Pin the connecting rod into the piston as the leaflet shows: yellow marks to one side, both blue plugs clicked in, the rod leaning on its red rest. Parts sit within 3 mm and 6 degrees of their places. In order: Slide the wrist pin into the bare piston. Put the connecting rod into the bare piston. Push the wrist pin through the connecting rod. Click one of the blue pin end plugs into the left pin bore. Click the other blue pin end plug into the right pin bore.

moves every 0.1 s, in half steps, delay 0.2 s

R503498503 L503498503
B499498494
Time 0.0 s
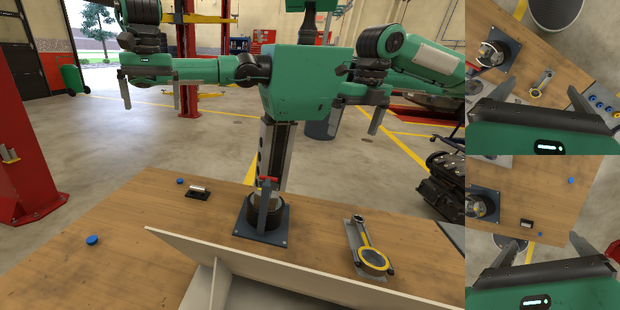C526 R447534386500600500401500483110e412518462 L579545384500600501599500516110e667509407

B496492479
B493485463
R491500506 B491481455
B492483459
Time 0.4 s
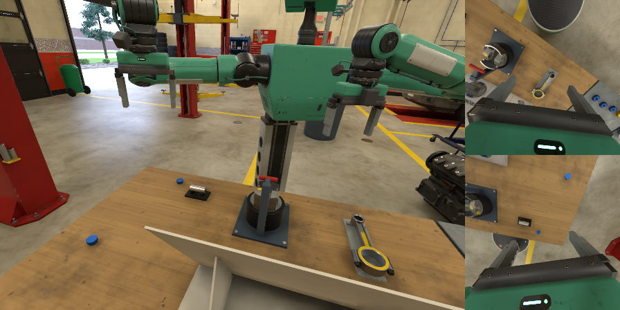C526 R441533391499600500401499487110e410518466 L574545384499600501599500513110e663509405

L501498502 B495489473
hold
hold
hold
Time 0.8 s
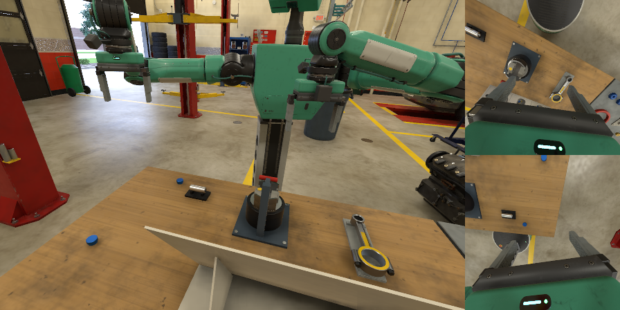C526 R421534407501600500400501497110e399518486 L552544387501600501600499503110e644509397

hold
hold
hold
hold
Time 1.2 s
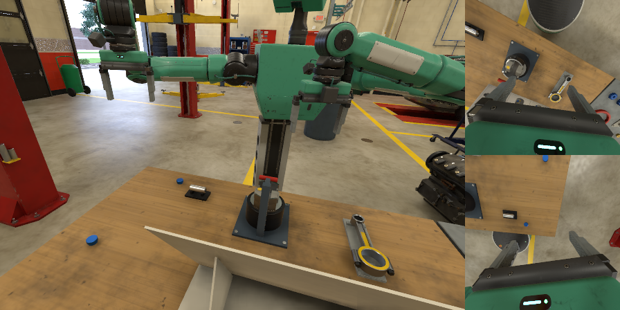C526 R423534406500600500400500496110e399518487 L554545386500600501600500503110e644509397

hold
hold
hold
hold
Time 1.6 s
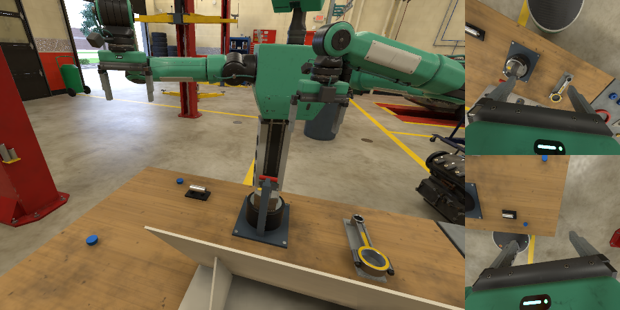C526 R423534406500600500400500496110e399518487 L554545386500600501600500503110e644509397

hold
R502500501
R502502501499502498500
R500506500499504498500
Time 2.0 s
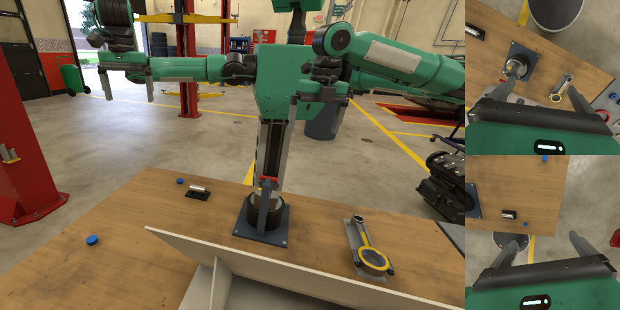C526 R423534406500600500400500496110e399518487 L554545386500600501600500503110e644509397

R500510500499506496500
R499514498501506496500e501512498
R499516496501508496500
R500518494500508494500
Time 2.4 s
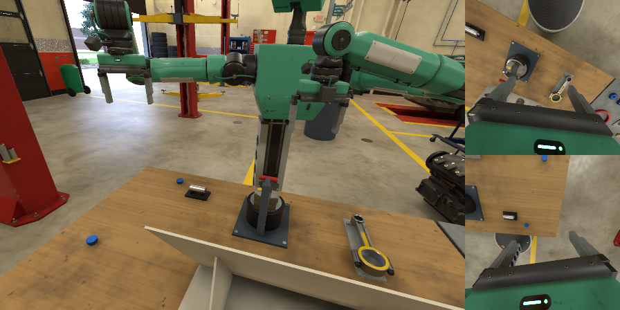C526 R423536406502600500400502500110e399519487 L554545386500600501600500503110e644509397

R503524495500508494500e501518498
R504526493500508492500e502524493
R505528488500510492500e503522489
R507532486502510491500e503522489
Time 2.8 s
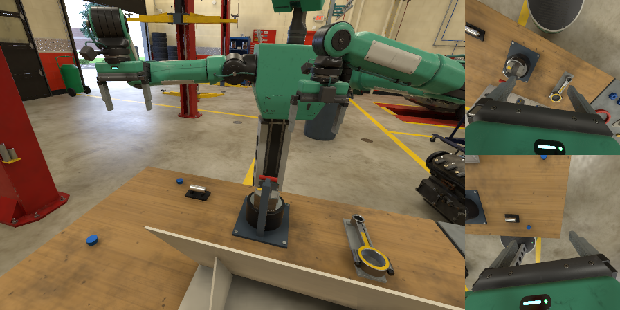C526 R422541404507600500400507505110e399523487 L554545386500600501600500503110e644509397

R512534482502510491500e504522484
R515536479502508491500e505526482
R520536476502508491500e506524478
R524536473502508491500e507524473
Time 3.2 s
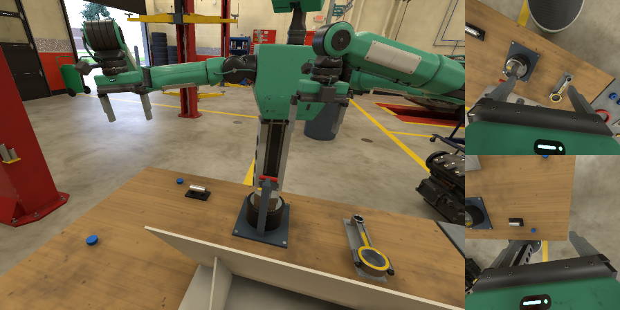C526 R424548400514599501402513512110e400529484 L554545386500600501600500503110e644509397

R530536471502508491500e509526471
R535534468502506491500e510524466
R540532462502506491500e512524460
R541530462502504493500e514522453
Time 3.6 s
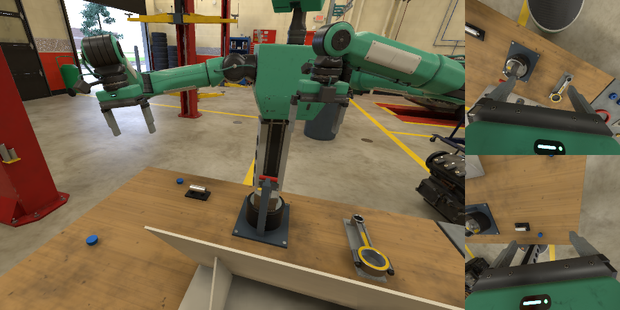C526 R429556393520598502404519518110e401534479 L554545386500600501600500503110e644509397

R545526459501504496500e515520455
R549524458501504498500e516514450
R551520457e517512448
R552516455502500499500e518504443
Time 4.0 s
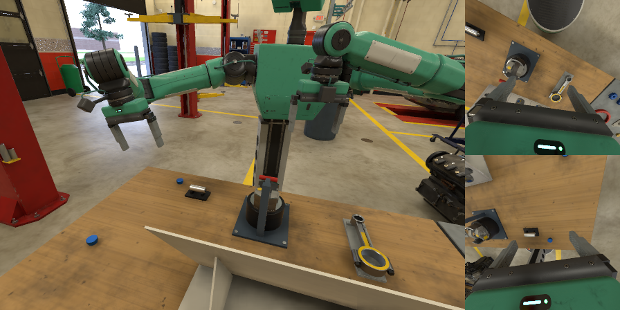C526 R438563384524597503405523521110e404538470 L554545386500600501600500503110e644509397

R552512455e519498441
R553508457501500502500e520494443
R551504459499502504500e519490447
R547500460500502506500e520484445
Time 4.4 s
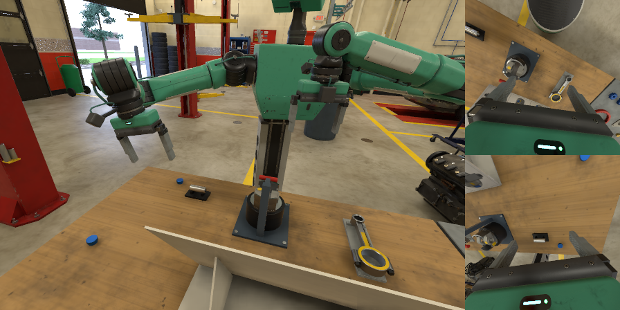C526 R448567375525597505405523522110e407538459 L554545386500600501600500503110e644509397

R543496461500500508500e519476447
R540494464498500509500e519474449
R537492467498500509500e519470454
R531490469496502509500e519468455
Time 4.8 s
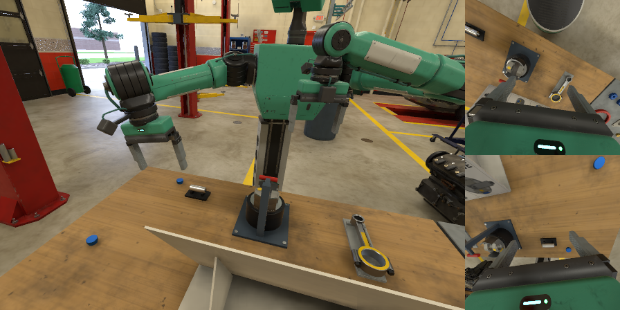C526 R458567366520598505404518522110e411535448 L554545386500600501600500503110e644509397

R528486472497502511500e519472462
R522486475497502511500e517468464
R518486476497502511500e518470466
R515486479496502509500e515470471
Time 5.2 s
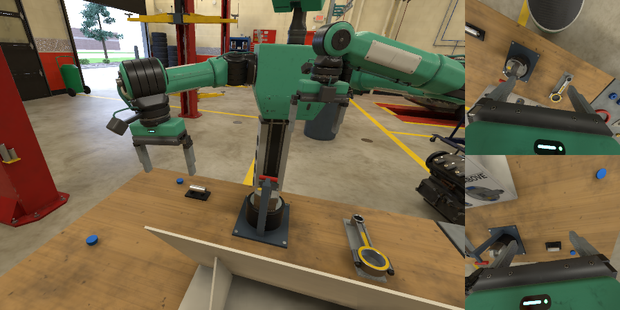C526 R464565359512599504403511523110e414528440 L554545386500600501600500503110e644509397

R512486482496502509500e514472475
R508486485496502509500e513472478
R507486488498502507500e513478480
R506488490498502507500e512482482
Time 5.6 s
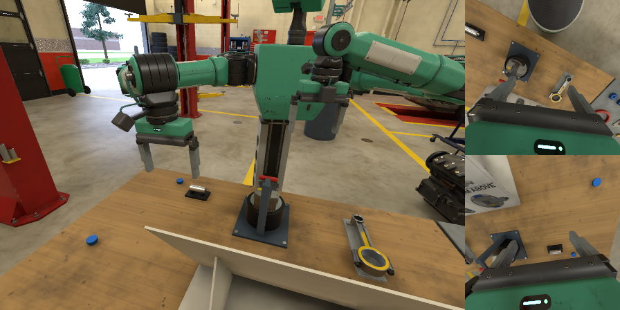C526 R467563354505600501403505524110e417522434 L554545386500600501600500503110e644509397

R504490493e510484485
R505492495499500504500e506490492
R503492497499500502500
hold
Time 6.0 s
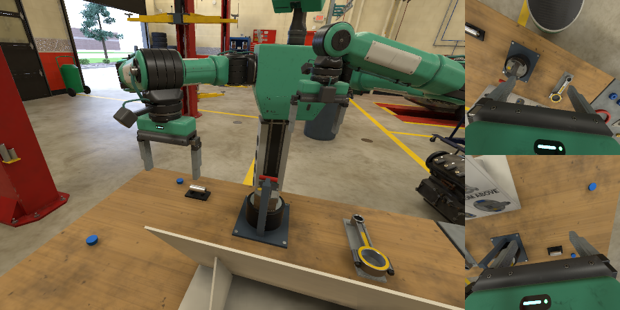C526 R467561352501600500403501525110e419517432 L554545386500600501600500503110e644509397

hold
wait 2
R503496505
hold
hold
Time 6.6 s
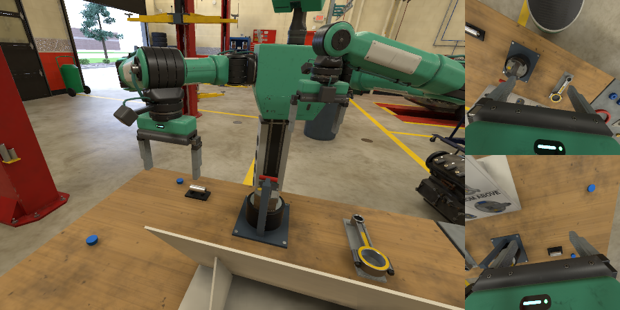C526 R467561351500600500403500525110e419516431 L554545386500600501600500503110e644509397

R503496503
hold
L502498501500500500460
L491506505502496501460e496496499
L472518510505490505460e481488497
L446534515509478510462e469504494
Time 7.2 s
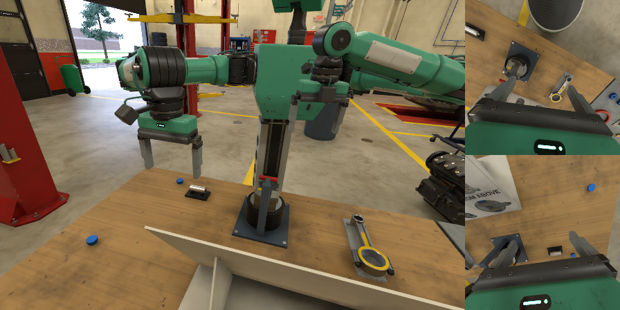C526 R468560352500600500403500525110e419516431 L554545386500600501600500503099e644509397

L422548519516466514500e456534491
L405562524521456517500e442558491
L395572524524452520500e438568494
L388574524525450522500e442576499
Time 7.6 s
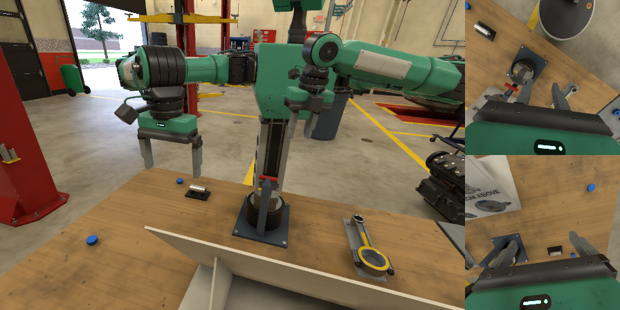C526 R468560352500600500403500525110e419516432 L543551389494599508598505518040e638511396

L386572525523448523500
L387572526522450521500
L386572525522452521500
L384570523522452521500
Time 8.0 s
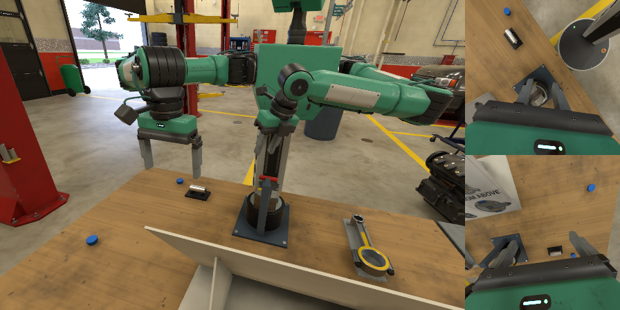C526 R468560352500600500403500525110e419516431 L520567393475595520584511553040e625525396

L382568522522452521500
L383564521522452521500
L387562520520452521500
L405554517518458520500
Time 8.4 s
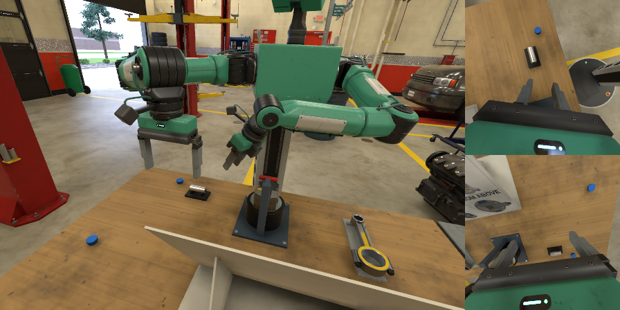C526 R468560352500600500403500525110e419516431 L495582398456587523560509580040e612540399

L429546513515466517500
L456534508511474511500
L478524504506484507500
L493512504503492505500
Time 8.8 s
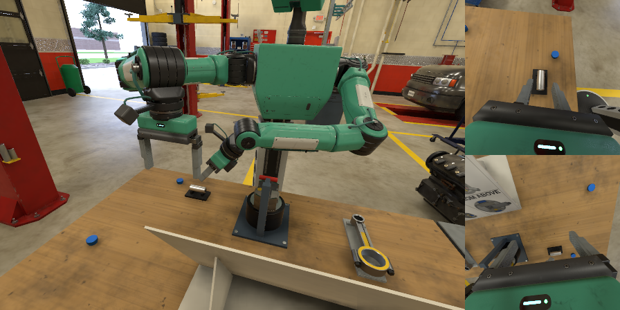C526 R467560352500600500403500525110e419516431 L475594402439577519533502594040e601552406

hold
hold
L502498501
hold
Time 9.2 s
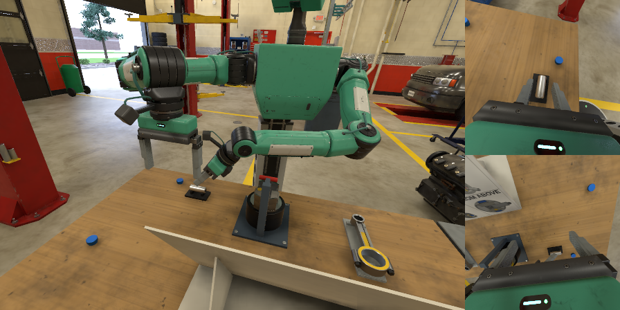C526 R468560352500600500403500525110e419516431 L472597402435574517525500597040e600556408

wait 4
L503496505
hold
hold
hold
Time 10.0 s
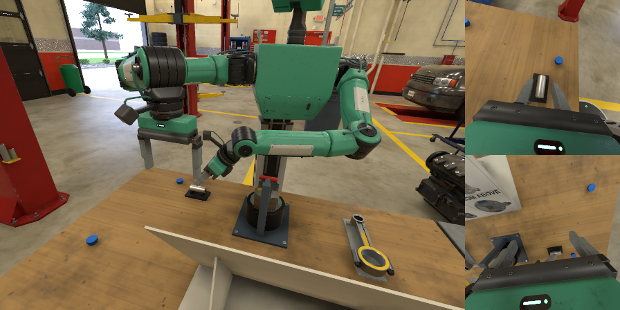C526 R468560352500600500403500525110e419516431 L472597402435574517526500597040e600556408

L501512502
L499528502498500499500
L499536504
L501536504
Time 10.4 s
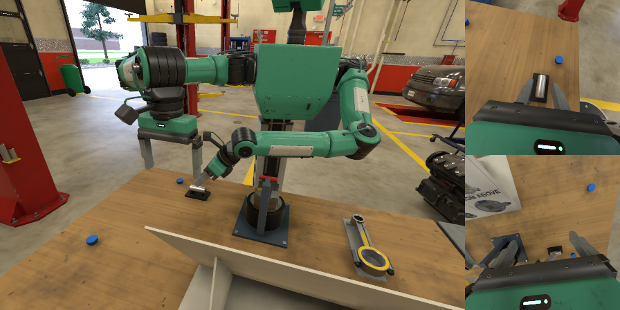C526 R468560352500600500403500525110e419516431 L472599402435574517526500597040e600556408

L502528501
L502516501
L501506502
hold
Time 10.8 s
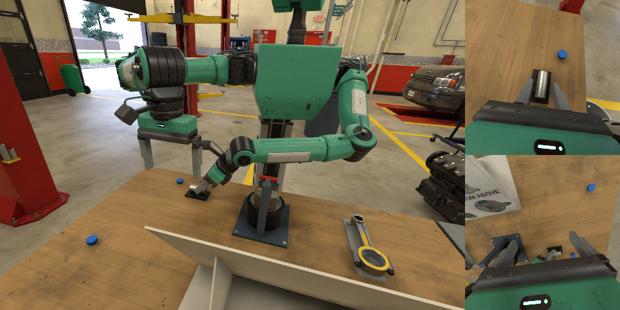C526 R468560352500600500403500525110e419516431 L472606402435575517526501597040e599560410

hold
hold
R502498501500500500460 L504498501500500500460
R502498501500500500460
R503498503500500500460
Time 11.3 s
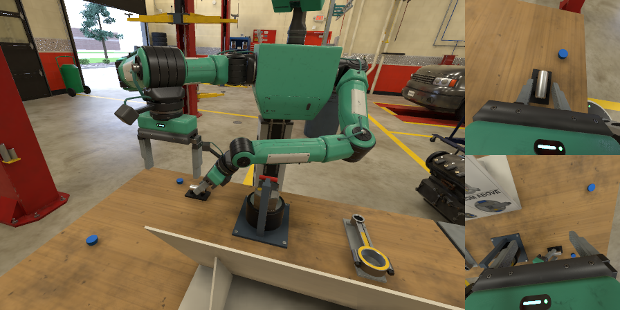C526 R468560352500600500403500525110e419516431 L471607402436575517526501597040e599560410

R503498503500500500460 L501498504
hold
hold
R513500501 L503488503
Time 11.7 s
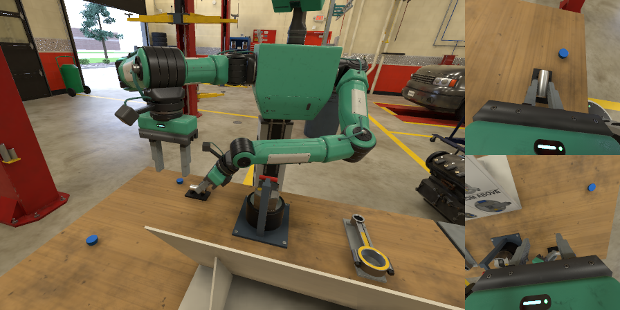C526 R468561352500600500403500525045e419516431 L472607402436575517526501597021e599560410

R532506497 L503470505
R562514493 L521452507
R590524488 L544438511
R614532484499500502500 L576436515
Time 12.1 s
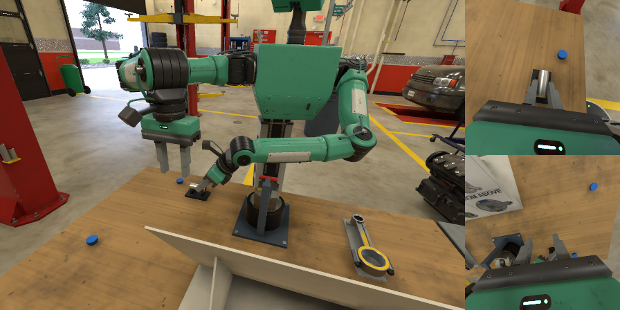C526 R470561351500600500403500525042e420517430 L472604403436575517525501597021e599559409

R626536483e566518437 L606442523
R631538485e572516437 L624454529
R631538485e580518437 L633468530502500501500
R629540488e587522439 L634486530
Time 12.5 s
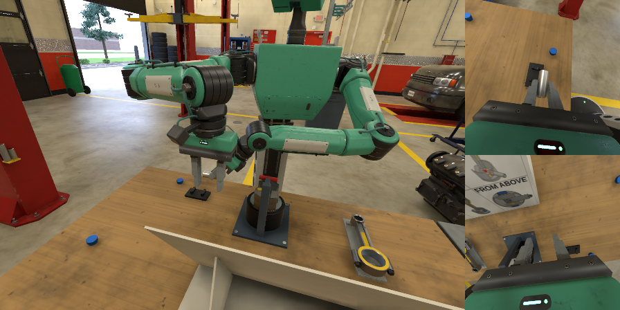C526 R492568348499600500403500525042e431520418 L486592405435575516525501597021e614555404

R630542490e591524444 L636502529
R631540494e594524450 L636512529
R629540496e603524451 L636520529
R632538499e605526459 L634524528
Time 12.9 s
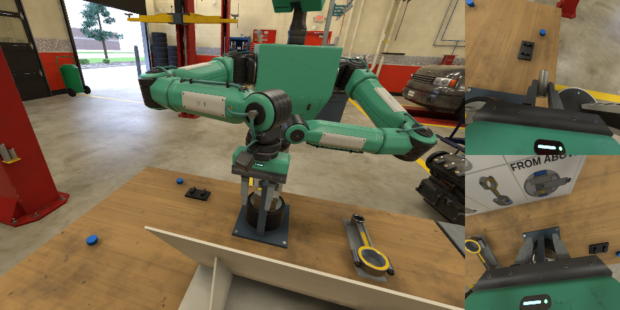C526 R519577345500600500403500525042e448524406 L514589411435574516525501597021e642554406

R633536501e610522464 L632522527
R632536506 L616520524
R631536508498500501500 L595514520
R629536509 L566510515
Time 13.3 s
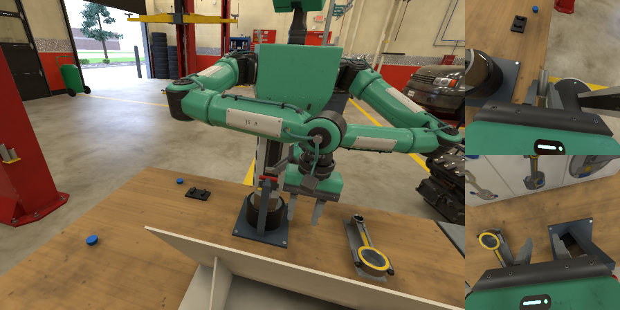C526 R547586344500600500403500525042e469528397 L541593416435574516525501597021e669555416

R625534510e618518493 L540506510
R606532511e607514498 L521502507
R583528509e588512503
R553524506
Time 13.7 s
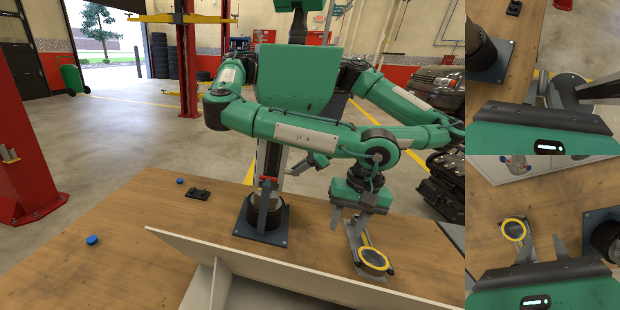C526 R574593346499600500403499525042e494533394 L557596419435574517525500597021e684553425

R528518505
R511510503
hold
hold
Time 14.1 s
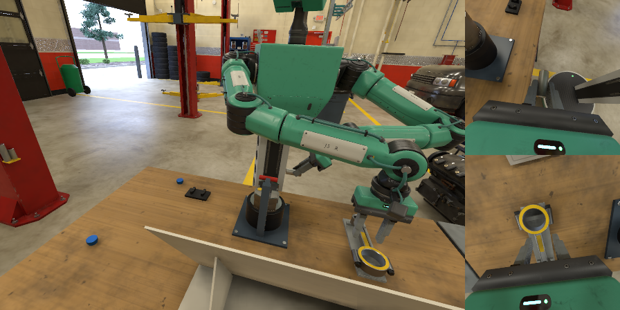C526 R588599347499600500403499525042e507535394 L558596419435574517525500597021e685553426

R496498501
hold
hold
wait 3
R494498502 L496500501
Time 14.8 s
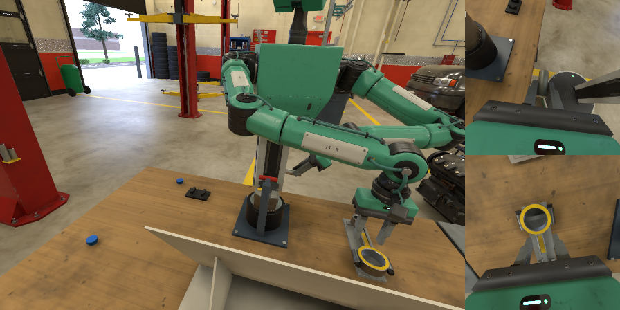C526 R588600347500600500403500525042e508535394 L558596419435574517525500597021e685553426

L494500502
hold
hold
hold
R505512503500498500500
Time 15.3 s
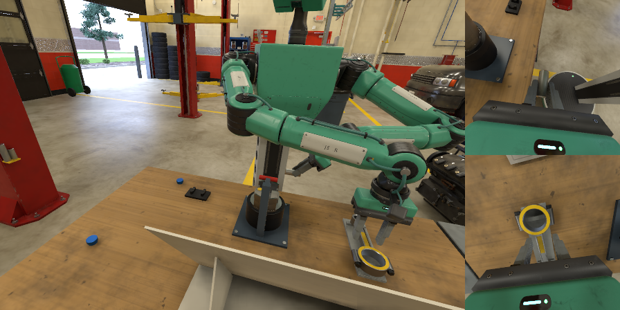C526 R588600347500600500403500525042e507536394 L557596419435574517525500597021e684553426

R509526504500496500500
R509536504
R505536503
R501530504
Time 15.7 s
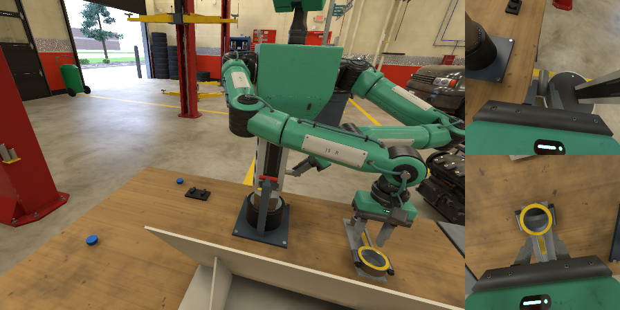C526 R589603347499600500403499524042e509537395 L557596419435574517525500597021e684553426

R499520502
R496508501
hold
hold
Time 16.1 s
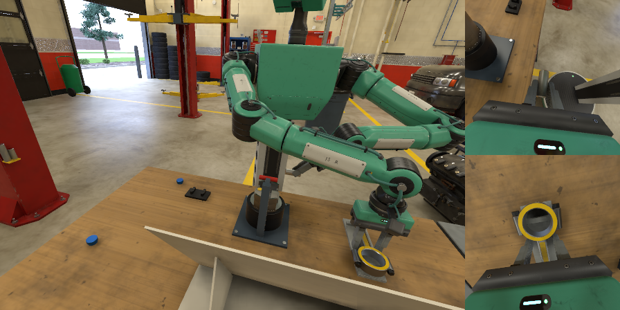C526 R590609347499600500403499524042e511540396 L557596419435574517525500597021e684553426

R499498502
R499498502500500500460
R499498502500500500460
R499498502500500500472
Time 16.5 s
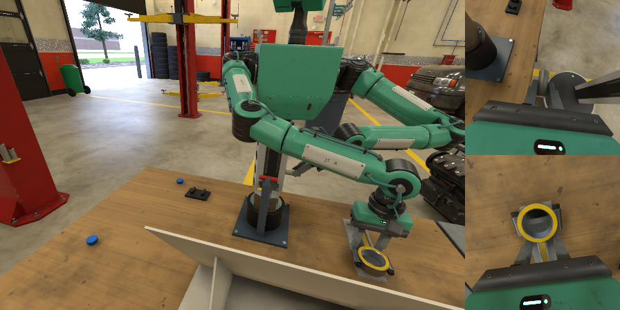C526 R590610347499600500403500524039e511541396 L557596419435574517525500597021e684553426

hold
R499496502
R499484502499498498500
R499470502497496497500
R498458501487488491500e466480490
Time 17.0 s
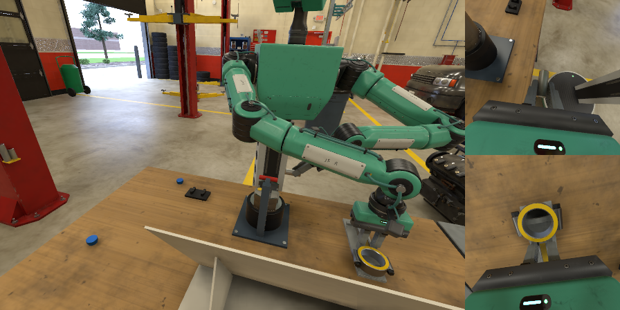C526 R590610347499600500403500523018e511541396 L557596419435574517525500597021e684553426

R496452501477480485500
R487446506465468478500
R481444515458460474500
R476442525455456471500
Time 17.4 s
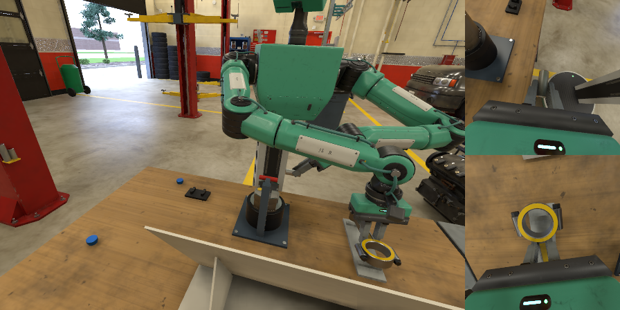C526 R590602347508599489401509512018e504538395 L557596419435574517525500597021e684553426

R472442534454456469500
R468440542452456469500e372506531
R463438547452454469500e374506540
R460432550454454469500e377508550
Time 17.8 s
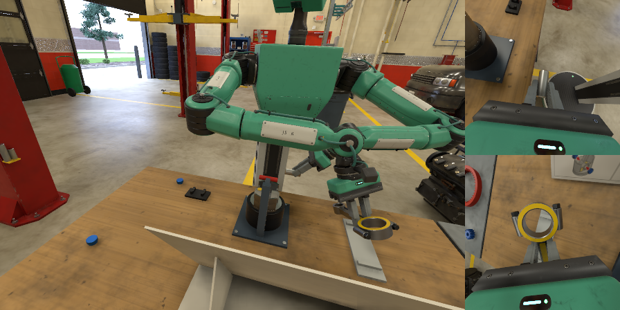C526 R585591352536586464407528475018e478537396 L557596419435574517525500597021e684553426

R456430551454456469500e379506558
R451426550452456469500e383498565
R445426548452456469500
R435424544452456469500
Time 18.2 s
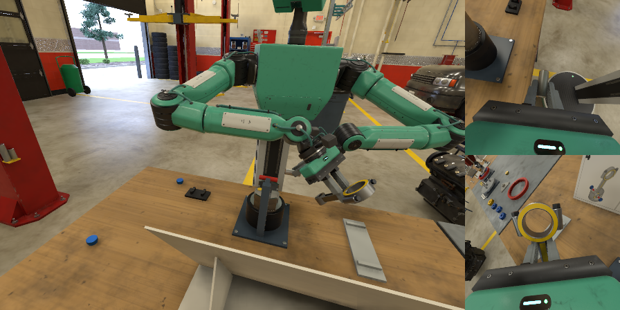C526 R576577362566560455429531437018e452538407 L557596419435574517525500597021e684553426

R428426540455456471500 L501498502
R417428531460462474500
R405430524465470476500e436374553
R393442517474478482500e443394559 Le499498498
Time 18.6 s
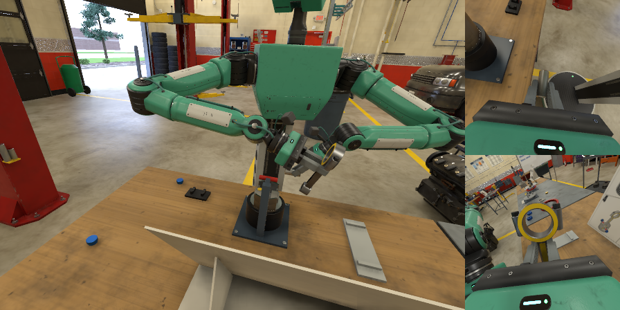C526 R562562372589529465459517410018e429532422 L557596419435574517525500597021e684553426

R389460509485484490500e451416563
R400480498
R422496488
R455508485 L501498496
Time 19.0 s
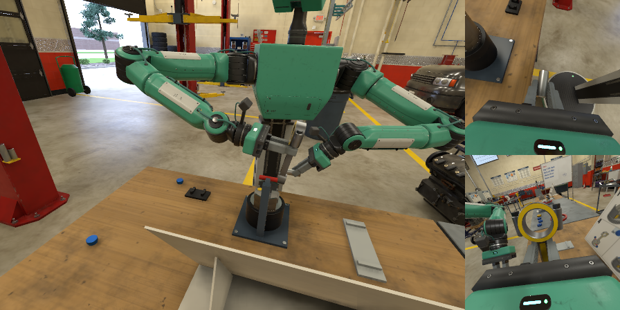C526 R540552375596514476475505403018e416510435 L557596419435574517525500597021e684553426

R480512487 L498496486
R495508491 L496490462
L490482434
L486470402
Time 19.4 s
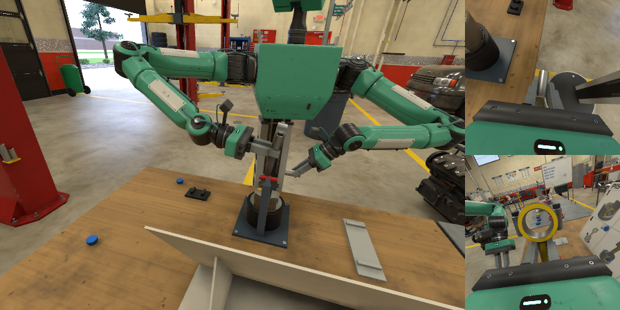C526 R532554373596514476475505403018e413507441 L557596417435574517525500597021e684552425

R500496500499500498500 L483464382
L478462371
L472468373498498499500
L471476392
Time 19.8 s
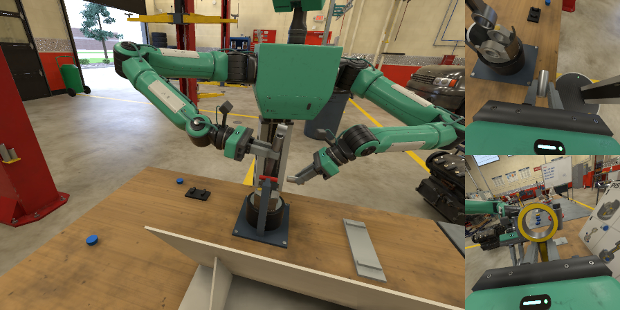C526 R531555372596514476475506403018e413507440 L553590395435574517526500597021e677550419

L475482416
L485488446
L494492469
L496496486
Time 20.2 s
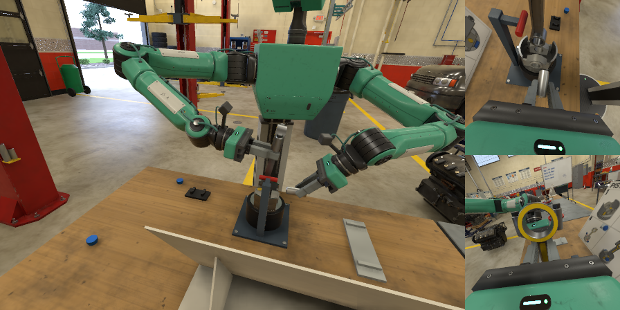C526 R531555372596514476475506403018e413507440 L547586373436575516525500597021e665547410

R503496503
hold
hold
hold
hold
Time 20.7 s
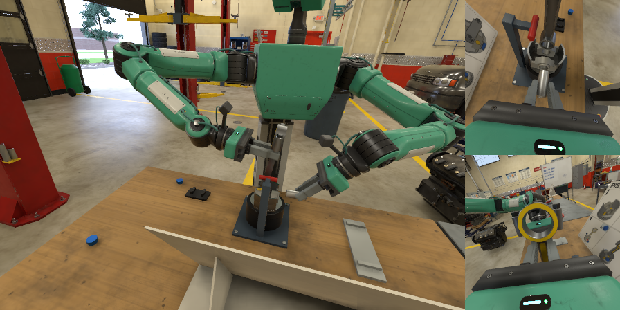C526 R531555372596514476475506403018e413508440 L546586370436575516525501597021e662546409

hold
R505494503 L505496503
R507494504 L507496502
hold
R503496503
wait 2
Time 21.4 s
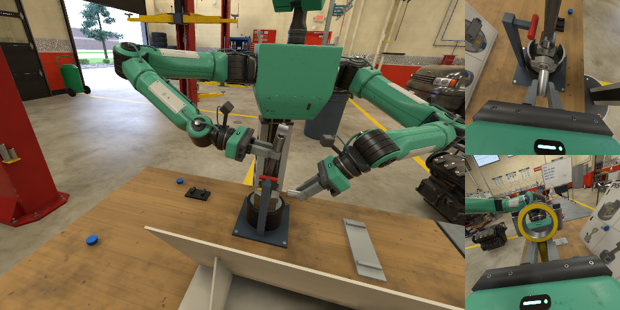C526 R532555372596514476475506403018e413508440 L547585370436575516525501597021e662546409

R505502503498500501500 L501500502502500501500
R510510506 L499506502
R514516505498500501500 L495510503
R511514503 L495510503500502500500
R505508503499500496500 L495508503
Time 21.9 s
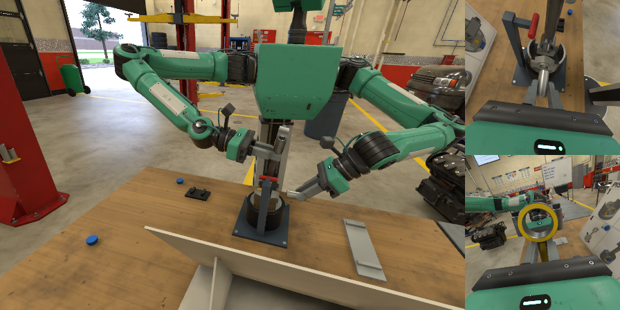C526 R533557373596514476475505403018e414509439 L546587370435574517525499597021e662547409

R499506504498500494500 L497508503
R493506506495500491500 L497508503
R491506506495500489500 L496510501
R489506507497500488500 L496506501
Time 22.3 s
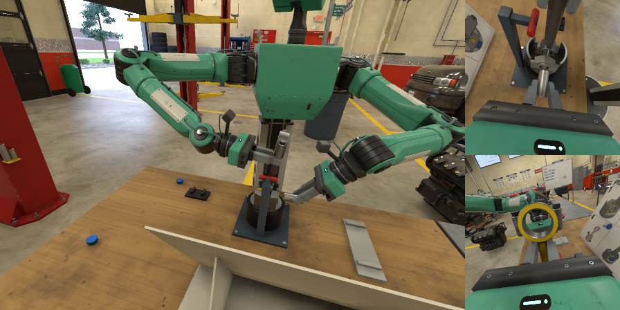C526 R534559373596511476475504403018e414512438 L545589370435574518525499597021e660548409

R491506505497500488500 L499502502
R493510504497500490500
R495514505498500492500
R497516505
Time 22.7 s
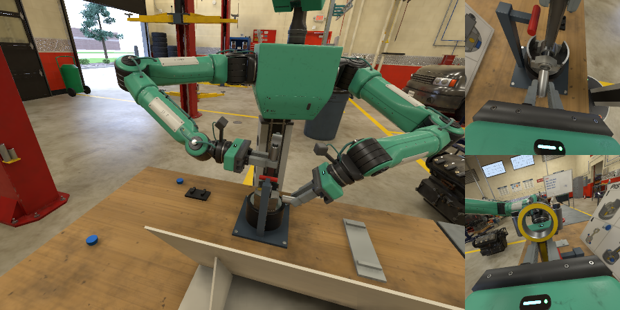C526 R531562373597502475475504403018e413517440 L544591370435574517525499597021e659549409

R501516504
R503510503
hold
hold
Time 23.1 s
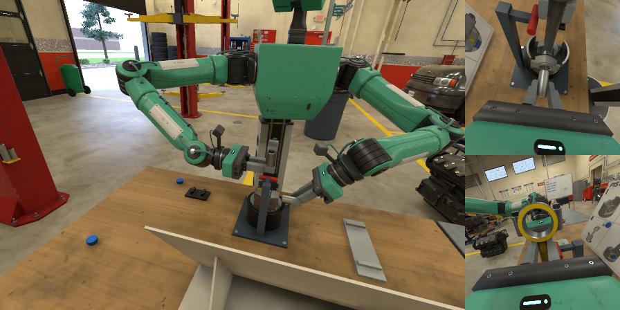C526 R530566374597500475475504403018e413521440 L544591370435574517525499597021e659549409

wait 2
R501496504499500498500 L495496505
L489494507
L488494508
L487496506
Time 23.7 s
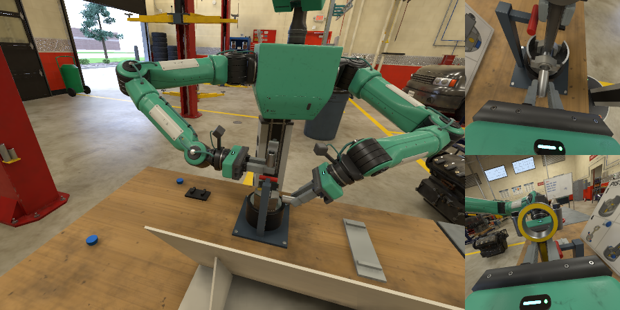C526 R530566374597500475475504403018e413521440 L543591370435574517525499597021e659549409

L483498507
L482496509
L482496509
L486496508
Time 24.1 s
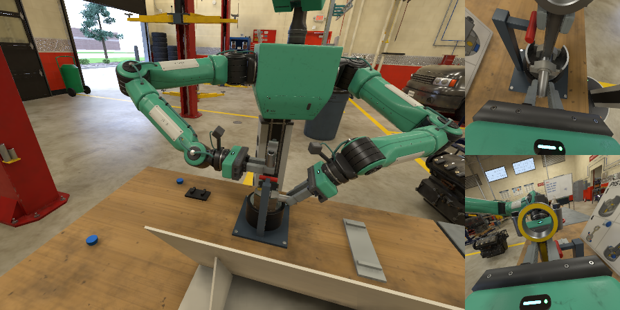C526 R530566374597499475475504403018e413521440 L540590371436574518525499597021e657549408

L491496505
hold
hold
hold
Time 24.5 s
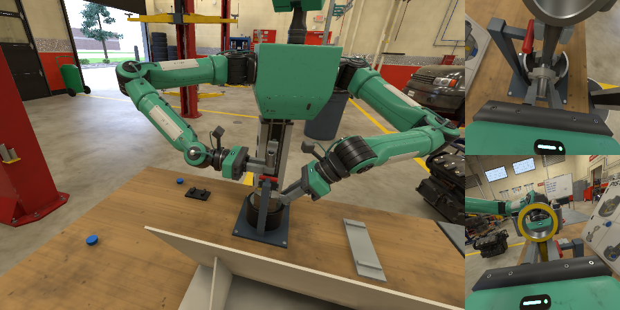C526 R530566374597499475475504403018e413521440 L536590372436575517525499597021e654549407

L503496503500500500510
hold
hold
hold
R502494501 L510500499
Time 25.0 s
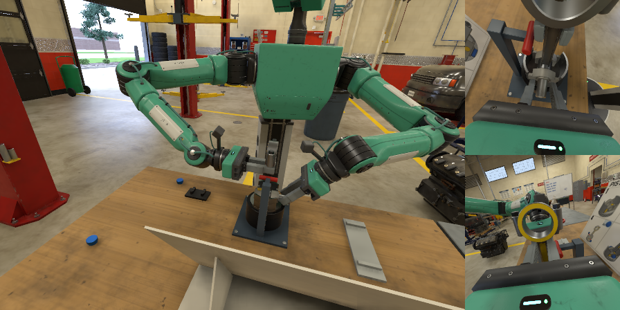C526 R530566374597499475475504403018e413521440 L536590372436575518526499597031e654549407

R502494501502500499500 L524502496
R505492503 L536504494
R505494503 L542504493501502502500
L536504494
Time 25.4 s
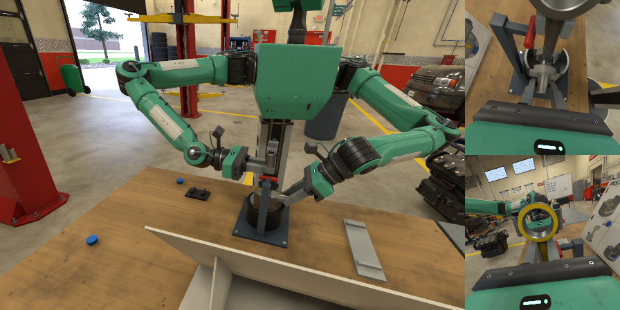C526 R530566374597500475475505403018e413521440 L539591371436575518525499597031e655549407

L524502498
L513500501
hold
hold
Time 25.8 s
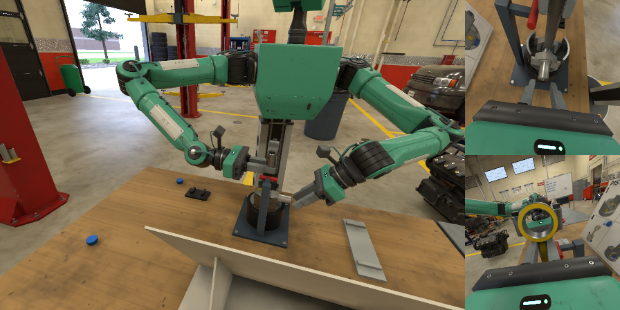C526 R531566374597500475475505403018e413521440 L545592370435574518526499596031e660550409

L502498501
hold
L502498501500500500469
hold
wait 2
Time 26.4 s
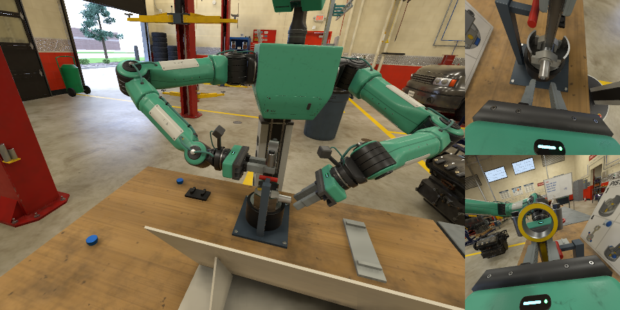C526 R531566374597500475475505403018e413521440 L546592370435574518526499596018e660550409

L495496505
L486498508
L477498508498498501500
L473498509
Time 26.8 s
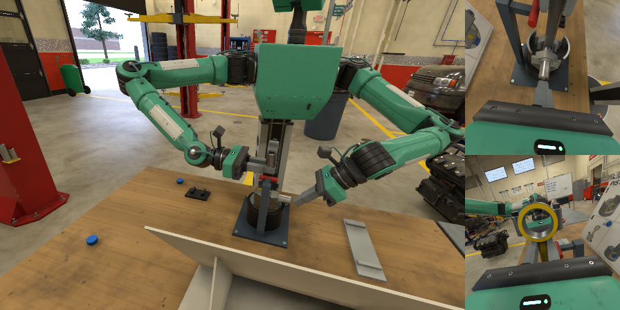C526 R531566374597500475475505403018e413521440 L545592370435574519526499596000e660550409

L470500510
L472500510
L477498508
L481498507
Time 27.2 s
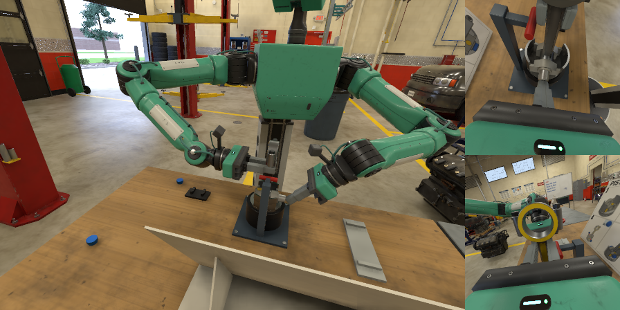C526 R531566374597500475475505403018e413521440 L540592371435574518525499597000e656550408

L489498505
hold
L505498503
L515498500
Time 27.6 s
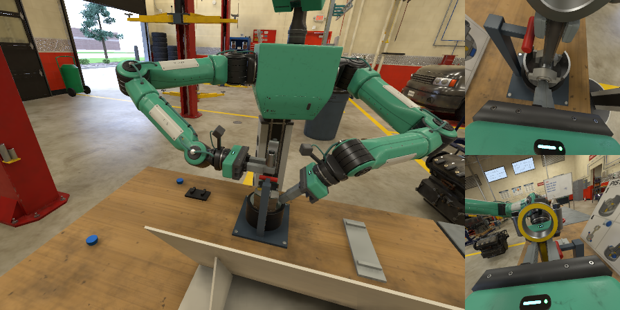C526 R531566374597500475475505403018e413521440 L536592372435574517525499597000e653550407

L518496499
L518496499
L513498501
hold
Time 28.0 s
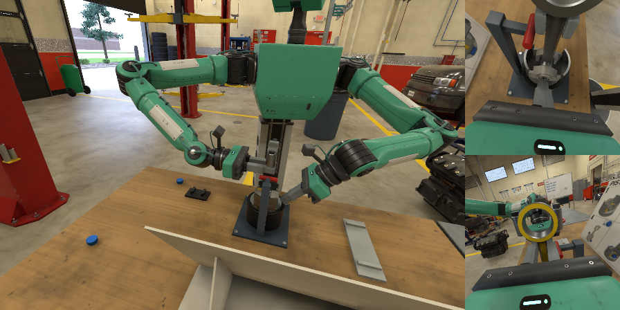C526 R531566374597500475475505403018e413521440 L537592372435574517525499597000e655550407

hold
hold
R501496504500500500530 L502498501500500500540
L502498501500500500540
L501496502500500500540
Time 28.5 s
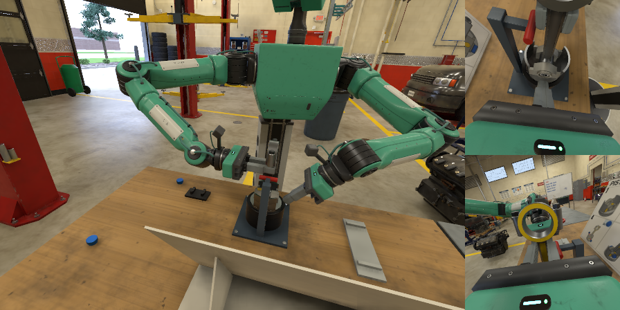C526 R531566374597500475475505403018e413521440 L539592371435574517525499597000e656550408

L501498502500500500523
hold
R502500501
R500498494
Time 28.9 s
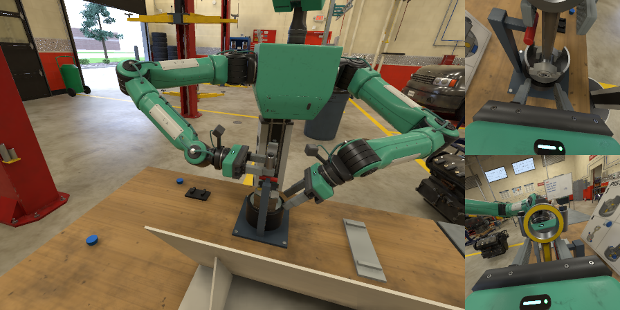C526 R530565374597499475475505403048e413521440 L539592371435574518525499597048e655550408

R497498480
R488496478 L511498501498500499500
R477494492 L524498498498502499500
R465496507e490488515 L535496507491512498500
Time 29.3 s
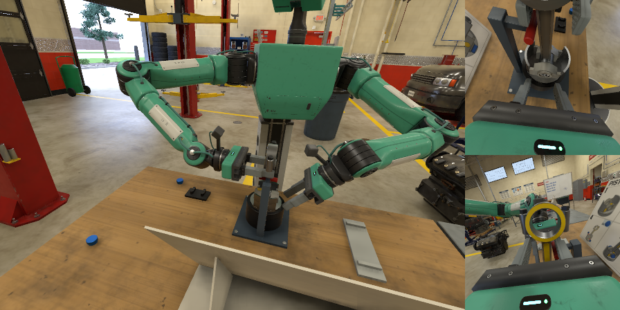C526 R530566372597500475475506403048e414521439 L539592371435574518525499597048e655550408

R455498516e484486525 L541496528482526495500
R446494508505508503500e477482537 L540496557470540489500
R438492494512518507500 L532494589459552486500e532468502
R439490475522530513500 L512498607454562483500
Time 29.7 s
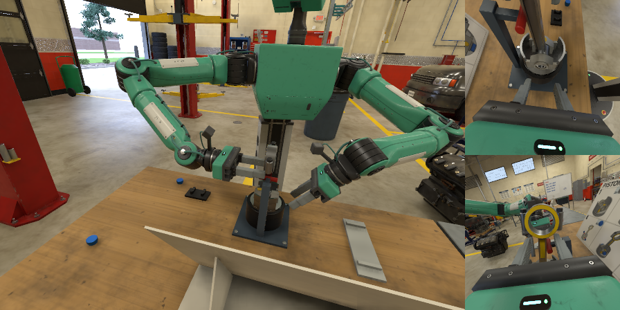C526 R523565371597500475475505403048e412519442 L545592373438577518534505594048e660549409

R441488458532542518500 L488502607452566482500
R445494442539550523500 L462512597452566482500
R451502433542554524500 L444516584452566482500
R459508426542554524500 L440520570456558483500
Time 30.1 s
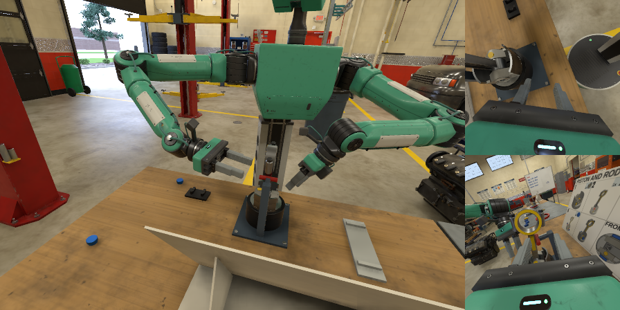C526 R510564366589513457455516412048e406513453 L547592393454588514570526566048e663543408

R465514425542554524500 L447518556463546487500
R469516425540554526500 L463514541475534492500
R472518429540554526500e545456428 L478506527486522495500
R472518433540554526500e548482425 L492502515493510498500
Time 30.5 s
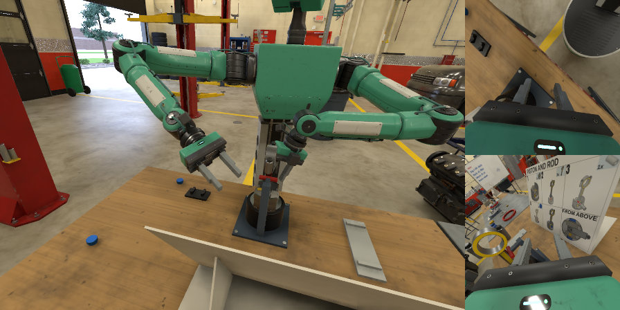C526 R500566351563543436423528443048e408504450 L536596408468595501592531522048e646539401

R469518438542552524500e550500424
R473512447537546521500e553496428 L499498504
R479506462529536517500e553490436
R487500475520526513500
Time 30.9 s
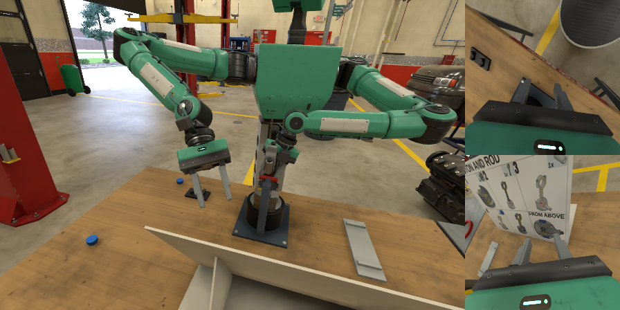C526 R493570336527571435404523485048e418498435 L533598411470595497595530510048e641538400

R492498486511516509500
R497496495505510505500
hold
hold
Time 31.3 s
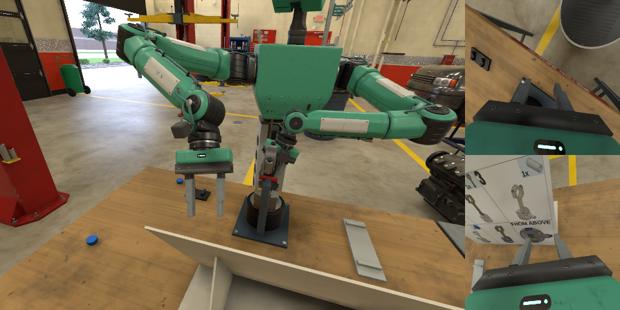C526 R489571329507582444401514508048e425495426 L532597411470595497595530510048e640538399

R502498501
hold
hold
B500499499
B497491490
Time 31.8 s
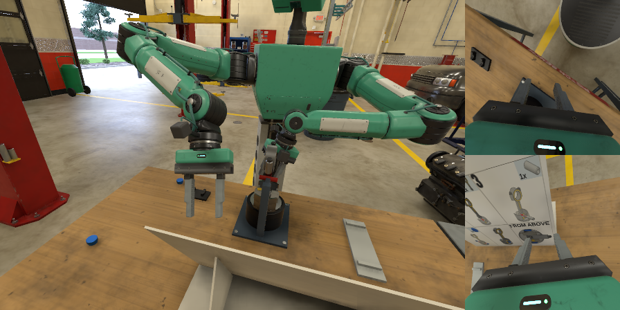C526 R489571329506583444401513510048e426495426 L532597411470595497595530511048e640538400

B493478475
R493498506500500500500 B488464459
B484453446
B482446439
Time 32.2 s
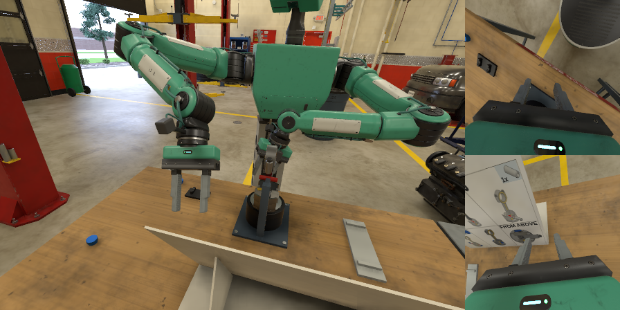C526 R477571334502583444402512514048e419495431 L523597414469595499595531506048e633538398

B482446438
B484453445
B488464457
B493479475
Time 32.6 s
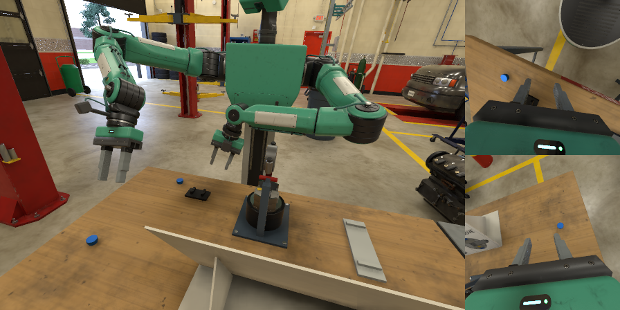C526 R423572359493583445406513531048e387495463 L483598430471596504595530489048e592538395

hold
L509500495
hold
hold
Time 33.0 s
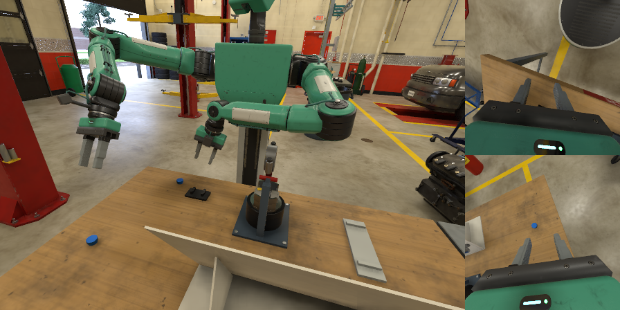C526 R407571370490583445408513537048e374495480 L472597437471595506594530484048e573538396

hold
R497498505
hold
hold
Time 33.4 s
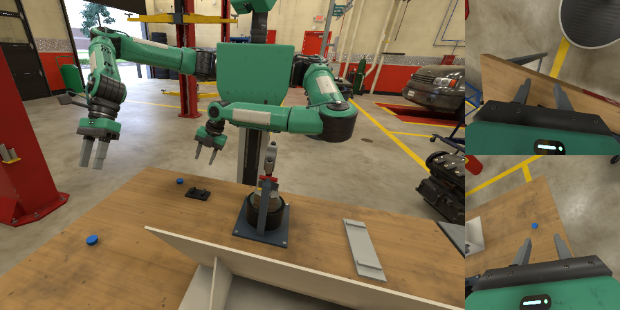C526 R407571370490583445408513537048e374495480 L471598437471595506594530484048e572538396

hold
hold
R503512489502502501500 L489500491492510500500
R507532473504506501500 L475504478481522499500
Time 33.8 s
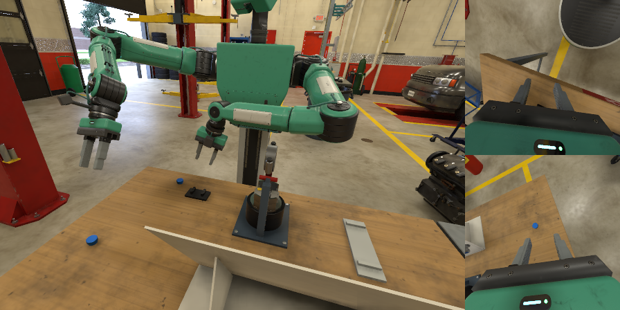C526 R407571370490583445408513537048e374495480 L472598437470595506594530484048e572538396

R514558451509512502500 L460508461468538498500
R514574438514516505500e560528401 L449510448460552498500
R518584429516518506500e576538390 L436508441454558498500
R519582426516518504500e583548395 L434506439454558498500
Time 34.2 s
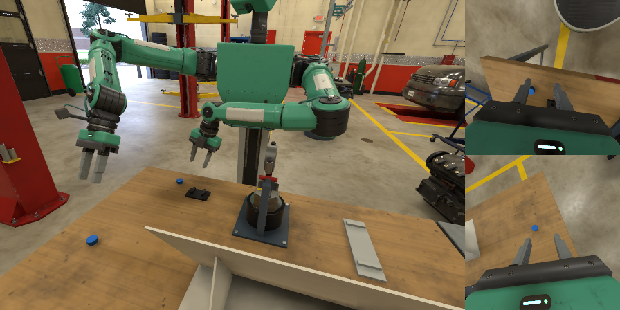C526 R409580363486586450410510543048e378497472 L465599431471596496589525461048e567535396

R519570439511516503500 L443504451458550499500
R513550457509512504500 L460502465468540498500
R510532477507508502500 L479502483479526499500
R505518488502506501500 L492502494488514501500
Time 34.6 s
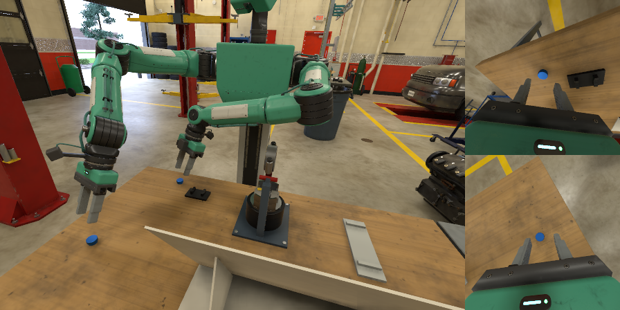C526 R412597348478590462416502554048e393506451 L452601419468592479566506425048e554527397

R503508495 L499502498494506502500
hold
hold
L502498501500500500500
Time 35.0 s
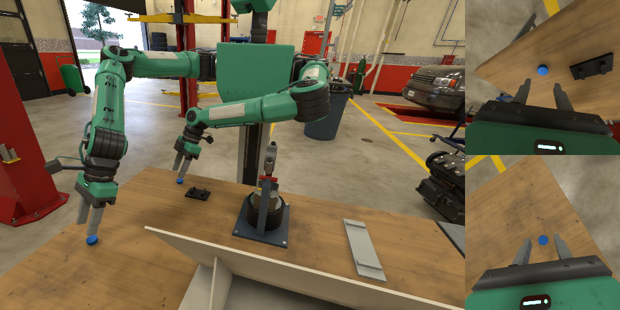C526 R413601346476590465418500557048e399511446 L450602418465591475558500419048e552525398

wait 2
R502512499 L502522506
R501526498502500501500 L500542508
R501538498 L500544508
R501536498 L502530501
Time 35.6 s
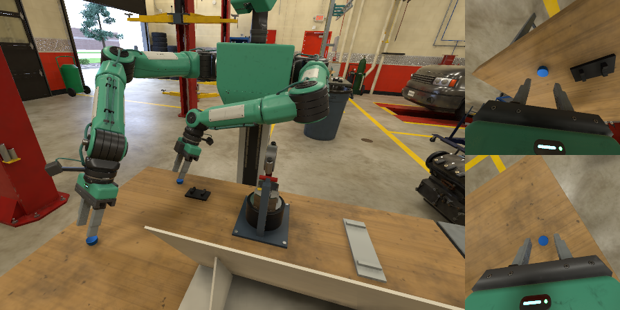C526 R413603346476590465418500557048e399511446 L450605418466591475558500419048e551526398

R501528502 L502514501
R502514501e511514493
R503506503e511504493
R502500501
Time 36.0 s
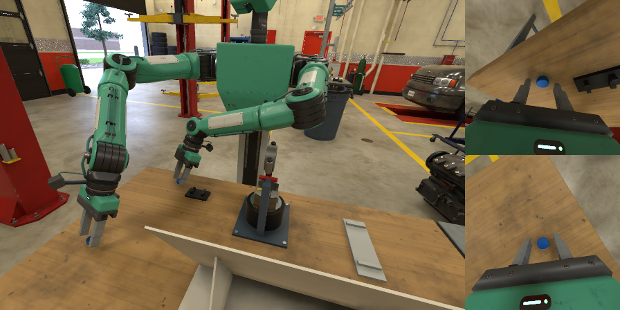C526 R412610345476591466418499557048e401517444 L450611418466591475558500419048e550531399

L502498501
hold
R502496501500500500460 L502498501500500500460
R502496501500500500460 L502498501500500500460
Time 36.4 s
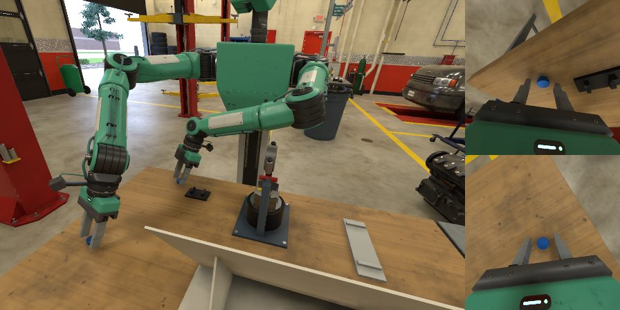C526 R412611345476591466418499557048e402516444 L450611419465591475558500419048e550530399

R502496501498500501460 L502498501498500501460
R503496503498500501475 L502498501498500501475
R501494504 L502496501
R503484503 L502484501502498499500
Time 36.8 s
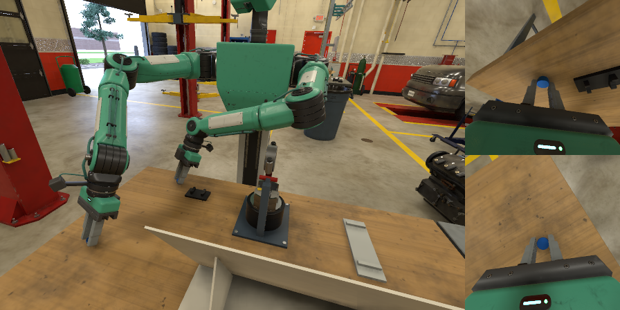C526 R413611345476591465418500557024e402516444 L450611418465590475558500419024e550530399

R507474502501502498500 L507470502504496501500
R523470508505508488500 L525466501513488503500
R542474518510514475500 L550468501524478506500
R572478528515522463500 L581472501536466509500
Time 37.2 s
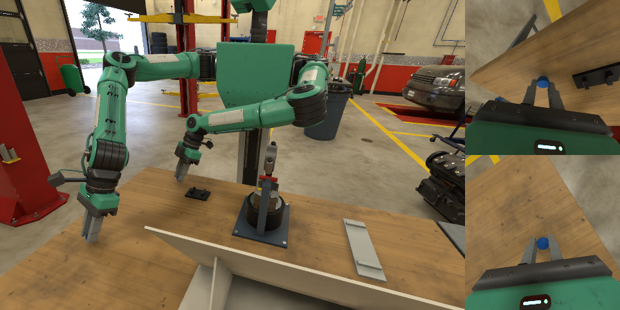C526 R413608345477591466418501558024e401515444 L450607419466591476560502420024e551529399

R595482537517528454500e498510501 L606476502544460509500
R615484541519530447500e499510502 L625478501548458510500
R624482545518532445500 L632478499548458510500
R627478548519532447500 L632476497546460508500
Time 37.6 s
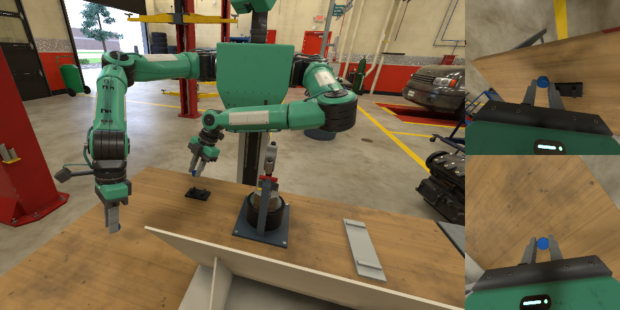C526 R429604351499598478432515571024e400515445 L468602419465593492577524441024e570530394

R628482550519532447500 L633480495543460507500
R627480548519530447500e495534505 L634480491543462507500
R627480548519530447500e494536508 L633480485544462509500
R629480548518532445500e492540510 L630480475542462509500
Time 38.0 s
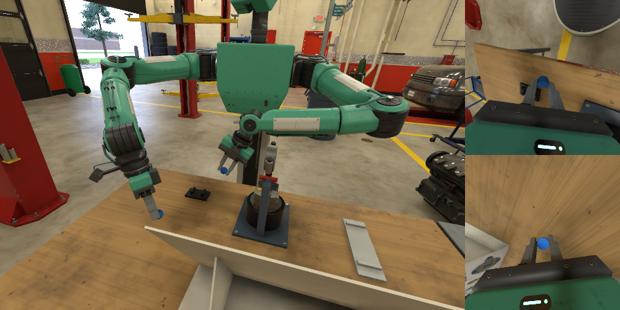C526 R455600361531594488458525587024e397518447 L496597417458590511587543477024e605533397

R625484549520532445500 L628482467544460509500
R622482546520532445500 L621480457546458508500
R620486544520534445500 L614486446548458510500
R614490540518534445500e502570516 L602490431548456510500
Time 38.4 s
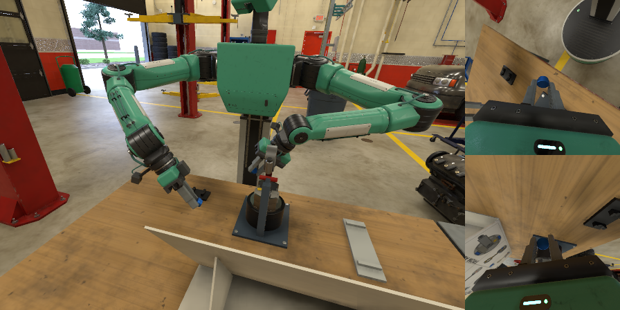C526 R481596370562578490488522597024e395525450 L523593411448582525585550517024e638533411

R604492534517532448500e507574517 L588492418550454509500
R588496526513526457500e513568511 L568496405553452511500
R569500517510518468500e518556505 L545500397555450512500
R548498508507512479500 L517506400555448512500
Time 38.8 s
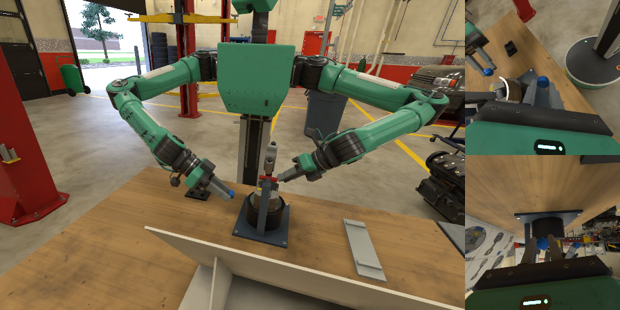C526 R504593378583553482517507598024e395538453 L543591395433567532569541559024e655532426

R528498503503506489500 L492506411555450510500
R511498503 L476506440546458508500
L468500467535466507500e479516485
L474500488522476504500e490508492
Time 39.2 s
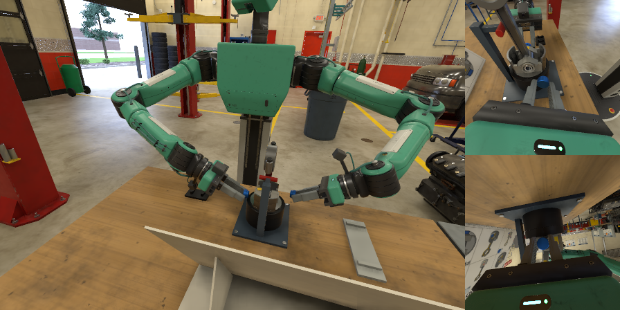C526 R513593379588543478525500597024e398546454 L546592375417549528540514591024e653537425

L481496499513486503500e492506494
L491498505507494502500e495506497
hold
hold
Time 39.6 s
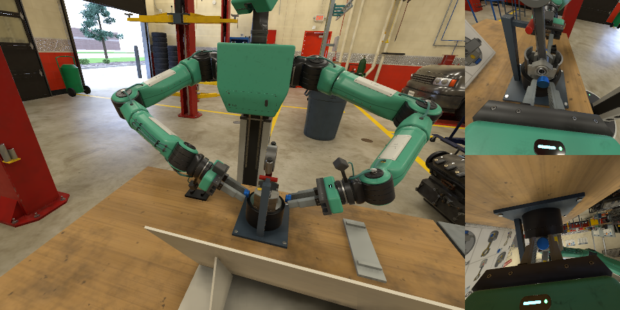C526 R513593379588542477525501597024e398546454 L541592372412542523525501597024e651539423

hold
R499498502
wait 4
R497498503 L495496503
R495500503
hold
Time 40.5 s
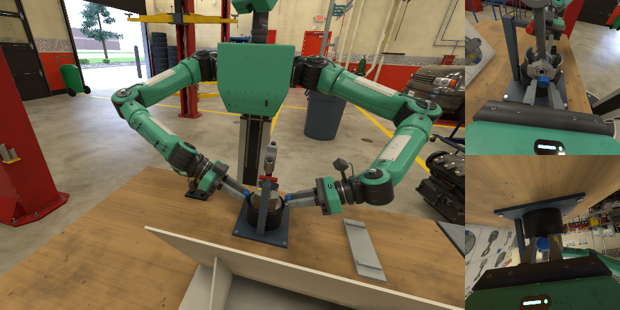C526 R513593379588542477525501597024e398546454 L541593372412542522525501597024e651539423

hold
L499498502
R501496502
R509492502 L490498501
R519488501499500498500 L479496499501500498500
R521488501 L477496500
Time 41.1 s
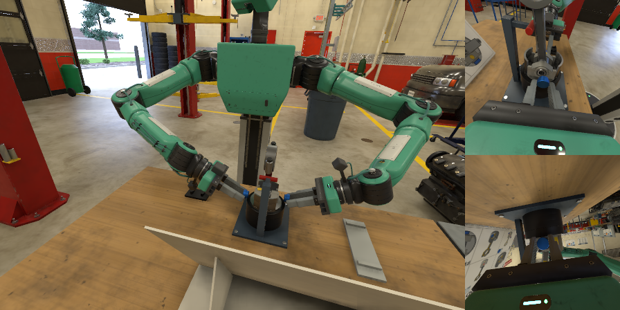C526 R512594379588542477525501597024e398547454 L541592372412542523525501597024e651539423

R518492499 L480496501
R515494500 L483498505
R513496501 L487498506
R506498500 L491498505
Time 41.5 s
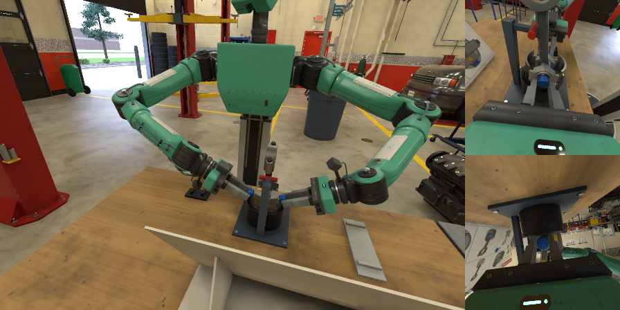C526 R516592378588542478525500597024e400546452 L537592372412543523525500597024e649539421

R502498501
hold
hold
R510498499 L483498507
R518498497 L475498509
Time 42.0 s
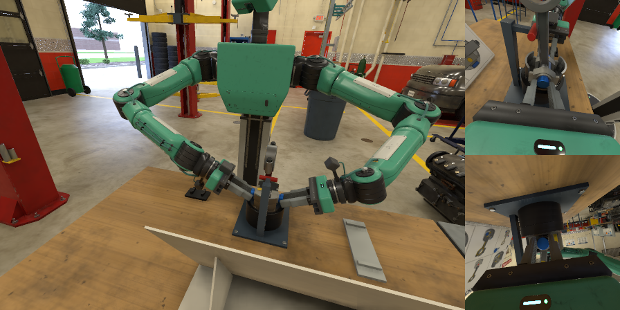C526 R518592378588542478525500597024e401546451 L536592372413543523525500597024e648539421

R522498496 L472498510
R526498495 L472498510
R526498497 L470498510
hold
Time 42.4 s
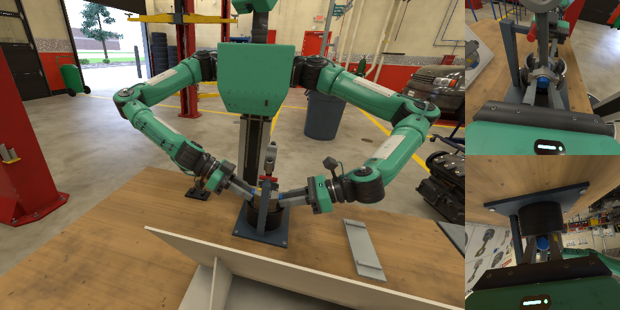C526 R518592378588542478525501597025e401546450 L535592372413543522525500597024e648540421

R524498498499500498500
hold
R515498500 L479498508
R505498503 L489498505
R499498504 L497498503
R493498504 L501498502
L502498501
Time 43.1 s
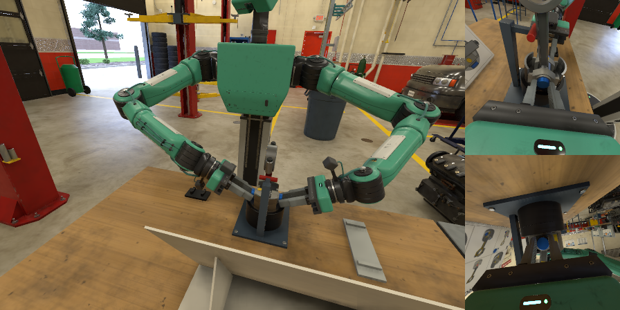C526 R518592378588543478524501597024e401546450 L535592372413543523525500597024e648540421

R493498504
hold
hold
R499498502
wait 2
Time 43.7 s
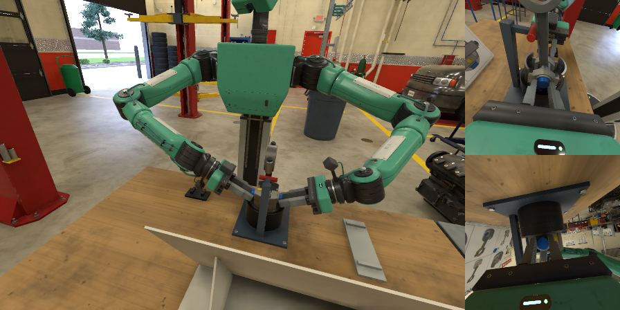C526 R518592378588542478524501597024e401546451 L535592372412543523525500597024e648540421

hold
R499498502500500500522 L502498501500500500522
hold
hold
hold
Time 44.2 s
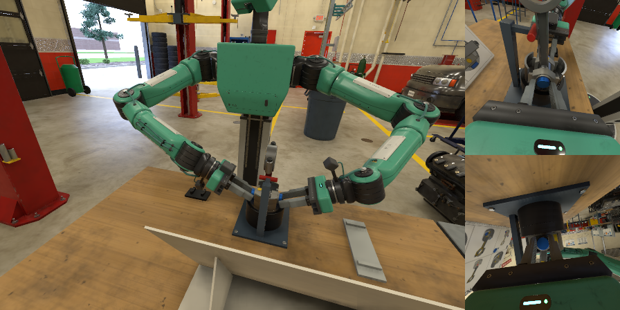C526 R518592378588542478524501597035e401546451 L536592372412542523525500597041e648540421

R489496505 L504496501
R470496512 L522496498
R450488522 L545486498
R435466536 L568466505
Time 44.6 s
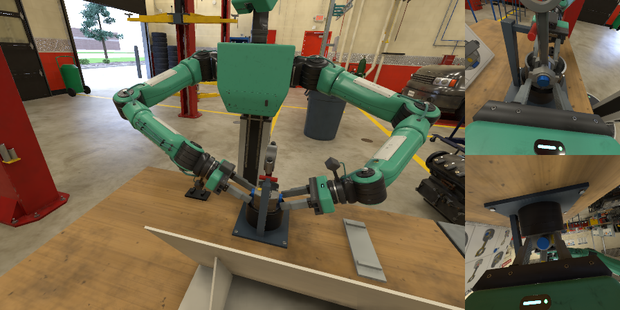C526 R517592378588542478524501597046e401546451 L537592372412542523525500597046e648540421

R433442549 L578442514500500500500
R440422562 L580424526
R453418563e441444549 L570418531
R465428553e457450539 L553430529
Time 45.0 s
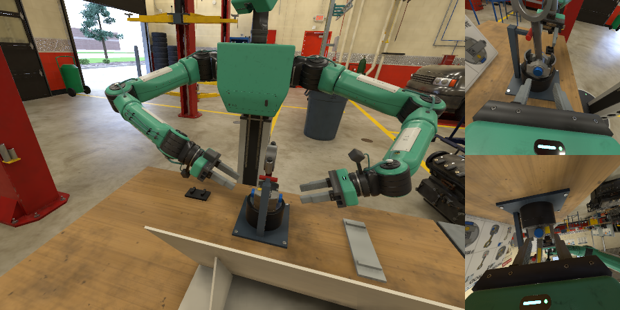C526 R504584386588542477525501597046e390542460 L551584373412542523525499597046e656535427

R475448538e469468531 L537448521
R483468523501498498500e482482519 L522468513
R491482513e494494508 L512480507
R496492507e497502505
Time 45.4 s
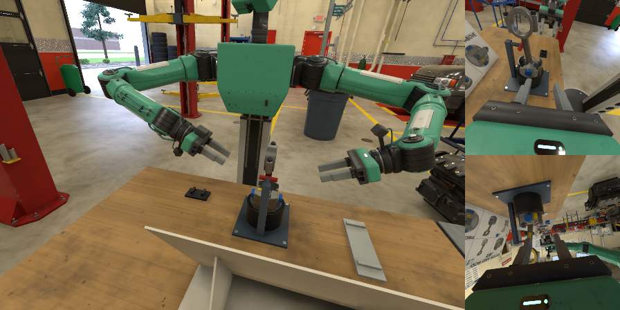C526 R497571396588542477525501597046e380531469 L562571378412543523525500597046e665528437

R499496504500500500500
R499498504
hold
hold
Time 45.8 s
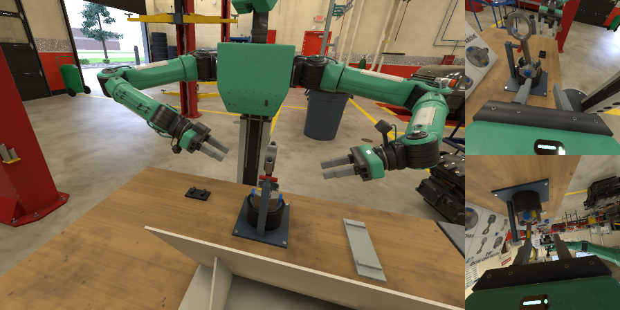C526 R496569397588542478524500597046e379530470 L563570378412542523525499597046e666526438

hold
hold
hold
hold
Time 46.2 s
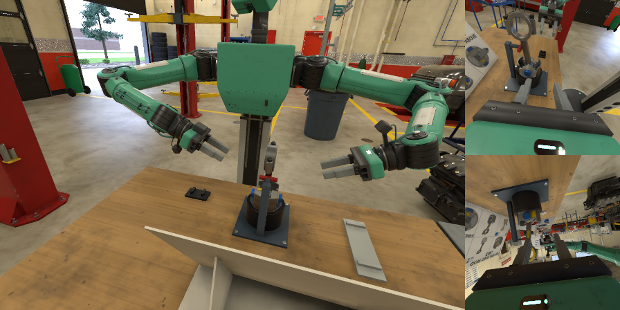C526 R496569397588542478524500597046e379530470 L563570378412542523525499597046e666527438

hold
hold
hold
hold
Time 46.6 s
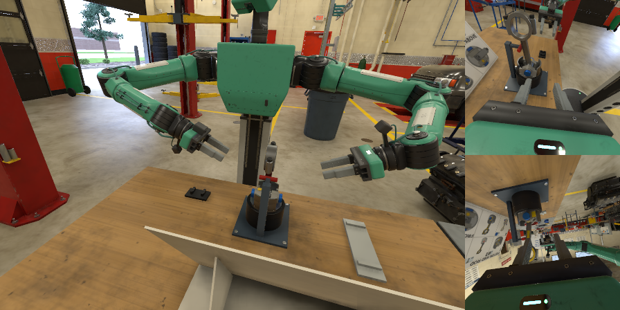C526 R496569397588542478524500597046e379530470 L563570378412542523525499597046e666527438

done
